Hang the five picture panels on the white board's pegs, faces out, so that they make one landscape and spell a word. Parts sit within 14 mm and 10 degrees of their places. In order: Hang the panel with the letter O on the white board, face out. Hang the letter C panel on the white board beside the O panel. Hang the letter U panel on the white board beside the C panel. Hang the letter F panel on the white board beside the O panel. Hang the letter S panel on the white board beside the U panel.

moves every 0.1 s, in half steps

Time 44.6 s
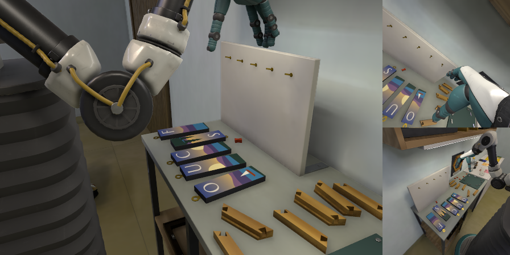C524 R526522399500600500592500539096t515488623i521606624m504606625r487607622l472604602e475535350

R496496502
Rm500498500
Ri498500500m500481499r500489501l500498501
Ri496500500m500456485r500458494l502476507
Ri495500500m502445462r502437467l506446496
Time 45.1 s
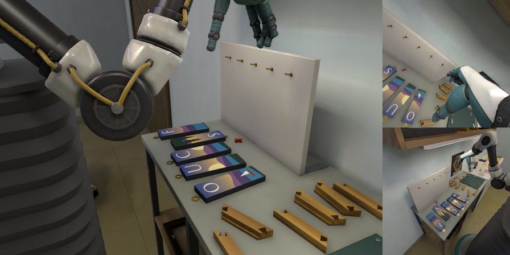C524 R526522399500600500592500539091t515488623i519605624m504583622r487589622l472597606e475535350

Rm502460457r503450448l507439468
Ri498500500m502483470l505462455
Rm501496487l501489465
Rm500499494l500500486
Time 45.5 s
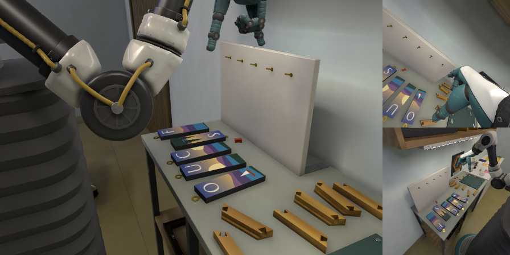C524 R526522399500600500592500539072t515488623i516605624m506544579r490539571l479538566e475535350

Rt500501500i500499500m500500495r500501495l500502494
R498506500504500498500t500512501i500489501
R496522500510500497500t500514501i500487501
R492544503524498498500t500515501i500485501
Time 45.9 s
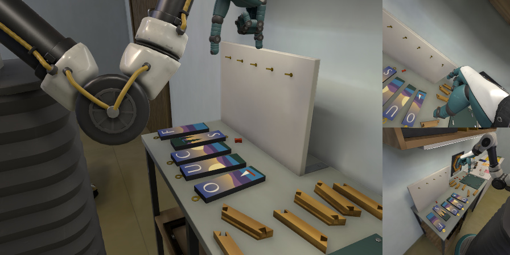C524 R526523400501600502592499539061t515495624i515598625m506544574r490540567l478539560e473537347

R484562505542496501500t500503500i500497500
R482558503557494510500t500511500i500488500m500500499r500500498l500500499
R488536501566494523500t500505500i500496500m500499500r500500499
R501510492569498535500t500512500i500489500m500500499r500500499
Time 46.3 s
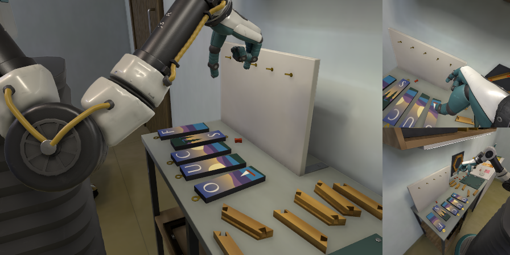C524 R523535401492592539591491540040t515509624i516583625m506543574r490540565l478540559e463540324

R517490483565504541500t499500500i500502500m500500501r500500501l501500500
R526480474563508542500t500498500
R526476468563512542500
R521474464561514542500
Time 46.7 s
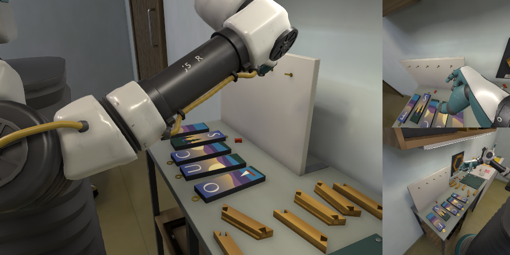C524 R527531398472559576594502533040t515509625i515585625m506543575r490540566l479540559e459535310

R515476465559516540500
R510480471548516531500
R503488482534512522500
R499492492519506511500
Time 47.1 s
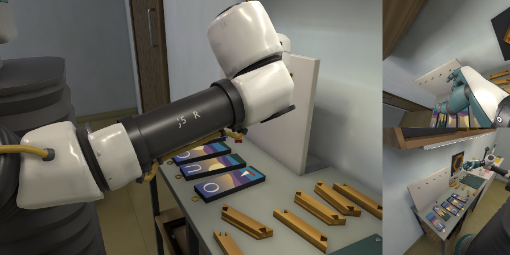C524 R530526392472523593596513526041t515509625i515585625m506543575r490540566l479540559e453535305

hold
hold
hold
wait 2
R496494504
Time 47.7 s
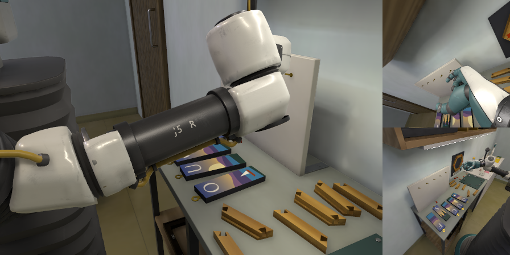C524 R530526391472519594596514526041t515509625i515585625m506543575r490540566l479540559e452536305

hold
R496496504
hold
hold
hold
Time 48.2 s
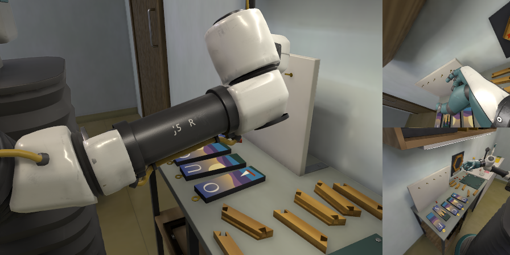C524 R529525392472520594596514526041t515509625i515585625m506543575r490540566l479540559e452536305

B498503502
B495510505
B491519510
R493492509500500500500 B487526514
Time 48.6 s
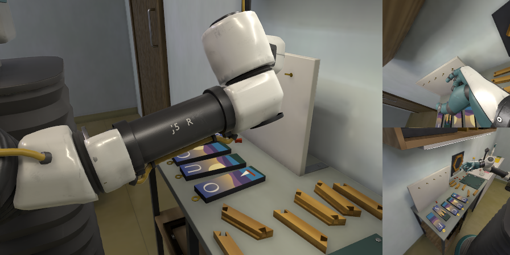C524 R527526396471519594595514527041t515509625i515585625m506543575r490540566l479540559e450536309

R491492509 B483533517
B480539520
B477544523
B475548526
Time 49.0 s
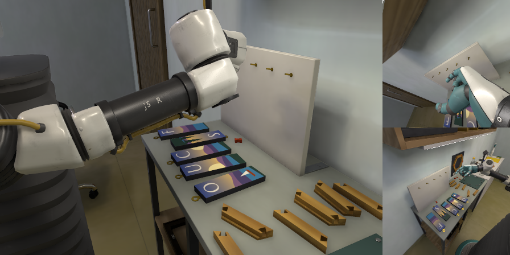C524 R512525415465519592593514533041t515509625i515585625m506543575r490540566l479540559e441536323

B473551527
B472553528
B472552528
B473551527
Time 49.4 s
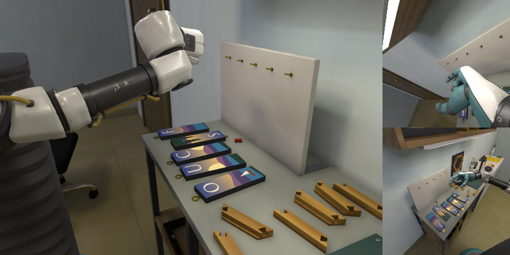C524 R489525440458519589590514540041t515509625i515585625m506543575r490540566l479540559e427536342

B474549526
B477545524
B479541522
R502500500 B481536519
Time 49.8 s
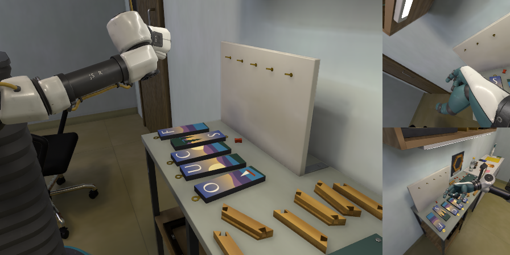C524 R468525460451519585587514547041t515509625i515585625m506543575r490540566l479540559e413536358

B484530516
B489523512
B493515508
hold
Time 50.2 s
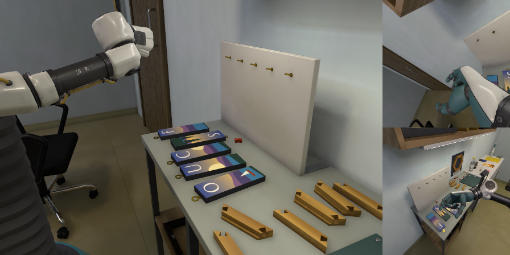C524 R456525470448519583586514550041t515509625i515585625m506543575r490540566l479540559e405536366

hold
hold
hold
hold
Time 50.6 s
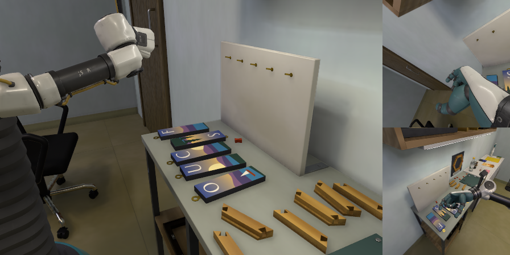C524 R457526470448519583585515550041t515509625i515585625m506543575r490540566l479540559e405536366

hold
hold
hold
hold
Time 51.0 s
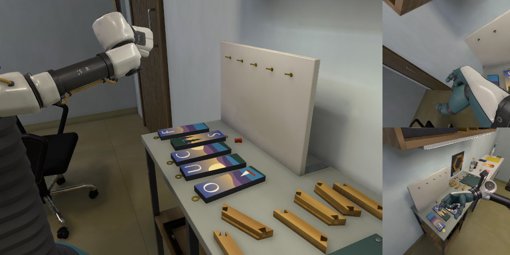C524 R456525471448519583585514550041t515509625i515585625m506543575r490540566l479540559e405536367

hold
R498502502
R496512502e500514498
R496526502e502528498
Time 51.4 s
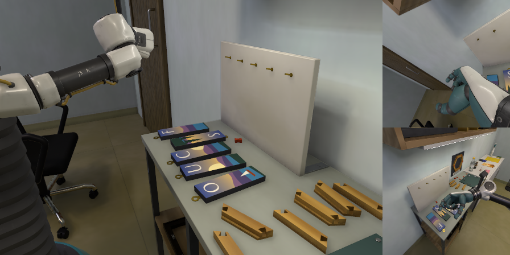C524 R456526471448519583585514550041t515509625i515585625m506543575r490540566l479540559e405537367

R498542502e502542496
R500548502e500546498
R498548502e500546498
R498542502e502542496
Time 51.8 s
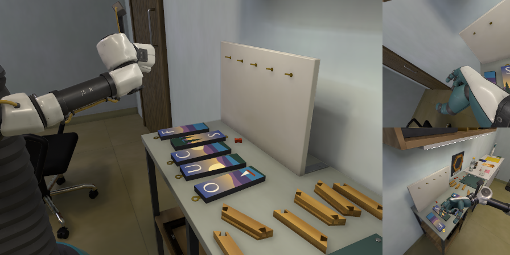C524 R457536471448519583585515550041t515509625i515585625m506543575r490540566l479540559e405546367

R498538502e504540496
R498538502e504538494
R498540502e504538494
R498540500e504538494
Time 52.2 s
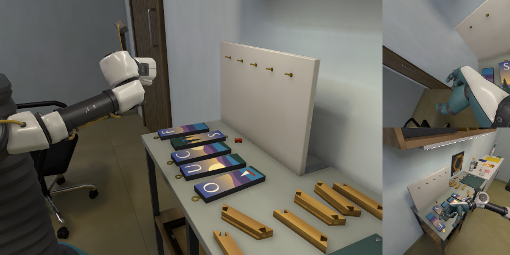C524 R457547471448519583585515550041t515509625i515585625m506543575r490540566l479540559e405555366

R498534500e505536492
R498538502e506538494
R498540502e504540494
R498540502e504538494
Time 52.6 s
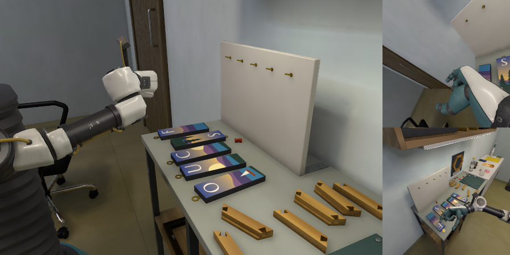C524 R457556471448519583585514550041t515509625i515585625m506543575r490540566l479540559e406564365

R496536500e505536492
R496534500e507536491
R498532502e509534489
R498522502e511528489
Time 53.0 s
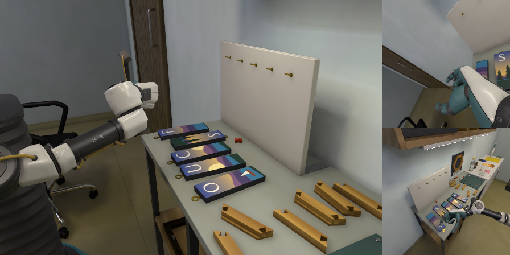C524 R456563471448519583585515550041t515509625i515585625m506543575r490540566l479540559e407572364

Re507514491
hold
hold
hold
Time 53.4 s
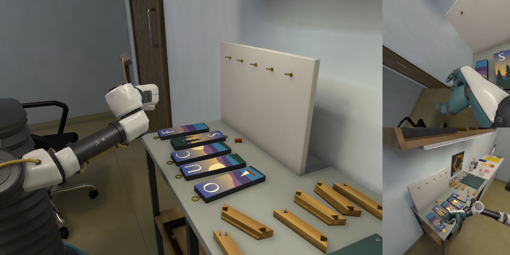C524 R457565471448519583585514550041t515509625i515585625m506543575r490540566l479540559e408573363

hold
hold
hold
R500500500500500502500
R504500496507504510500
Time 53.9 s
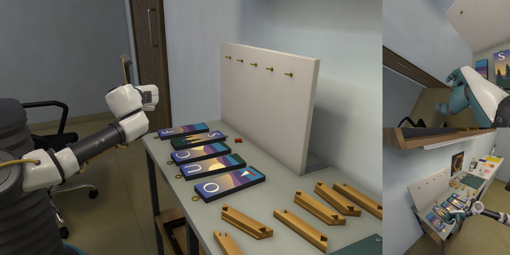C524 R457565471448519583585515550041t515509625i515585625m506543575r490540566l479540559e408574363

R509502491513508519500
R519508483520514533500
R528510476529520542500
R536514469534526548500
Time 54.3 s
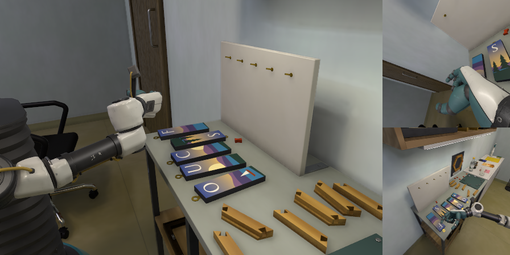C524 R460566468453500588586524546041t515509625i515585625m506543575r490540566l479540559e403576362

R538514465536528550500
R537512461536532550500
R537510461534534550500
R535508461534534550500
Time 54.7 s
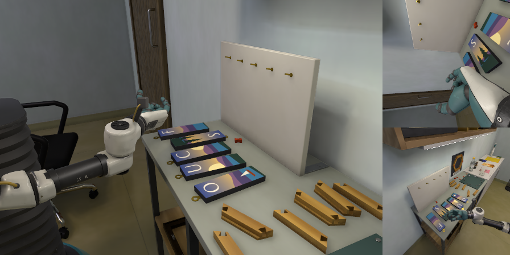C524 R471568459483461591581547535041t515509625i515585625m506543575r490540566l479540559e394581361

R535506463532534550500
R535506463530534552500
R534504465528534554500
R534506465528532556500
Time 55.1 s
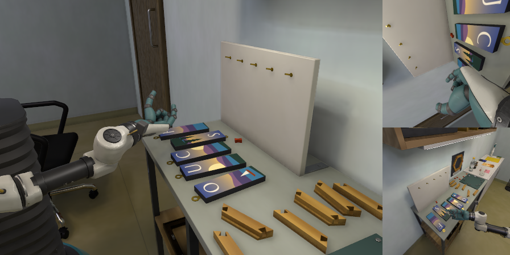C524 R480569451523444579567568529041t515509625i515585625m506543575r490540566l479540559e387583361

R536508465526530556500
R536510467526528554500
R536508467526528552500
R536508467526526552500
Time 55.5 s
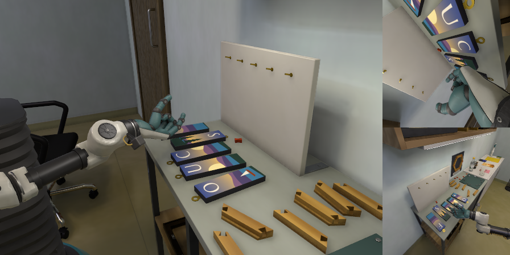C524 R488571443557446562545584532041t515509625i515585625m506543575r490540566l479540559e387582359

R540508467526528554500
R542510469526528556500
R544510471524528558500
R546512471520528559500
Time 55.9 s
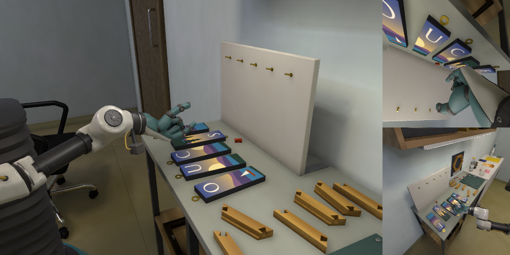C524 R500575434588469536513589544041t515509625i515585625m506543575r490540566l479540559e394578358

R546514473514526561500
R546516473511522563500
R544514471509520566500
R538512465509518568500
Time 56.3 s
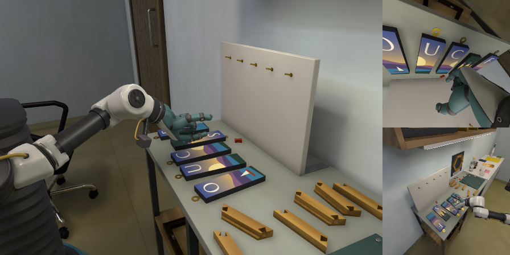C524 R510580427598510519481583552041t515509625i515585625m506543575r490540566l479540559e409570358

R533510459509516568500
R527508452513512567500
R522506446521512565500
R516506439528514560500
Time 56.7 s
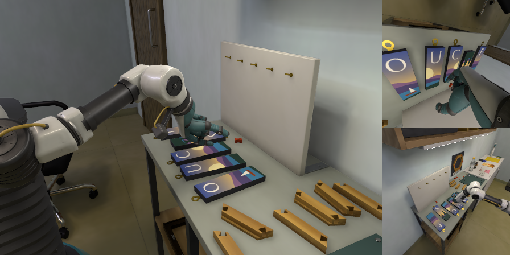C524 R517585416584553513452561563041t515509625i515585625m506543575r490540566l479540559e422557359

R511510437534516556500
R507514433540518551500
R503518436543520543500
R498518444541520533500
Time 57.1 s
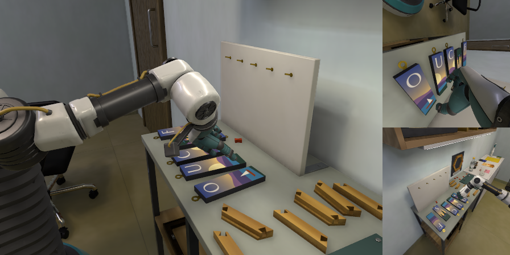C524 R518589403561576522446521581041t515509625i515585625m506543575r490540566l479540559e426548358

R497518454532516524500
R496516472521510513500
R497514488510506505500
R496508496
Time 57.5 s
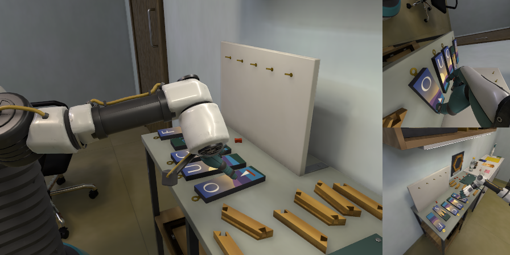C524 R518593396554578530452500587041t515509625i515585625m506543575r490540566l479540559e427547358

R496502500
hold
hold
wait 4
R494494500
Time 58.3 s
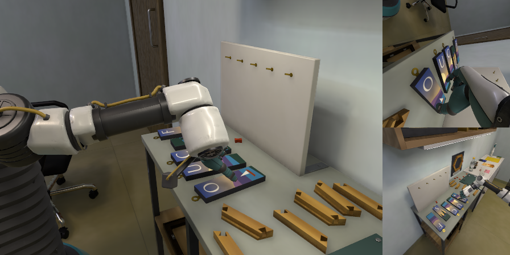C524 R518594396554578530452500588041t515509625i515585625m506543575r490540566l479540559e427547358

hold
hold
hold
R498500496
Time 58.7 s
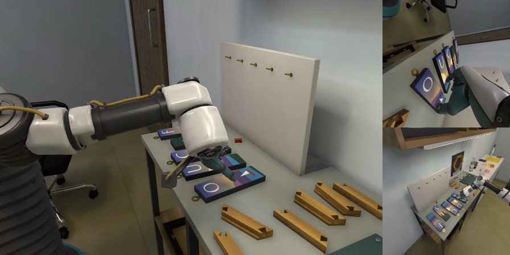C524 R518594396554578530452500588041t515509625i515585625m506543575r490540566l479540559e427547357

R498506494
R498512494
R498516494500502500500
R498520496
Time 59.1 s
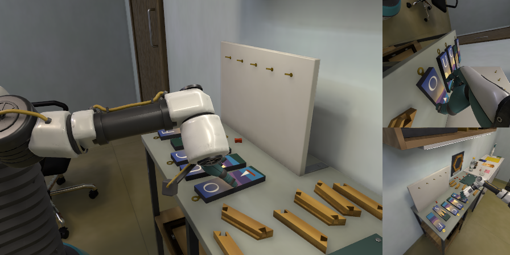C524 R518598395554579530452500588041t515509625i515585625m506543575r490540566l479540559e427548359

R498522498
R498520500
R496518500
R496512500
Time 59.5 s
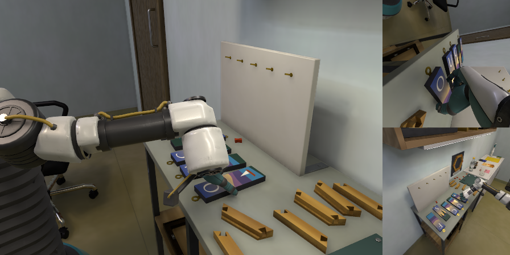C524 R519602395554579530452500588041t515509625i515585625m506543575r490540566l479540559e428551361

R496506500
hold
hold
Rt500505500i499495500
Ri500495500
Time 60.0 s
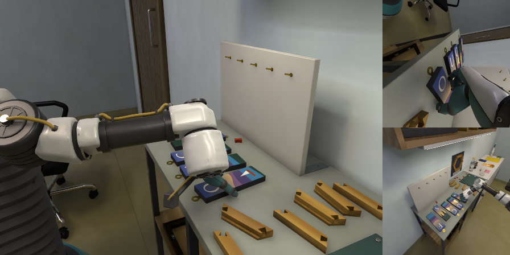C524 R519604394555578529452500588041t515509624i515585625m506543575r490540566l479540559e428551362

Ri500495500
Rt501504500i500495500
Rt501507500i501492500m500500499r500500499
Rt502516498i502484498m500500497r500500497l500500497
R496494500t502524496i502477496
R496484500t502523496i502478496m500500497r500500497
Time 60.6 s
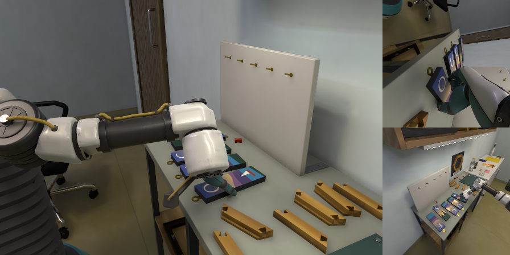C524 R519604395555578529453500588034t514513624i515580625m506544573r490540564l479540558e428551362

R496470500t502524496i503475495m500500497r500500497l500500498
R496448502500502500500i503475495m500500497r500500497l501501498
R499432508498506502500m500500497r500500497l501501498
R502436522498518506500m500500497r500500497l500501498
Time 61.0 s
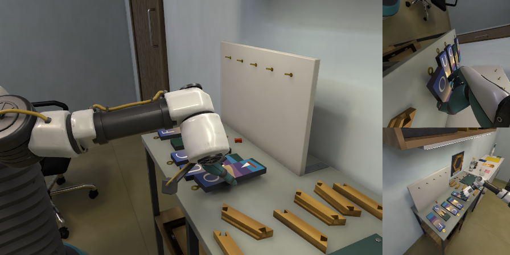C524 R519597395554579529454500589033t515513624i515579625m506544569r490540561l479540555e427547358

R505452536497530510500
R503468548499538514500i502476495m500500497r500501498l500500498
R502478558501544514500
R500484560505548514500m500500497r499501498l500501498
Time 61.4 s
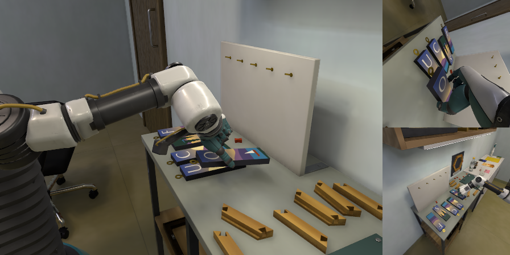C524 R520588404552584513479498598033t515513625i515579625m506544565r491541558l479541552e425548356

R498484558507548514500
R496482554509548511500m500501498r499501499
R496480552511550511500
R498480550515554509500
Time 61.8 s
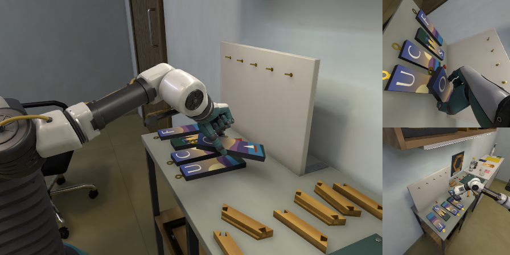C524 R520586415546589500515492599034t515513625i515579625m506544563r490542556l478542551e424555360

R500476550519556507500t501523496i503477496r500502499
R502474550524558504500
R504470550528560502500
R504470552532560502500
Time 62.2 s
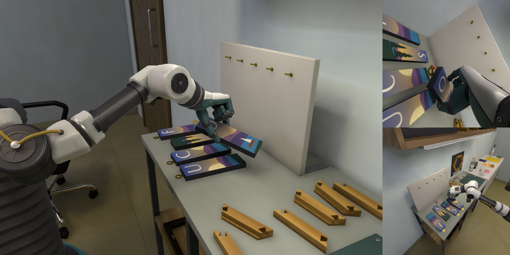C524 R521581425541591497554478581034t515513624i516579625m506545562r490543556l478542551e422566370

R504472550536560499500
R504472550540560499500t501524495i501476495
R501474546540558499500
R501474544540556499500
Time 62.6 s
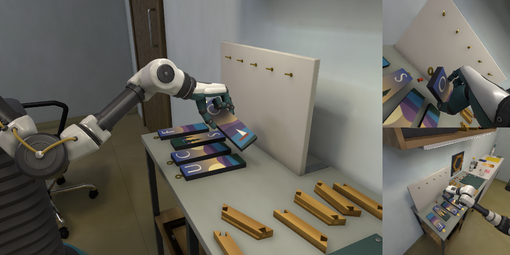C524 R522576436541591505581461543034t514513624i515579625m506545562r490543556l478542551e420576387

R499474542542556497500
R499474540542556497500t502523497i503477496
R497476536542554499500t502522497i503478496
R496476534544554499500t502521497i503479496
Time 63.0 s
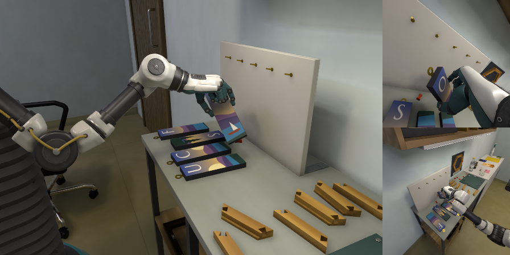C524 R522571445546587516589454495034t514513624i515579625m506545562r490543556l478542551e416581406

R496478532546554499500t501520497
R496478534546554499500i502480497
R496478534546552499500
R498478534546550499500
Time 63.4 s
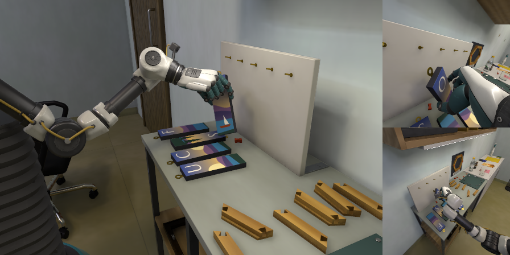C524 R522567453554580525577464448034t514513624i516579625m506545562r490543556l478542551e415579423

R498480534548550501500t502521496i502479496
R499482536546548501500
R501482536544546499500
R506484534536540497500t502523497i501477496
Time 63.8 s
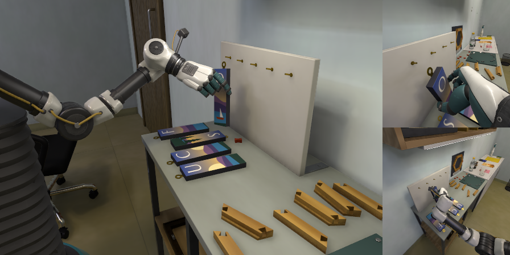C524 R523564460564571530553488416034t514513624i516579625m506545562r490543556l478542551e416573436

R514486529528530498500
R516490521516518499500
R513492511508508499500
R506496506t502521496i503479496
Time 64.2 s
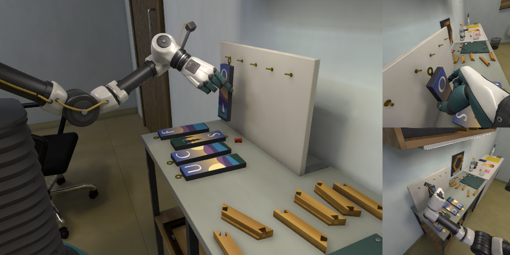C524 R526562465569566528539499408034t514513625i514579625m506545562r490543556l478542551e419566442

R502494504
hold
hold
hold
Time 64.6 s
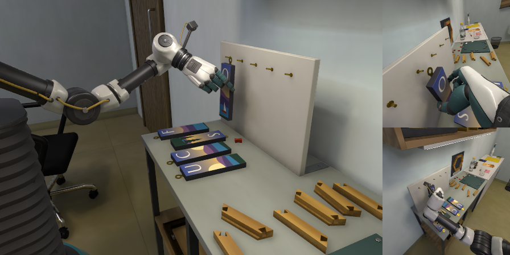C524 R527562466569566529539500408034t514513624i515579625m506545562r490543556l478542551e420566442

R504496502
R512496505
R517496507
R515496507502500498500
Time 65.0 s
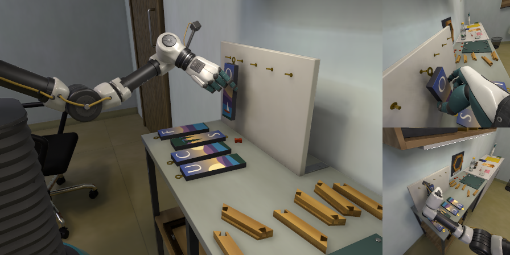C524 R530562466569566529539500408034t514513624i515579625m506545562r490543556l478542551e421564443

R512496505
R510498505
R510498505
R510500505
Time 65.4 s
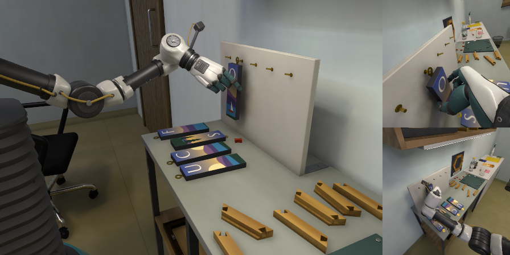C524 R533563468570565530539500408034t514513624i515579625m506545562r490543556l478542551e423561443

R510502505
R508502505
hold
hold
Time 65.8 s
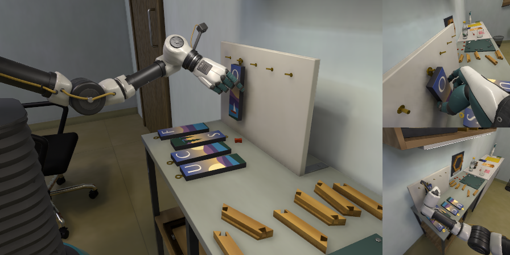C524 R535564469570565530539500408034t514513624i515579625m506545562r490543556l478542551e424559444

hold
Rt501511499i501489499
Rt499500500i500499500
Rt500498500i500502500
Rt500497500i500504500
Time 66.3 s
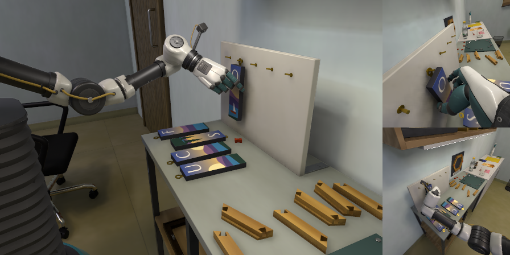C524 R535564469570565530539500408037t514511624i515581625m506545562r490543556l478542551e424559444

hold
hold
Rm500499505r500499502l500499501
Rt501500500m500498507r500498506l501498505
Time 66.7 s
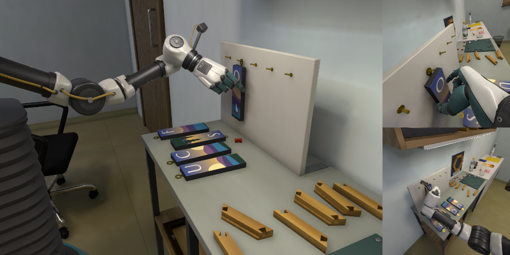C524 R535564469570565530539500408040t514509624i515584626m506544564r490543556l478542551e424559444

Rt501501500m500498507r500498504l500498504
Rm500500506r500499507l501498504
Rm500501505r500499505l501498503
R494496498r500499505
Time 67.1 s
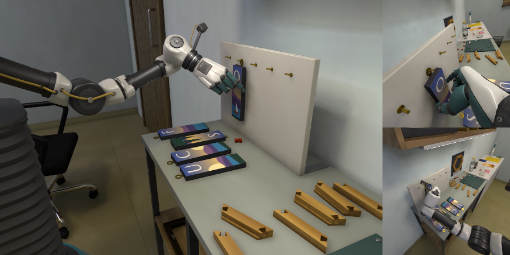C524 R535564469570565530539500408039t515510624i515584626m506543573r490540564l479538557e424559444

R486496495r500500502l500500502
R475498490498498500500r500500501
R463498485496494500500
R456502479488486499500l500501501
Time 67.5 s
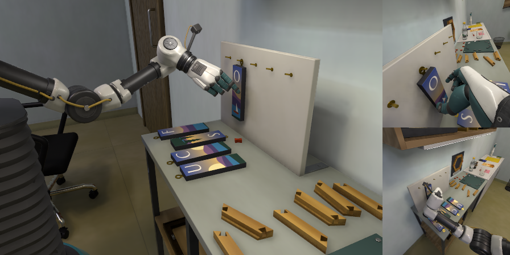C524 R529564466568566530542498409039t515510624i515584626m506544574r490540566l478538559e421564442

R454504473478476498500
R458508469470464496500
R464510469464454495500
R472514472458448495500
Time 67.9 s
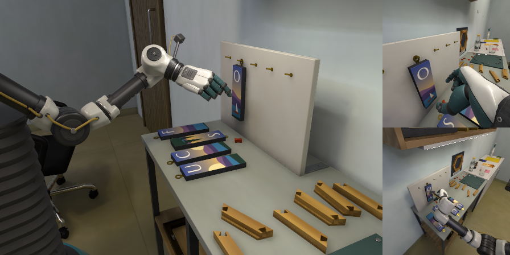C524 R521567460562572532565477427039t515510624i515584626m506544574r490540566l478539559e414577432

R478514476457446493500
R482514479459444491500
R487514481461442489500
R489514483461442489500
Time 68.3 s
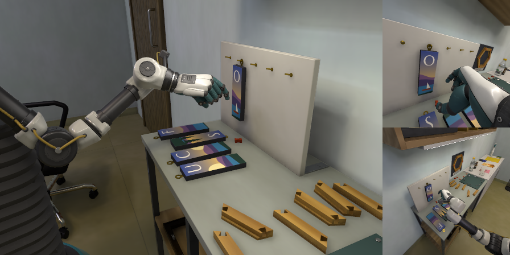C524 R518571455553578534584456469039t515510624i515584626m506544574r490540566l478539559e410584416

R489514485459444487500
R487514485459444487500
R485514483459444487500
R483514481459446485500
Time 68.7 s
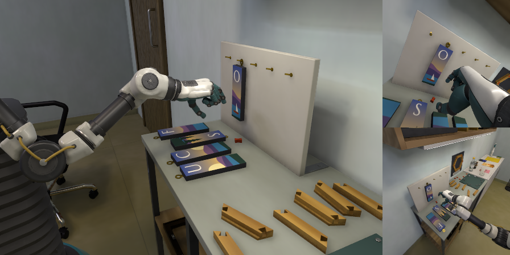C524 R516575452548583530582446519039t515510624i515584626m506544574r490540566l478539559e411585398

R480516479459448485500
R478518480457446485500
R477516482457446485500
R477516484459444483500
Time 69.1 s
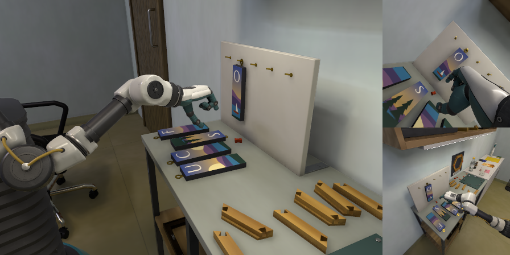C524 R512579448547585523563449558039t515510624i515584626m506544574r490540566l478539559e413580382

R479516482461444483500
R478518480463444485500
R476518478463444485500
R476518476465442483500
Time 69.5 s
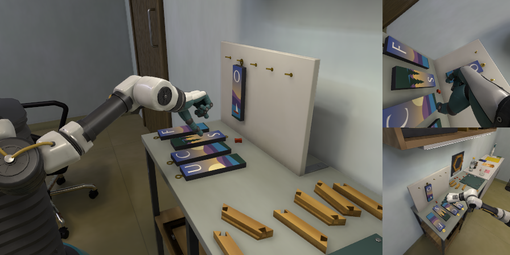C524 R507584443550585518522468592039t515510624i515584626m506544574r490540566l478539559e416571368

R478516474466442480500
R476518472466442480500
R476520472468442480500
R478520476475450484500
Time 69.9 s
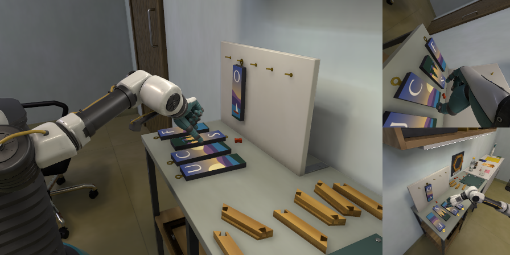C524 R503589437554581520479490597039t515510624i515584626m506544574r490540566l478539559e419562360

R481520481481460487500
R485520487487472491500
R491516493494484494500
R494510498
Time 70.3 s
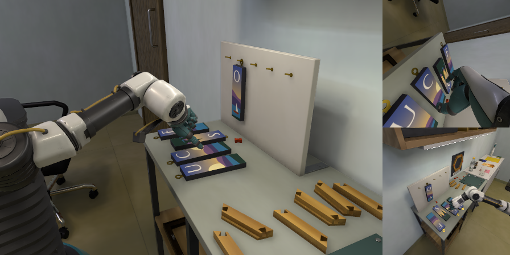C524 R501593434555580524461499592039t515510624i515584626m506544574r490540566l478539559e419560359

R496504500498498500500
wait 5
R498496500
hold
hold
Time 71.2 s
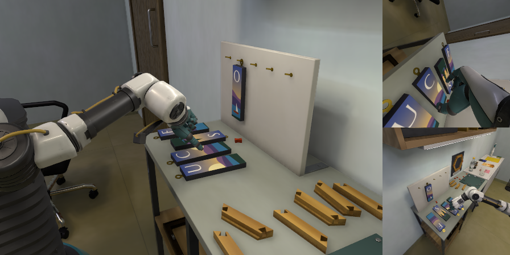C524 R501594434555580524461500592039t515510624i515584626m506544574r490540566l478539559e419561360

R500506500t500499500i500501500
R500518500500502500500
R500526500
R498530500t500499500
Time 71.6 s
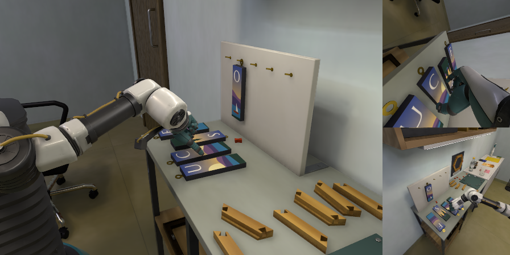C524 R501598434555580523462500592040t515509624i515584626m506544574r490540566l478539559e419563361

R498528500500500498500
R496522500
R498514500
R498506500
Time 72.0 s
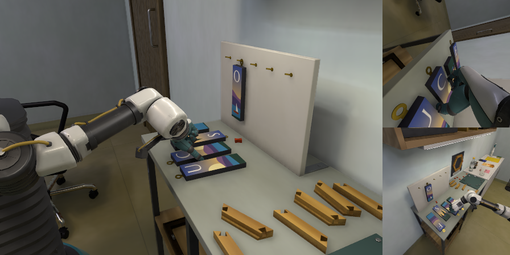C524 R502603434555580523462500592040t515509624i515584626m506544574r490540566l478539559e417566363

hold
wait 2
Rt500505500i500495500
hold
Rt500505500i500495500
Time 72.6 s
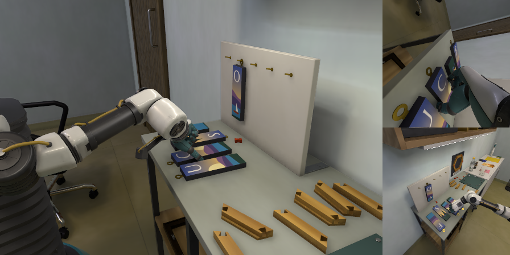C524 R501604434556580523462500592037t515511624i515582626m506544574r490540566l478539559e417566363

hold
Rt501511499i501488499m500500498r500500498l501500498
Rt501520497i501480497m500500497r500500497
R498490500t501523497i502477496m500500497r500500497l501500497
R498478500t501524496i502476495m500500497r500500497
R498458502500502500500i503475495m500500497r500500497l501500498
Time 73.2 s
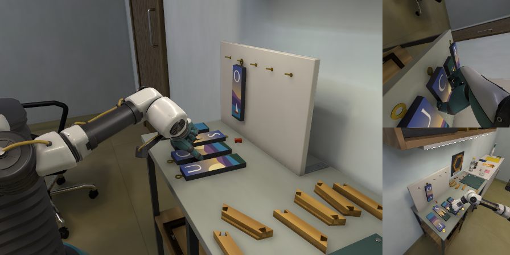C524 R502602434556580523462500592033t515513624i515580625m506544570r490540563l479539556e417565362

R500436502502506502500t502524496m500500497r500500497l501501498
R504430506506516506500m500500497r500500497l500500498
R513438509511530511500i502476495m500500497l500500498
R517454513517542517500m500500497r500501497l500500498
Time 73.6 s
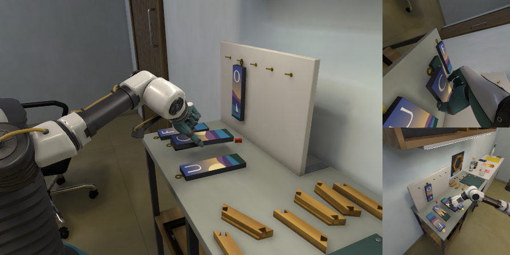C524 R503591435555581521469496595033t515513624i515579625m506544567r490540560l479540554e420561360

R523462518525554518500
R525468518530558520500m500501498l500501498
R523470516532558520500
R523470514532558520500t501524496m500501498r499501499l500501499
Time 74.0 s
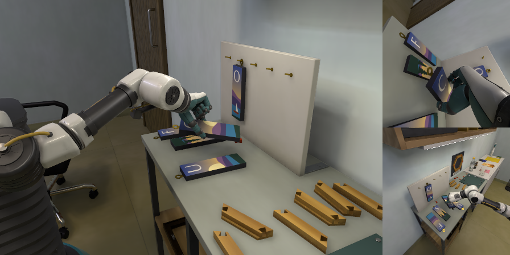C524 R509583438549586516515474595034t515513624i515579625m506545564r490541557l479541551e419565363

R521472513533558518500
R521472511535558517500
R521472509535558517500i503477496r500502499l500501500
R521470509537558515500
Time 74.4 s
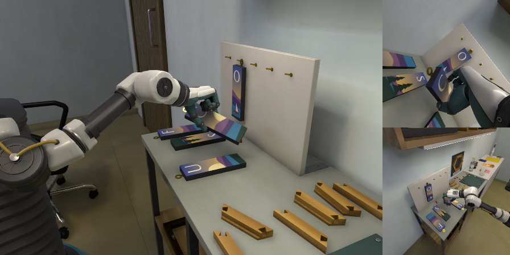C524 R514578440544588518556458571034t515513624i515579625m506545562r490542556l478541551e417572372

R521472509539558513500
R521472509539558513500
R519472509539556513500
R517472507541556511500
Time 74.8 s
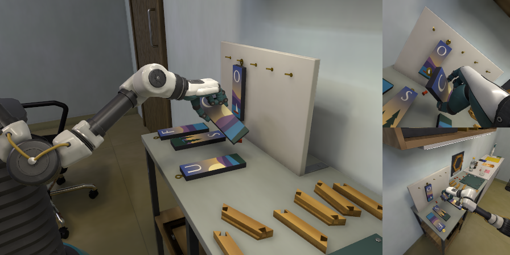C524 R518573442543586525582450529034t515513624i516579626m506545562r490543556l478542551e416578385

R516476505541556511500
R516478505541556509500
R517478507543556509500
R515480507543556507500
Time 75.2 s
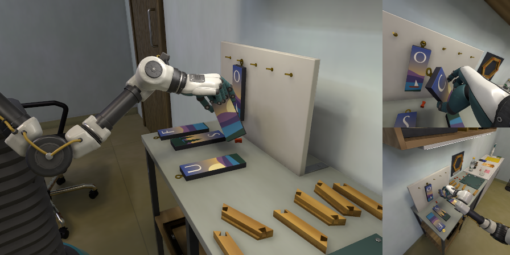C524 R523568444549581533587456479034t515513624i516579626m506545562r490543556l478542551e416581400

R513480507541556507500
R513482507541556507500
R515482507542556505500t503525495i501476495
R515484507542554503500
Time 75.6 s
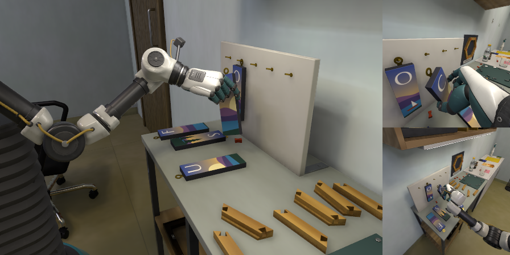C524 R526565445559573535571474435034t515513624i516579625m506545562r490543556l478542551e418579415

R515484507542554503500
R517484509536546503500
R519484513528536502500t501523496i502477496
R519488513518526501500
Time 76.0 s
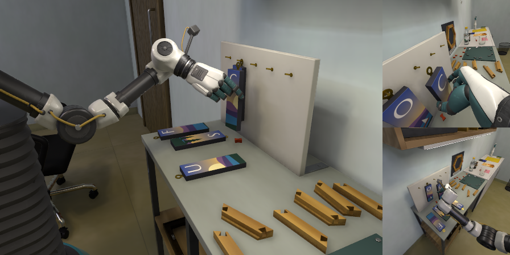C524 R531562447569566532545496411034t516513624i514579625m506545562r490543556l478542551e422572426

R517492509510514499500t501522496i503478496
R512494505t501521497i503479497
R506494504500502500500t501520497
Ri502480497
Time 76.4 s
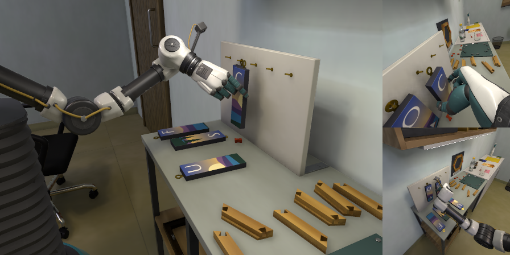C524 R534562448571564530539500408034t516513624i515580626m506545562r490543556l478542551e425568430

hold
hold
R504496502500498498500
R510498505
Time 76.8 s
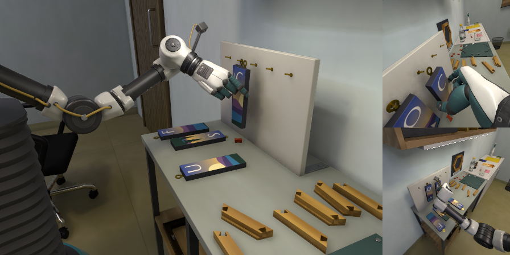C524 R535562449571564530539500408034t516513624i515580626m506545562r490543556l478542551e425568430

R513498507500498498500
R513498507
R510498505500498500500t500520497
R510498505
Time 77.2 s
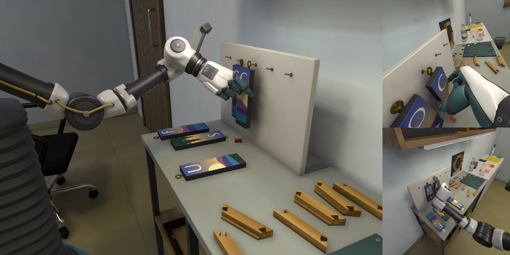C524 R539563450571564531540499408034t515513624i515580626m506545562r490543556l478542551e426565431

R510498505
R513500507
R511500507
R506502506
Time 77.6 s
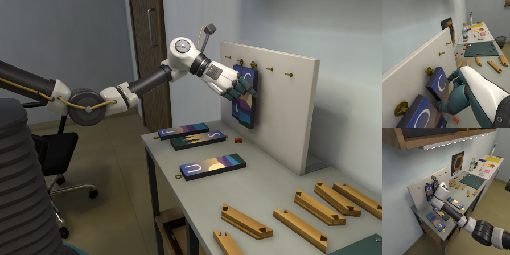C524 R542563452571564531540499408034t514513624i515580626m506545562r490543556l478542551e428563432

R502500502
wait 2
R496496500
Rt501515498i502484498
Rt500505500i500495500
Rt500499500i500501500
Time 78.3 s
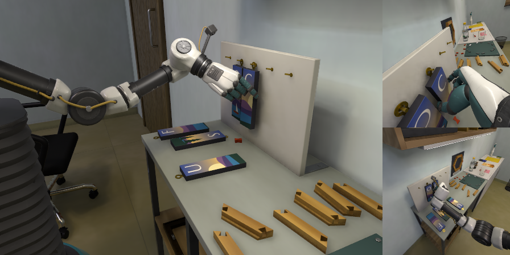C524 R542564452571564531540499408035t514513624i515580626m506545562r490543556l478542551e428562432

Rt500497500i500503500
Rt500497500i500503500
hold
Rm500499503r500499502l500499501
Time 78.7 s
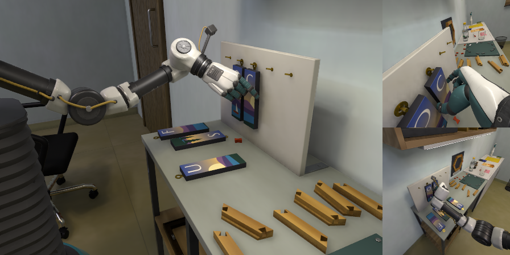C524 R542564452571564531540499408040t514510624i515584626m506545562r490543556l478542551e428562432

Rm500499507r500497503
Rt501500500m500498507r500498506l501498505
Rm500499507r500499504l501499503
Rt500501500m500500505l501498504
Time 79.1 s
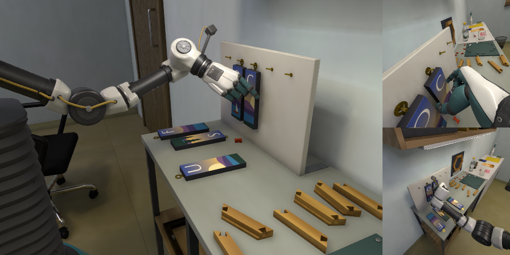C524 R542564452571564531540499408039t515509624i515584626m506543570r490541561l478540555e428562432

Rt500501500r500500502l500499504
R490496497m500501502
R481496493r500500502
R471498486498498500500r500500502l501500501
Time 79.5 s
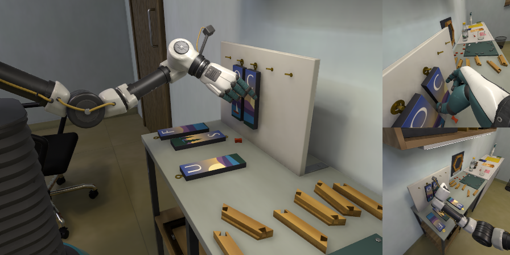C524 R540564451570564531540499409039t515510624i515584626m506544574r490541564l478539559e427564431

R461498481494494498500r500500502
R456502475484484499500
R458506473476472498500r500499501
R464508471468462496500
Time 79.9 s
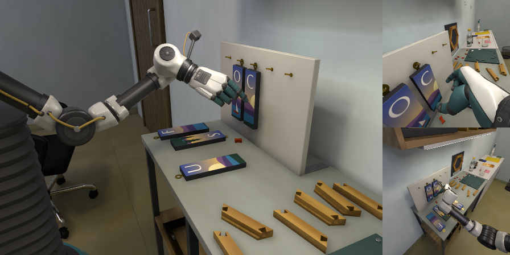C524 R531566445566567532554487417039t515510624i515584626m506544574r490540565l479539559e422573424

R468512472462454497500
R476510476460450495500
R480512479460448495500
R485512481459448493500
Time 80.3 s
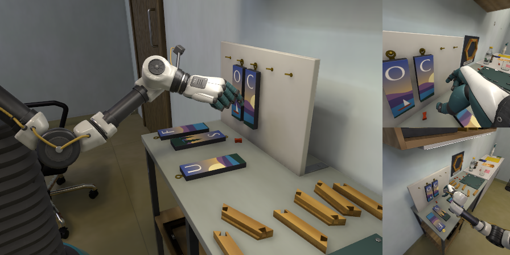C524 R527569441558574534575467443039t515510624i515584626m506544574r490540566l479539559e417581407

R489512483461446493500
R491512483461444493500
R491512483461444493500
R489514483461446491500
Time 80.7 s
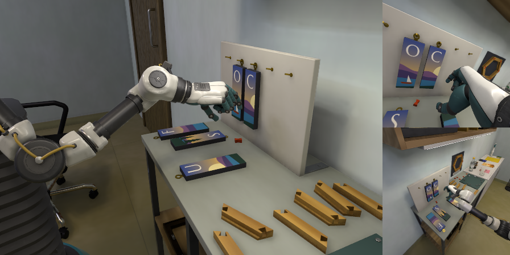C524 R525573437549581533587453488039t515510624i515584626m506544574r490540566l479539559e416580389

R489514483461446489500
R487514481461448487500
R485514481461448487500
R480516479459448487500
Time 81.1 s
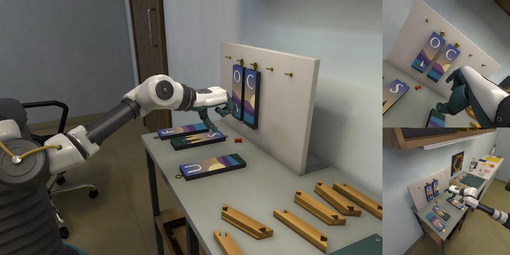C524 R522577432544586525575449541039t515510624i515584626m506544574r490540566l479539559e416573372

R481516481461448487500
R481516481463450487500
R481514481465450487500
R479514482465452487500
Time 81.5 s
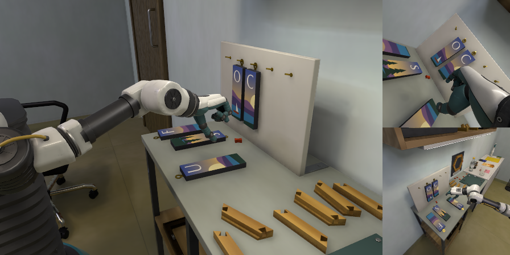C524 R519581428545587518548459577039t515510624i515584626m506544574r490540566l479539559e418563360

R479514482467452484500
R476514480471452484500
R478512478473452484500
R478512474471452484500
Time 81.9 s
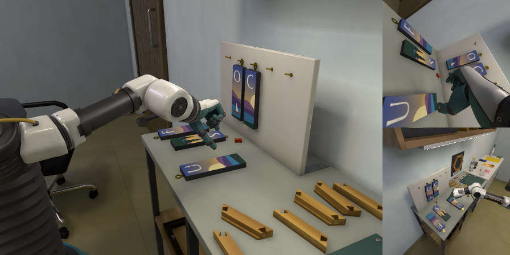C524 R515585423550585515514475596039t515510624i515584626m506544574r490540566l479539559e419553353

R476514472471452482500
R474516474475452482500
R474518474477452482500
R476520478481458485500
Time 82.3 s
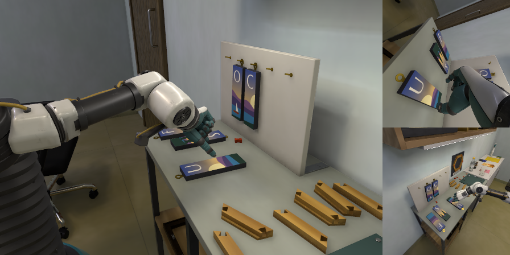C524 R510589417556581518478493597039t515510624i515584626m506544574r490540566l479539559e420546349

R483520483485468489500
R487518491491480493500
R492512497496492496500
R496506498498498498500
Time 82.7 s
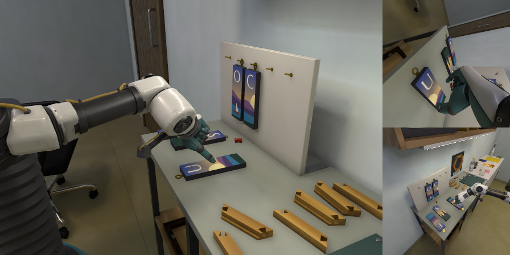C524 R509593415557579521466500594039t515510624i515584626m506544574r490540566l479539559e420546349

hold
hold
hold
R498506500t500498500i500501500
R498518500
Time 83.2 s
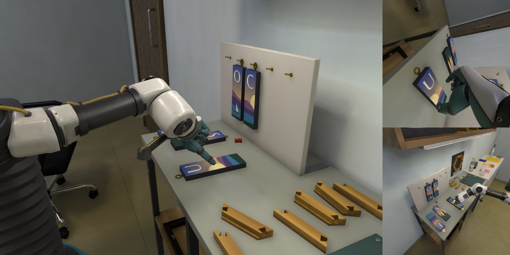C524 R509595415557579520466500594040t515509624i515584626m506544574r490540566l479539559e420547349

R498528500t500499500
R498530500
R498528500
R498522502
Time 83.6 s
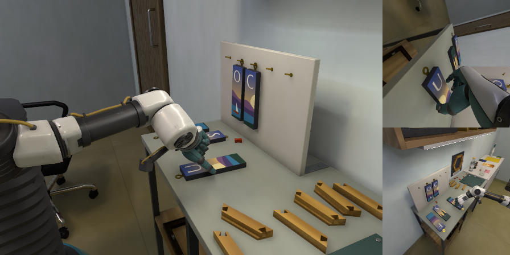C524 R509602415557579521466500594040t515509624i515584626m506544574r490540566l479539559e419552352

R496514500
R496506500
R498502500
hold
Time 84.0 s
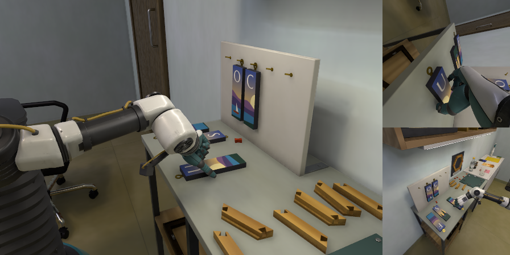C524 R509604415557579521466500594040t515509624i515584626m506544574r490540566l479539559e419554353

hold
R496496500
Rt500505500i500496500
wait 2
Rt501500500i501500500
Rt501508499i501491499m500500499r500501499
Rt502517498i502483498m500500497r500500497l500500498
R498494500t501523496i502477496l501500497
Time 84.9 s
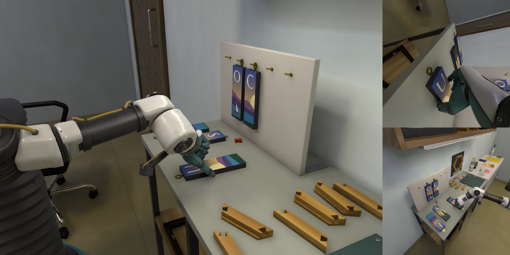C524 R509604415557579520466500594034t515513624i515580625m506544572r490540564l479539558e419554353

R498484500m500500497r500500497
R498468500t501524496i502476495m500500497r500500497l501501497
R498446502500502502500m500500497r500500497
R500430504502508504500t502524496m500500497r500500497l500500498
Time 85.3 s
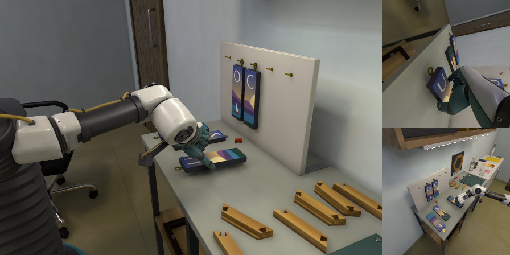C524 R509596415557580520467500595033t515514624i515580625m506544568r490540560l479540555e420550351

R509432507509522509500m500500497r500501497l500500498
R517446511513536517500
R525456516518548523500i503477496m500500497r500501498l500501498
R528466520520554525500
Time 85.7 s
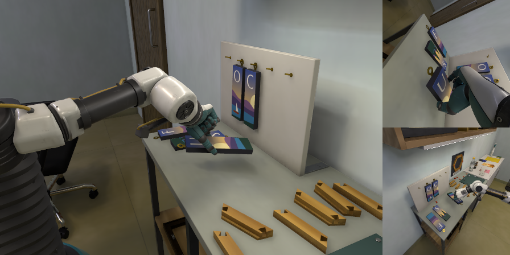C524 R512587417551585514491489599033t515513624i515580625m506544566r490541558l479540553e421547350

R526468522524556522500
R526468520526558522500t501524496m500501498r499501499l500501499
R523470516526558522500
R523470516528560520500
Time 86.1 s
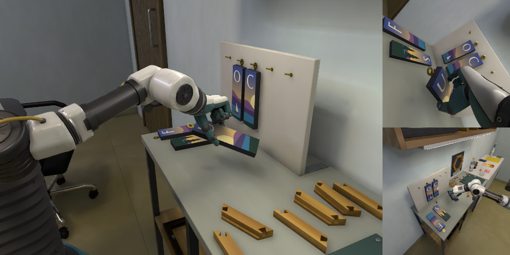C524 R519581421540591510539473588034t515514624i516580625m506545563r490542557l478541551e422554356

R523470514529560518500r500502499l500501499
R523470510531560518500
R523470508533560518500
R521470509535562517500
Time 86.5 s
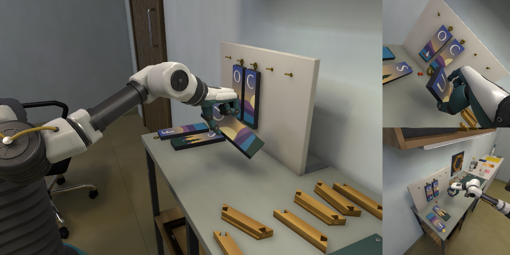C524 R524575424533593516576464555034t515514624i516580625m506545563r490543556l478542550e422561364

R519472509535562515500
R519472509535560511500
R517474509537560509500
R515476509537560507500
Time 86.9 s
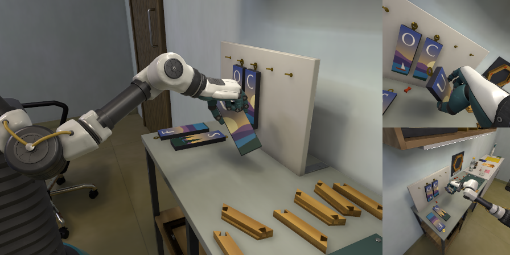C524 R528570426533590527593464506034t515514624i516580625m506545563r490543556l478542550e423568376

R513480507536560505500
R511480507538562501500
R511480507540562499500
R511482507540560499500t503524496
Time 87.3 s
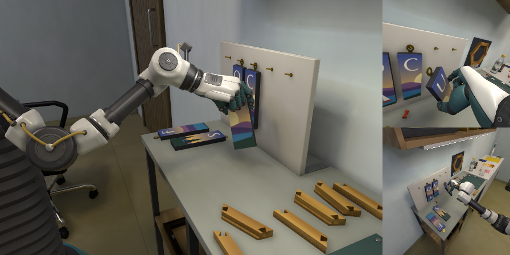C524 R531567427544583533587469462034t514514624i516580625m506545563r490543556l478542550e424573390

R512484505540560499500
R512484505540558499500
R513484507540558497500
R513484509536554495500
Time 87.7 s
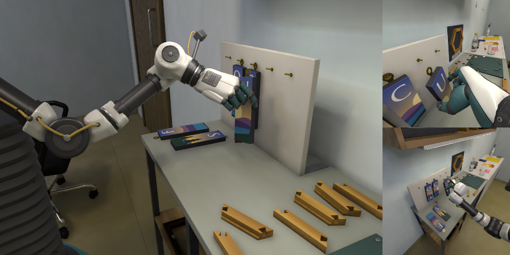C524 R536564429561571534558489419034t515514624i516580625m506545563r490543556l478542550e426573405

R517486511530546496500
R521488513524534496500
R519490513514520497500
R515492509506508498500
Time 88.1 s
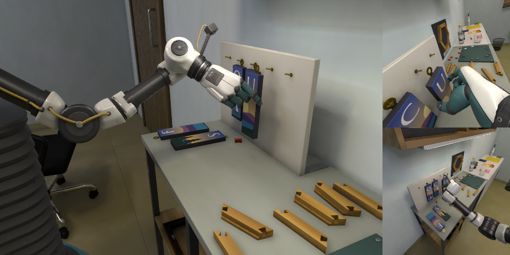C524 R540562431569565530540500408034t515514624i516580625m506545563r490543556l478542550e429568416

R508494505
R502496502
hold
hold
R504496504500502500500
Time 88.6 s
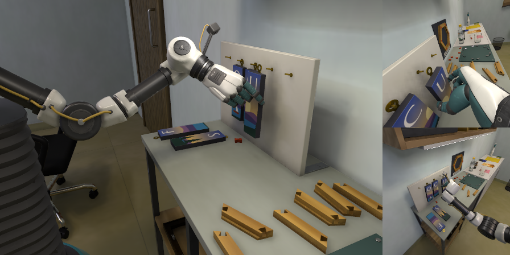C524 R542562432570565530539500408034t515514624i516580625m506545563r490543556l478542550e429567417

R510498505
R515498507
R513498507
R511498507
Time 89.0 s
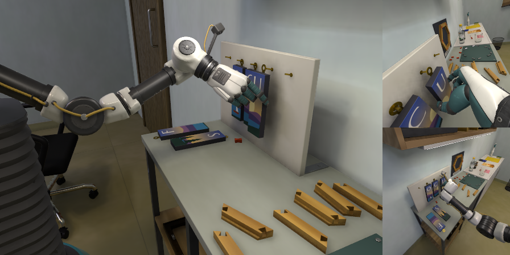C524 R545562433570565529538500408034t515514624i516580625m506545563r490543556l478542550e431564420

R510500505
R510498505
R511498507
R511502507
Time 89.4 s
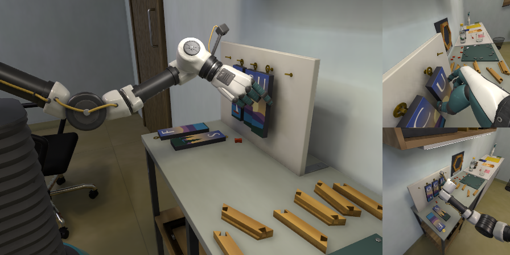C524 R548563434570565529538500408034t515514624i516580625m506545563r490543556l478542550e432562422

R508502503
hold
R498496500
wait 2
Rt501512499i500488499
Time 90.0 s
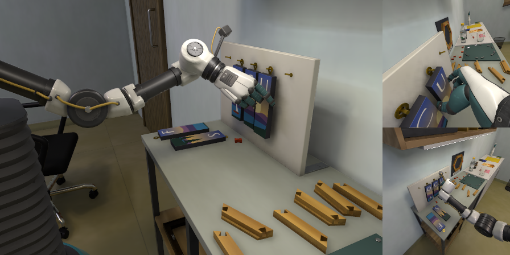C524 R549564435570565529538500408034t515514624i516580625m506545563r490543556l478542550e433560422

Rt500501500i500499500
Rt500498500i500502500
Rt500497500i501503500
hold
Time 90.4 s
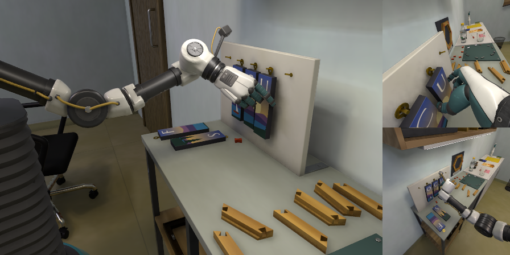C524 R549564435570565529538500408038t515511624i516583625m506545563r490543556l478542550e433560422

hold
Rm500499503r500498502l500499502
Ri499500500m500499506r500498504l500499503
Rr500497505l501498506
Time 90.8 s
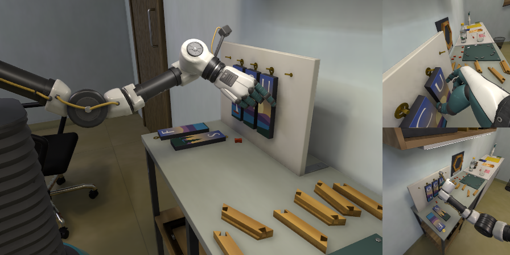C524 R549564435570565529538500408039t515510624i515583625m506544567r490541559l478541553e433560422

Rm500500506r500499506l501499503
Rm500500506
R492496499r500500504l500500502
R486496495r500500502
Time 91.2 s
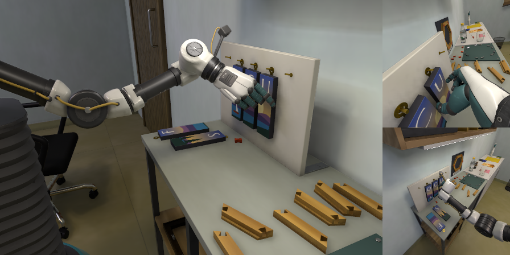C524 R549564435570565529538500408039t515510624i515583625m506544573r490540564l478540557e433561422

R475496492498498500500m500500501r500500502
R461496491496496500500l500500502
R450500496488488499500
R444504502478476500500
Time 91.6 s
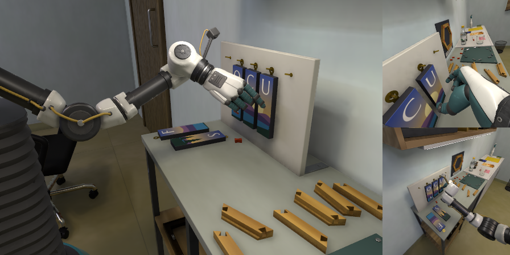C524 R540565433568567530544495410039t515510624i515583625m506544574r490540566l478540559e429568418

R443508512470466498500
R443510522462456499500l501499501
R446512532458450497500
R452512534456448495500
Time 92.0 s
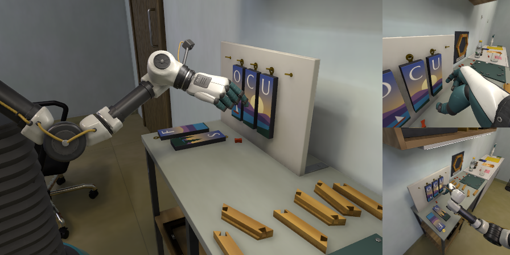C524 R530567437561573530566474430039t515510624i515583625m506544574r490540566l479539560e420578410

R459514537458446495500
R463512537460446495500
R465512539459446493500
R465512539459446491500
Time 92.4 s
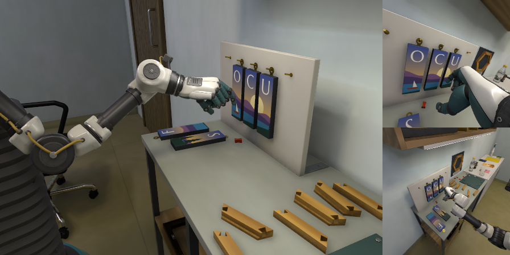C524 R522571445552580529585455471039t515510624i515583625m506544574r490540566l479539560e414583405

R465514541459444489500
R463514541457444489500
R459514539457446489500
R457514537459448487500
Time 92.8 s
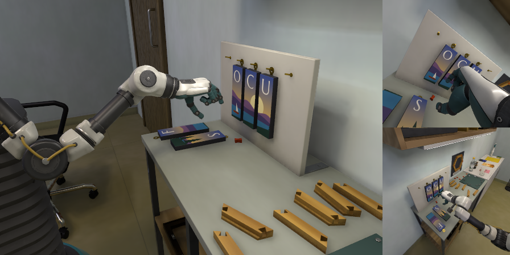C524 R513576454548585522581447527039t515510624i515583625m506544574r490540566l479539560e410585402

R456518535459446487500
R456516535459446487500
R454516535459444487500
R455518537461444485500
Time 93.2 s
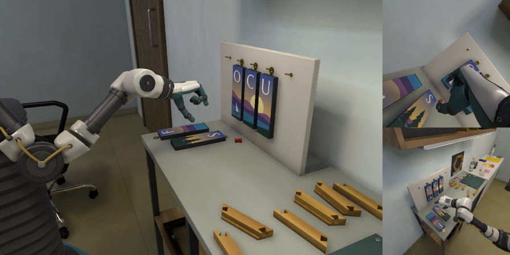C524 R504580461549586516556455569039t515510624i515583625m506544574r490540566l479539560e408587400

R457518537461444485500
R459518537463442485500
R460516535465442485500
R458520533465442483500
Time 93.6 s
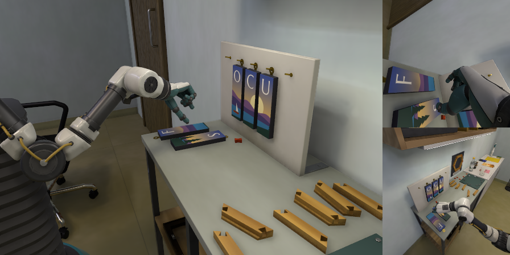C524 R497584468553584514523470593039t515510624i515583625m506544574r490540566l479539560e408586402

R458520531467442482500
R460520529469444484500
R464520525473450486500
R469522518479460489500
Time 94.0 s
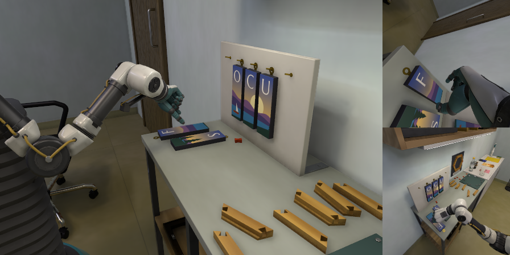C524 R488590475557580518478494597039t515510624i515583625m506544574r490540566l479539560e409586407

R479520512485474493500
R486516507492486497500
R494510502
hold
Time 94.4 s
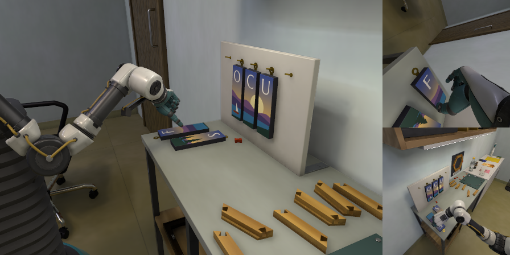C524 R486593476557580519468500595039t515510624i515583625m506544574r490540566l479539560e408587409

R498500500500500500500
hold
hold
hold
R498506500500500498500t500499500i500502500
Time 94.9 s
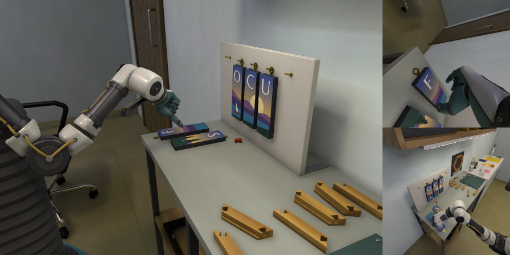C524 R486594476557580519468500595039t515510624i515583625m506544574r490540566l479539560e408587409

R498516500
R498526500
R498530500
R498530498
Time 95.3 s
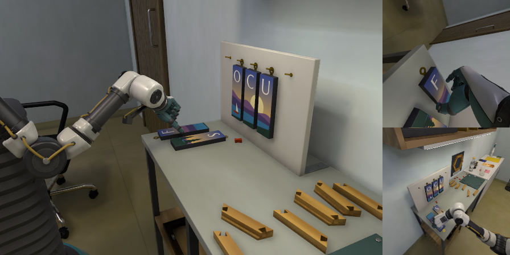C524 R487600476557580519468500595040t515509624i515585625m506544574r490540566l479539560e406588408

R498524500
R498514500
R496506500
hold
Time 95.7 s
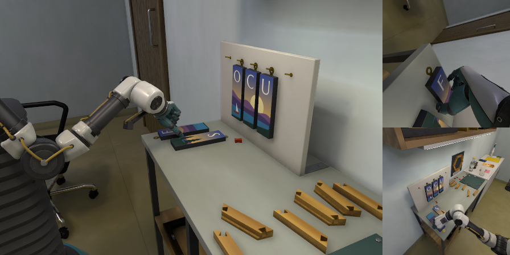C524 R487603476557580519468500595040t515509624i515585625m506544574r490540566l479539560e404589408

hold
hold
Rt500505500i500495500
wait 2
Rt500499500i500499500
Rt500508499i501491499m500500499r500500499l500500499
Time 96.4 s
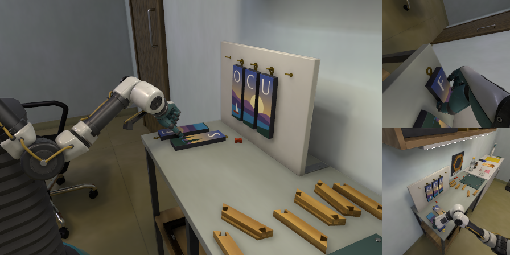C524 R486603476557580519468500595036t515511624i515582625m506544574r490540566l479539560e404589408

Rt501518498i502482498m500500497r500500497l500500497
Rt501524496i502477496l501500497
Rm500500497r500500497
R498490500t502525496i502476496m500500497r500500497l501501497
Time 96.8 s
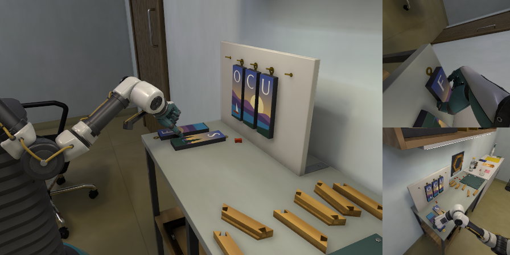C524 R486603476557580519468500595033t515514624i515580625m506544570r490540562l479539557e404589408

R498478500m500500497
R498456502500502500500m500500497r500500497l500500498
R500436502500506502500i502476495m500500497r500500497l500500498
R506428504503516508500
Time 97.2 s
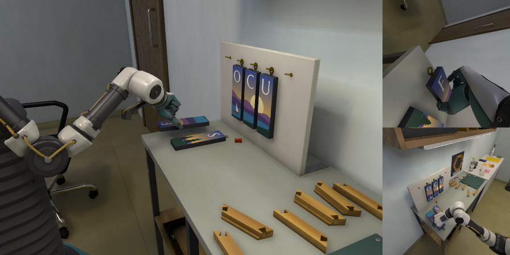C524 R487596476557580518470500595033t515514625i515580625m506544567r490540559l479540554e406587409

R513434507507532516500t501523496i502477496m500500497r500501498l500501498
R517446511512546521500
R521456515514556525500
R521462513516560525500t501522496i503478496m500501498r499501499l500501499
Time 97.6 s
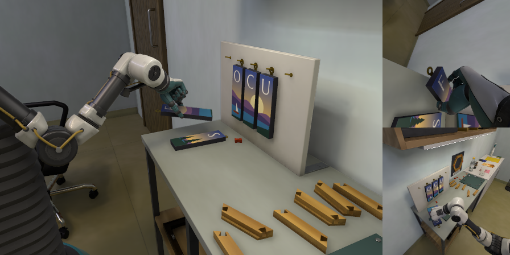C524 R491584478547588507507489599033t515514625i514580625m506544564r490541557l479541552e410584417

R521464511520564525500
R521468509522564522500
R523468506524562520500r500501499
R522470504526562520500
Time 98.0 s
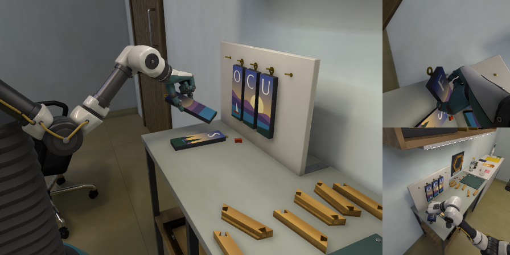C524 R496578479533594503552479583034t515514624i515580625m506545562r490542556l478541551e410582427

R522472504527562518500
R522476504529562518500
R520476503529562516500
R520474503531562516500
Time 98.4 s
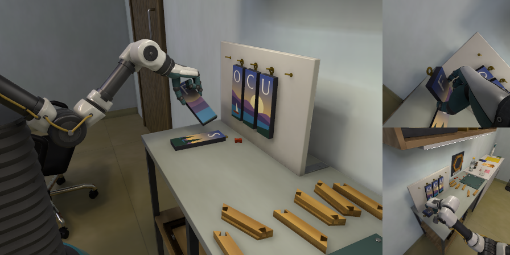C524 R500574480523597511585474545034t515514624i515580625m506545562r490542556l478541551e410579434

R520476503533562514500
R520476501535562510500
R518478501535562508500
R516476499534560504500
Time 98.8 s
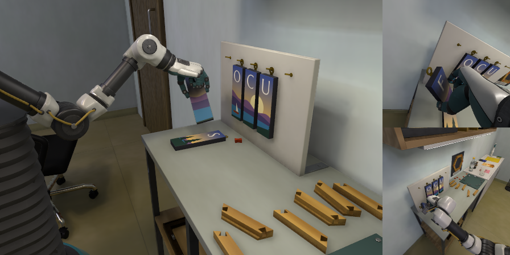C524 R505570481523595523597476503034t515514624i515580625m506545562r490542556l478541551e410576439

R514478497536560499500
R512478495536562495500
R510478497536562493500
R512480499537562491500
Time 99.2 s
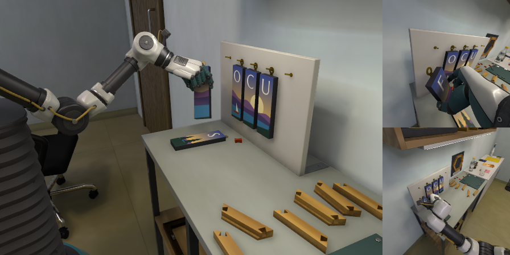C524 R509565480540585534584480450034t515514624i515580625m506545562r490542556l478541551e409574444

R514484501537560489500
R516486501537560487500
R516486503535556487500
R518488505531550488500
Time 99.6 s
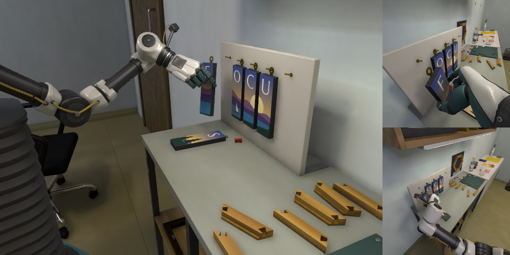C524 R513563481559573534558491419034t515514624i515580625m506545562r490542556l478541551e409570449

R525488508525540488500
R525490508517526491500
R521492507510514495500
R512494503
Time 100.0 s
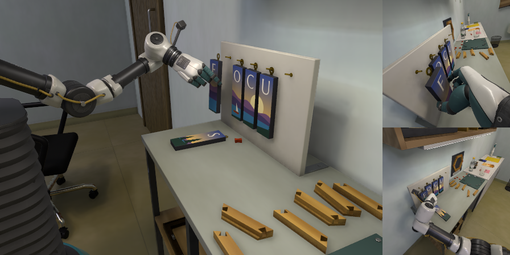C524 R519562482570565529539499408034t515514624i515580625m506545562r490542556l478541551e413563452

R504494504
R500496502
hold
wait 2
R504498502
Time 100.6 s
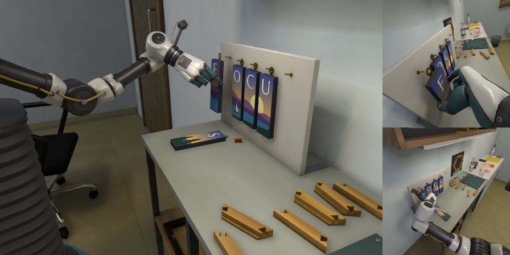C524 R520562482570565529539500408034t515514624i515580625m506545562r490542556l478541551e414562452

R510500505502500498500
R515500507
R513500507
R510498505
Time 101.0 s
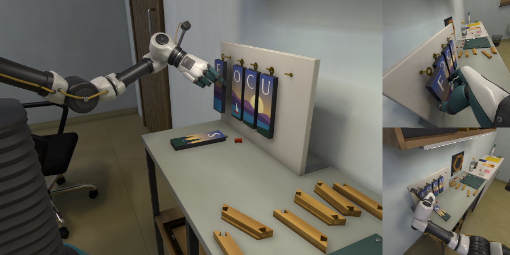C524 R523562484571564530539500408034t515514624i515580625m506545562r490542556l478541551e416560452

R510498505
R512498505
R512500505
R510500505
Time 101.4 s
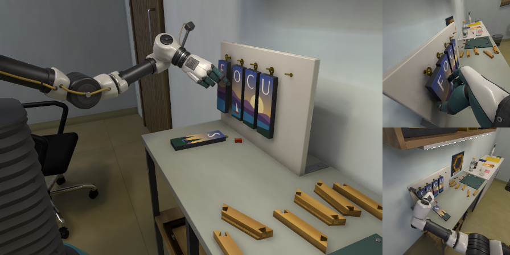C524 R526563485571564530539500408034t515514624i515580625m506545562r490542556l478541551e418557453

R506502506
hold
R498496500
hold
hold
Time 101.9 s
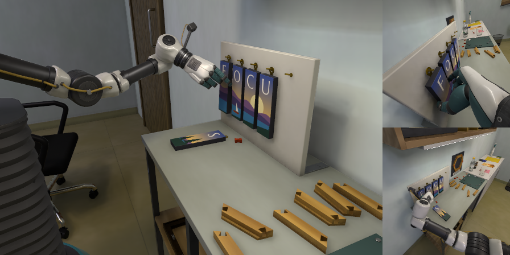C524 R528564486571564530539500408034t515514624i515580625m506545562r490542556l478541551e419556453

Rt501517497i501483497
Rt500506500i500494500
Rt500499500i500501500
Rt500497500i500503500
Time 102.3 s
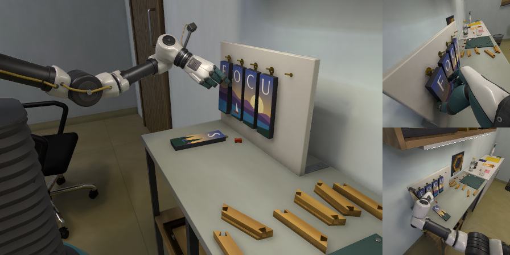C524 R528564485571564530539500408036t515512625i515581626m506545562r490542556l478541551e419556453

Ri500503500
hold
Rt500499500m500499502r500499501l500499501
Rm500499506r500497503l501498503
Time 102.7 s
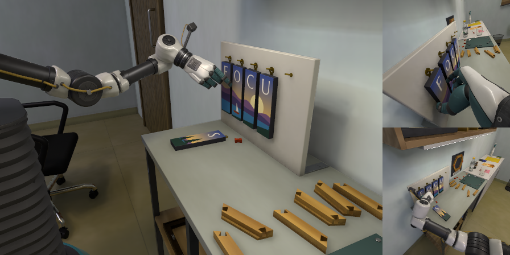C524 R528564485571564530539500408039t515510624i515583626m506544564r490541557l478541552e419556453

Rr500499506l501498505
Rm500500506r500500505l500500504
Rm500500506r500499503l500500502
R496496500t500501500r500500502l500500502
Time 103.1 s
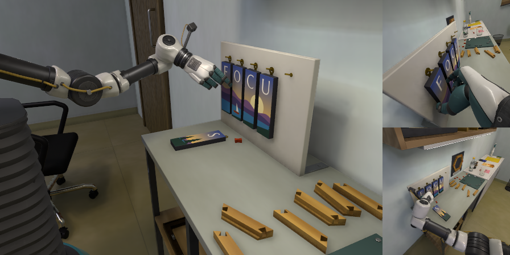C524 R528564485571564530539500408039t515509624i515583626m506544572r490540563l478540556e419556453

R492496499m500500503r500500502
R484498495r500500502l500500502
R471500488500502500500m500500501r500500502
R460504479498502502500r500500502l501500502
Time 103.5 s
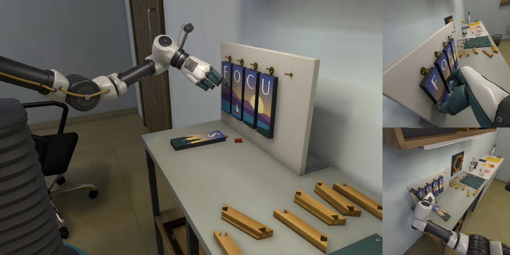C524 R524564484571564529538500408038t515510624i515583626m506544574r490540565l478539558e417559452

R456514471496500506500
R457528463495500512500
R475548456493504519500
R493564452492506523500
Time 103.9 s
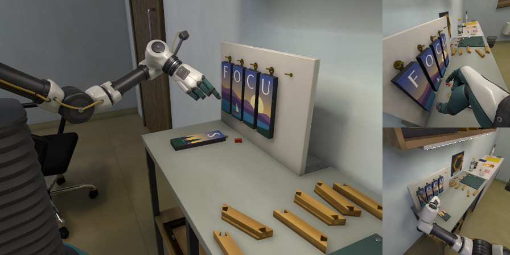C524 R517573475564572526537500407038t515510624i515583626m506544574r490540566l479539560e413567449

R502572450490506525500
R500572450490504525500
R499564458491504521500
R498554470495502514500
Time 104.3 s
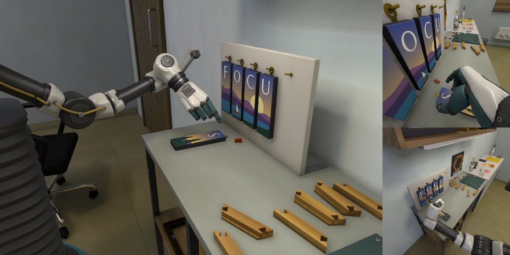C524 R517587466553582520534500406038t515510624i515583626m506544574r490540566l479539560e415569443

R499536482497502508500
R497522492
R496508498
R496502500
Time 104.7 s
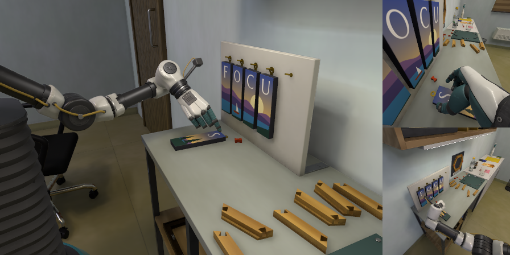C524 R517593464550585518533500406038t515510624i515583626m506544574r490540566l479539560e415570442

hold
R498496500
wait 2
R498506500t500498500i500502500
R498518500
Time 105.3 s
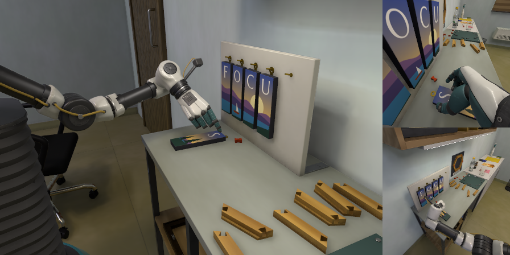C524 R518594464550585518534500406039t515510624i515584626m506544574r490540566l479539560e415570442

R498528498
R498530500
R496526500
R496520500
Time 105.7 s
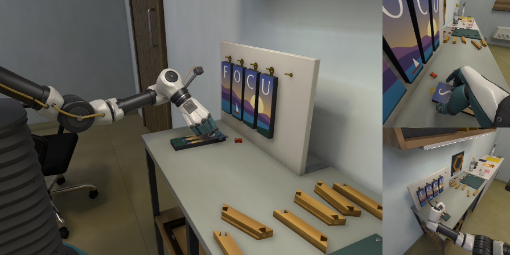C524 R518601464550585518533500406041t515509624i515585626m506544574r490540566l479539560e415571441

R498512500
R498506500
hold
hold
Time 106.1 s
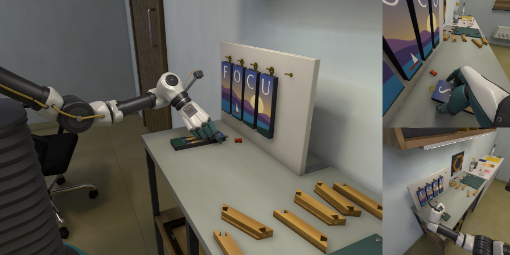C524 R518603464550585518533500406041t515509624i515585626m506544574r490540566l479539560e414571441

Rt500505500i500495500
Ri500491500
Ri500496500
Rt500499500
Rt500505500i501496500m500500499r500500499l500500499
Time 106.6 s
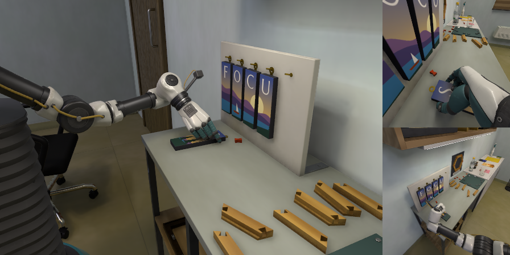C524 R518603464550585518533500406037t515511624i515581626m506544574r490540566l479539560e414571441

Rm500500497r500500497l500500497
hold
R498484500i500495499m500500497r500500497l500500497
R496468500502500496500m500500497r500500497
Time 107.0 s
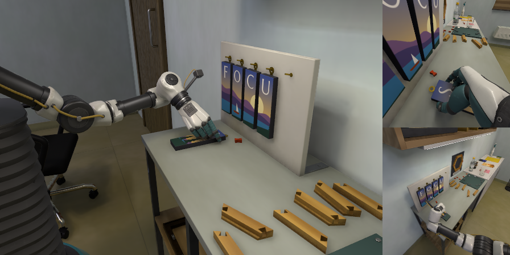C524 R518602464550584518534500406035t515512625i515580625m506544571r490540562l479539556e414571441

R496440500503500492500t500505499m500500497r500501498l500501498
R494420498503500490500
R496404500503500490500
R496404500503500490500m500500499r500501499
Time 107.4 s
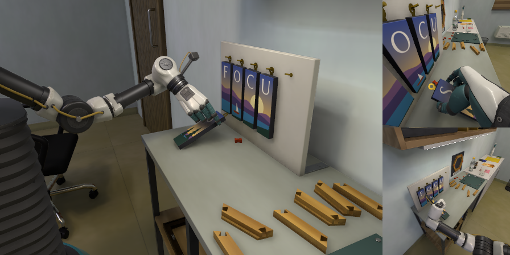C524 R517585464556580520534500406035t515512624i515580625m506544568r490541561l478540555e414571441

R496400500503500488500
R496402498503500488500
R498404496505500488500
R501406492505500488500
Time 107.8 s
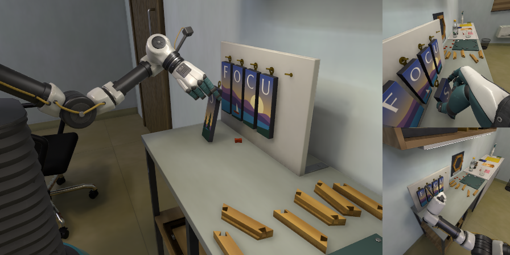C524 R518566463563574523534501406035t515512624i515580625m506544567r490541560l478540555e416569443

R508420477503500488500
R517438461503500488500
R528458440505500488500
R537472423505498488500
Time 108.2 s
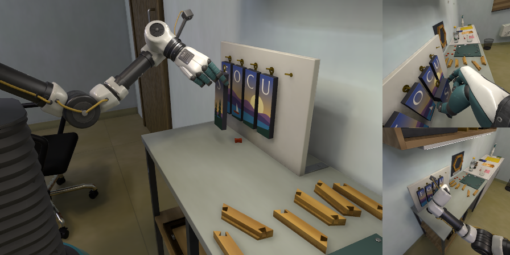C524 R522555456568569525534500406035t515512624i515580625m506544567r490541560l478540555e420567439

R544484411503498488500
R547490404503498488500
R547492402505498488500
R545492402505498488500
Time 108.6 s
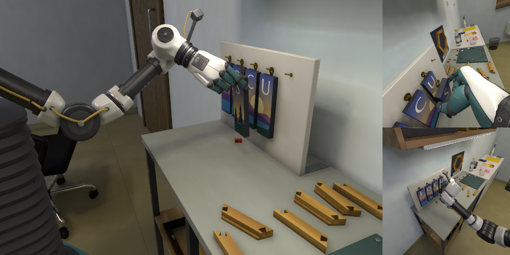C524 R532553436573562528536500407035t515512624i515580625m506544567r490541560l478540555e427569421

R545490404503496488500t501505500
R546490410503496490500
R543492429503498492500
R541492453502498494500
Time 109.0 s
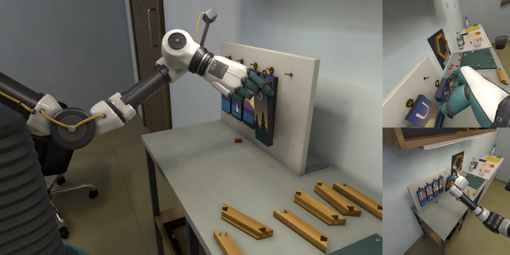C524 R543551418577555532538500407035t515512624i515580625m506544567r490541560l478540555e431567404

R530494478
R520494493500500498500
R508496499
R502494502
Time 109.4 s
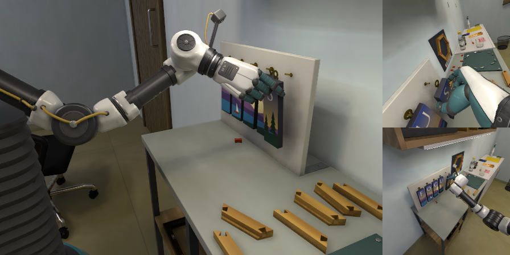C524 R549551415578554532538500408035t515512624i515580625m506544567r490541560l478540555e433564403

hold
hold
R496496500
hold
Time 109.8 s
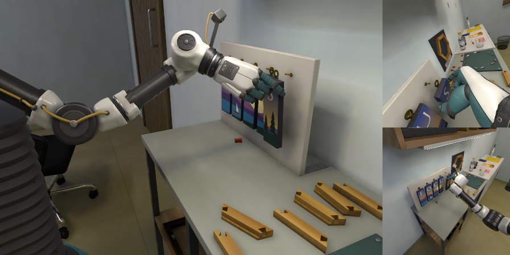C524 R549551415578554532538500408035t515512624i515580625m506544567r490541560l478540555e433564404

R498496500
R504494502497500508500
R512492503491498519500
R517492507491498519500
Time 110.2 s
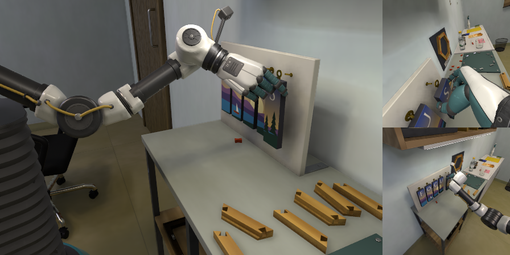C524 R551551415573562531539500408035t515512624i515580625m506544567r490541560l478540555e435561406

R517496509493498513500
R513498507496500506500
R510498505
R510498505500500500500
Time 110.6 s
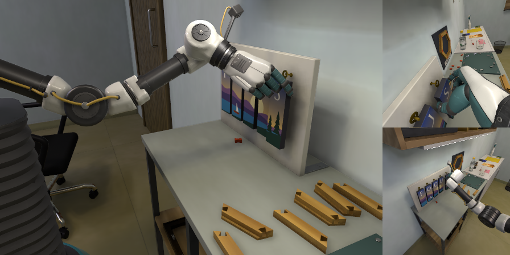C524 R554552416570565529539499408035t515512624i515580625m506544567r490541560l478540555e438555411

R511500507
R508500505
R506502506
hold
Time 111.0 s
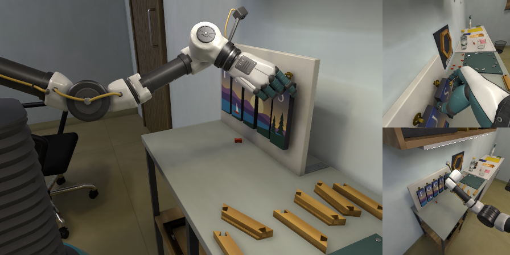C524 R557553418570565530540499408035t515512624i515580625m506544567r490541560l478540555e439553413

hold
hold
hold
Rt501504500i500497500
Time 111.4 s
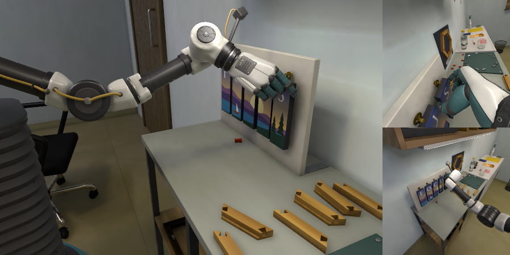C524 R557553418570565530540499408035t515512624i515580625m506544567r490541560l478540555e439553414

Rt500501500i500499500
Rt500499500i500501500
Rt500498500i500502500
hold
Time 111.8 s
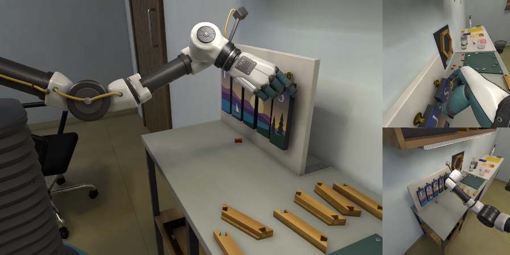C524 R557553418570565530540499408038t515510624i515582625m506544567r490541560l478540555e439553414

hold
Ri500501500m500500501r500500501l500500501
Rm500500503r500500502l500500502
Rm500500504l500499502
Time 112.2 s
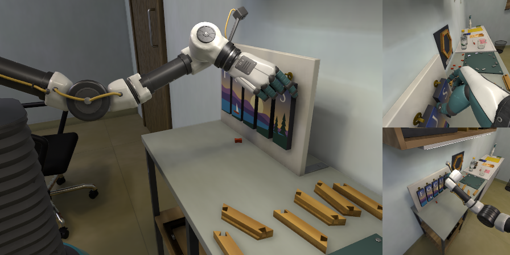C524 R557553418570565530540499408039t515509624i515583625m506544569r490541562l478540556e439553414

Rt500501500m500500504r500500502l501499503
Rm500500503r500500502
R496496498m500500502l500500502
R488496495m500500502r500500502
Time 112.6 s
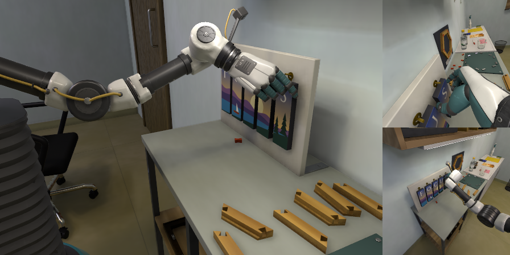C524 R556553417570565530540499408038t515510624i515583625m506544573r490541564l479539559e439553413

R475494490l500500501
R457492485r500499501
R442490478r500499501
R434490473
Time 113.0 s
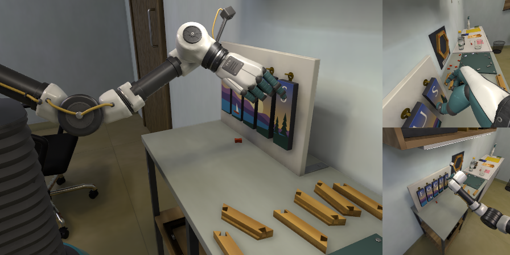C524 R549552414570565529539499408038t515510624i515583625m506544574r490541565l479539559e436560407

R430488471
R432488475
R438490476
R453492481
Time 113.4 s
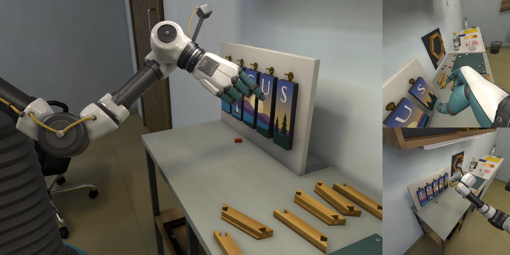C524 R534551408570565529539499408038t515510624i515583625m506544574r490540566l479539559e430567393

R467494486
R482496495
hold
hold
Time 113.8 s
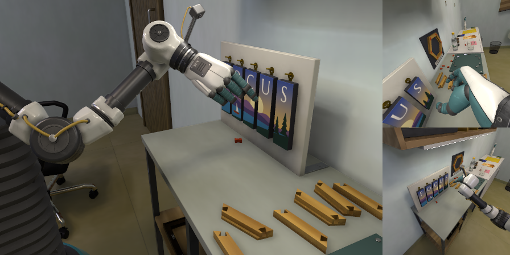C524 R531551407570565530540499408038t515510624i515583625m506544574r490540566l479539559e428568389

hold
hold
hold
hold
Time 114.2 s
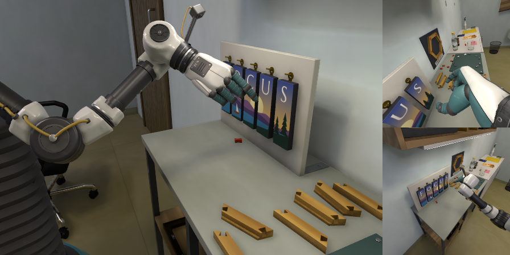C524 R531551407570565530540499408038t515510624i515583625m506544574r490540566l479539559e428568389

hold
hold
hold
hold
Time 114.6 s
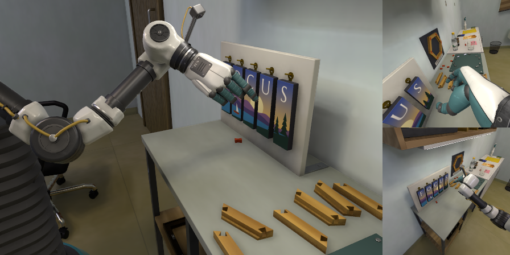C524 R531551407570565530540499408038t515510624i515583625m506544574r490540566l479539559e428568389

done
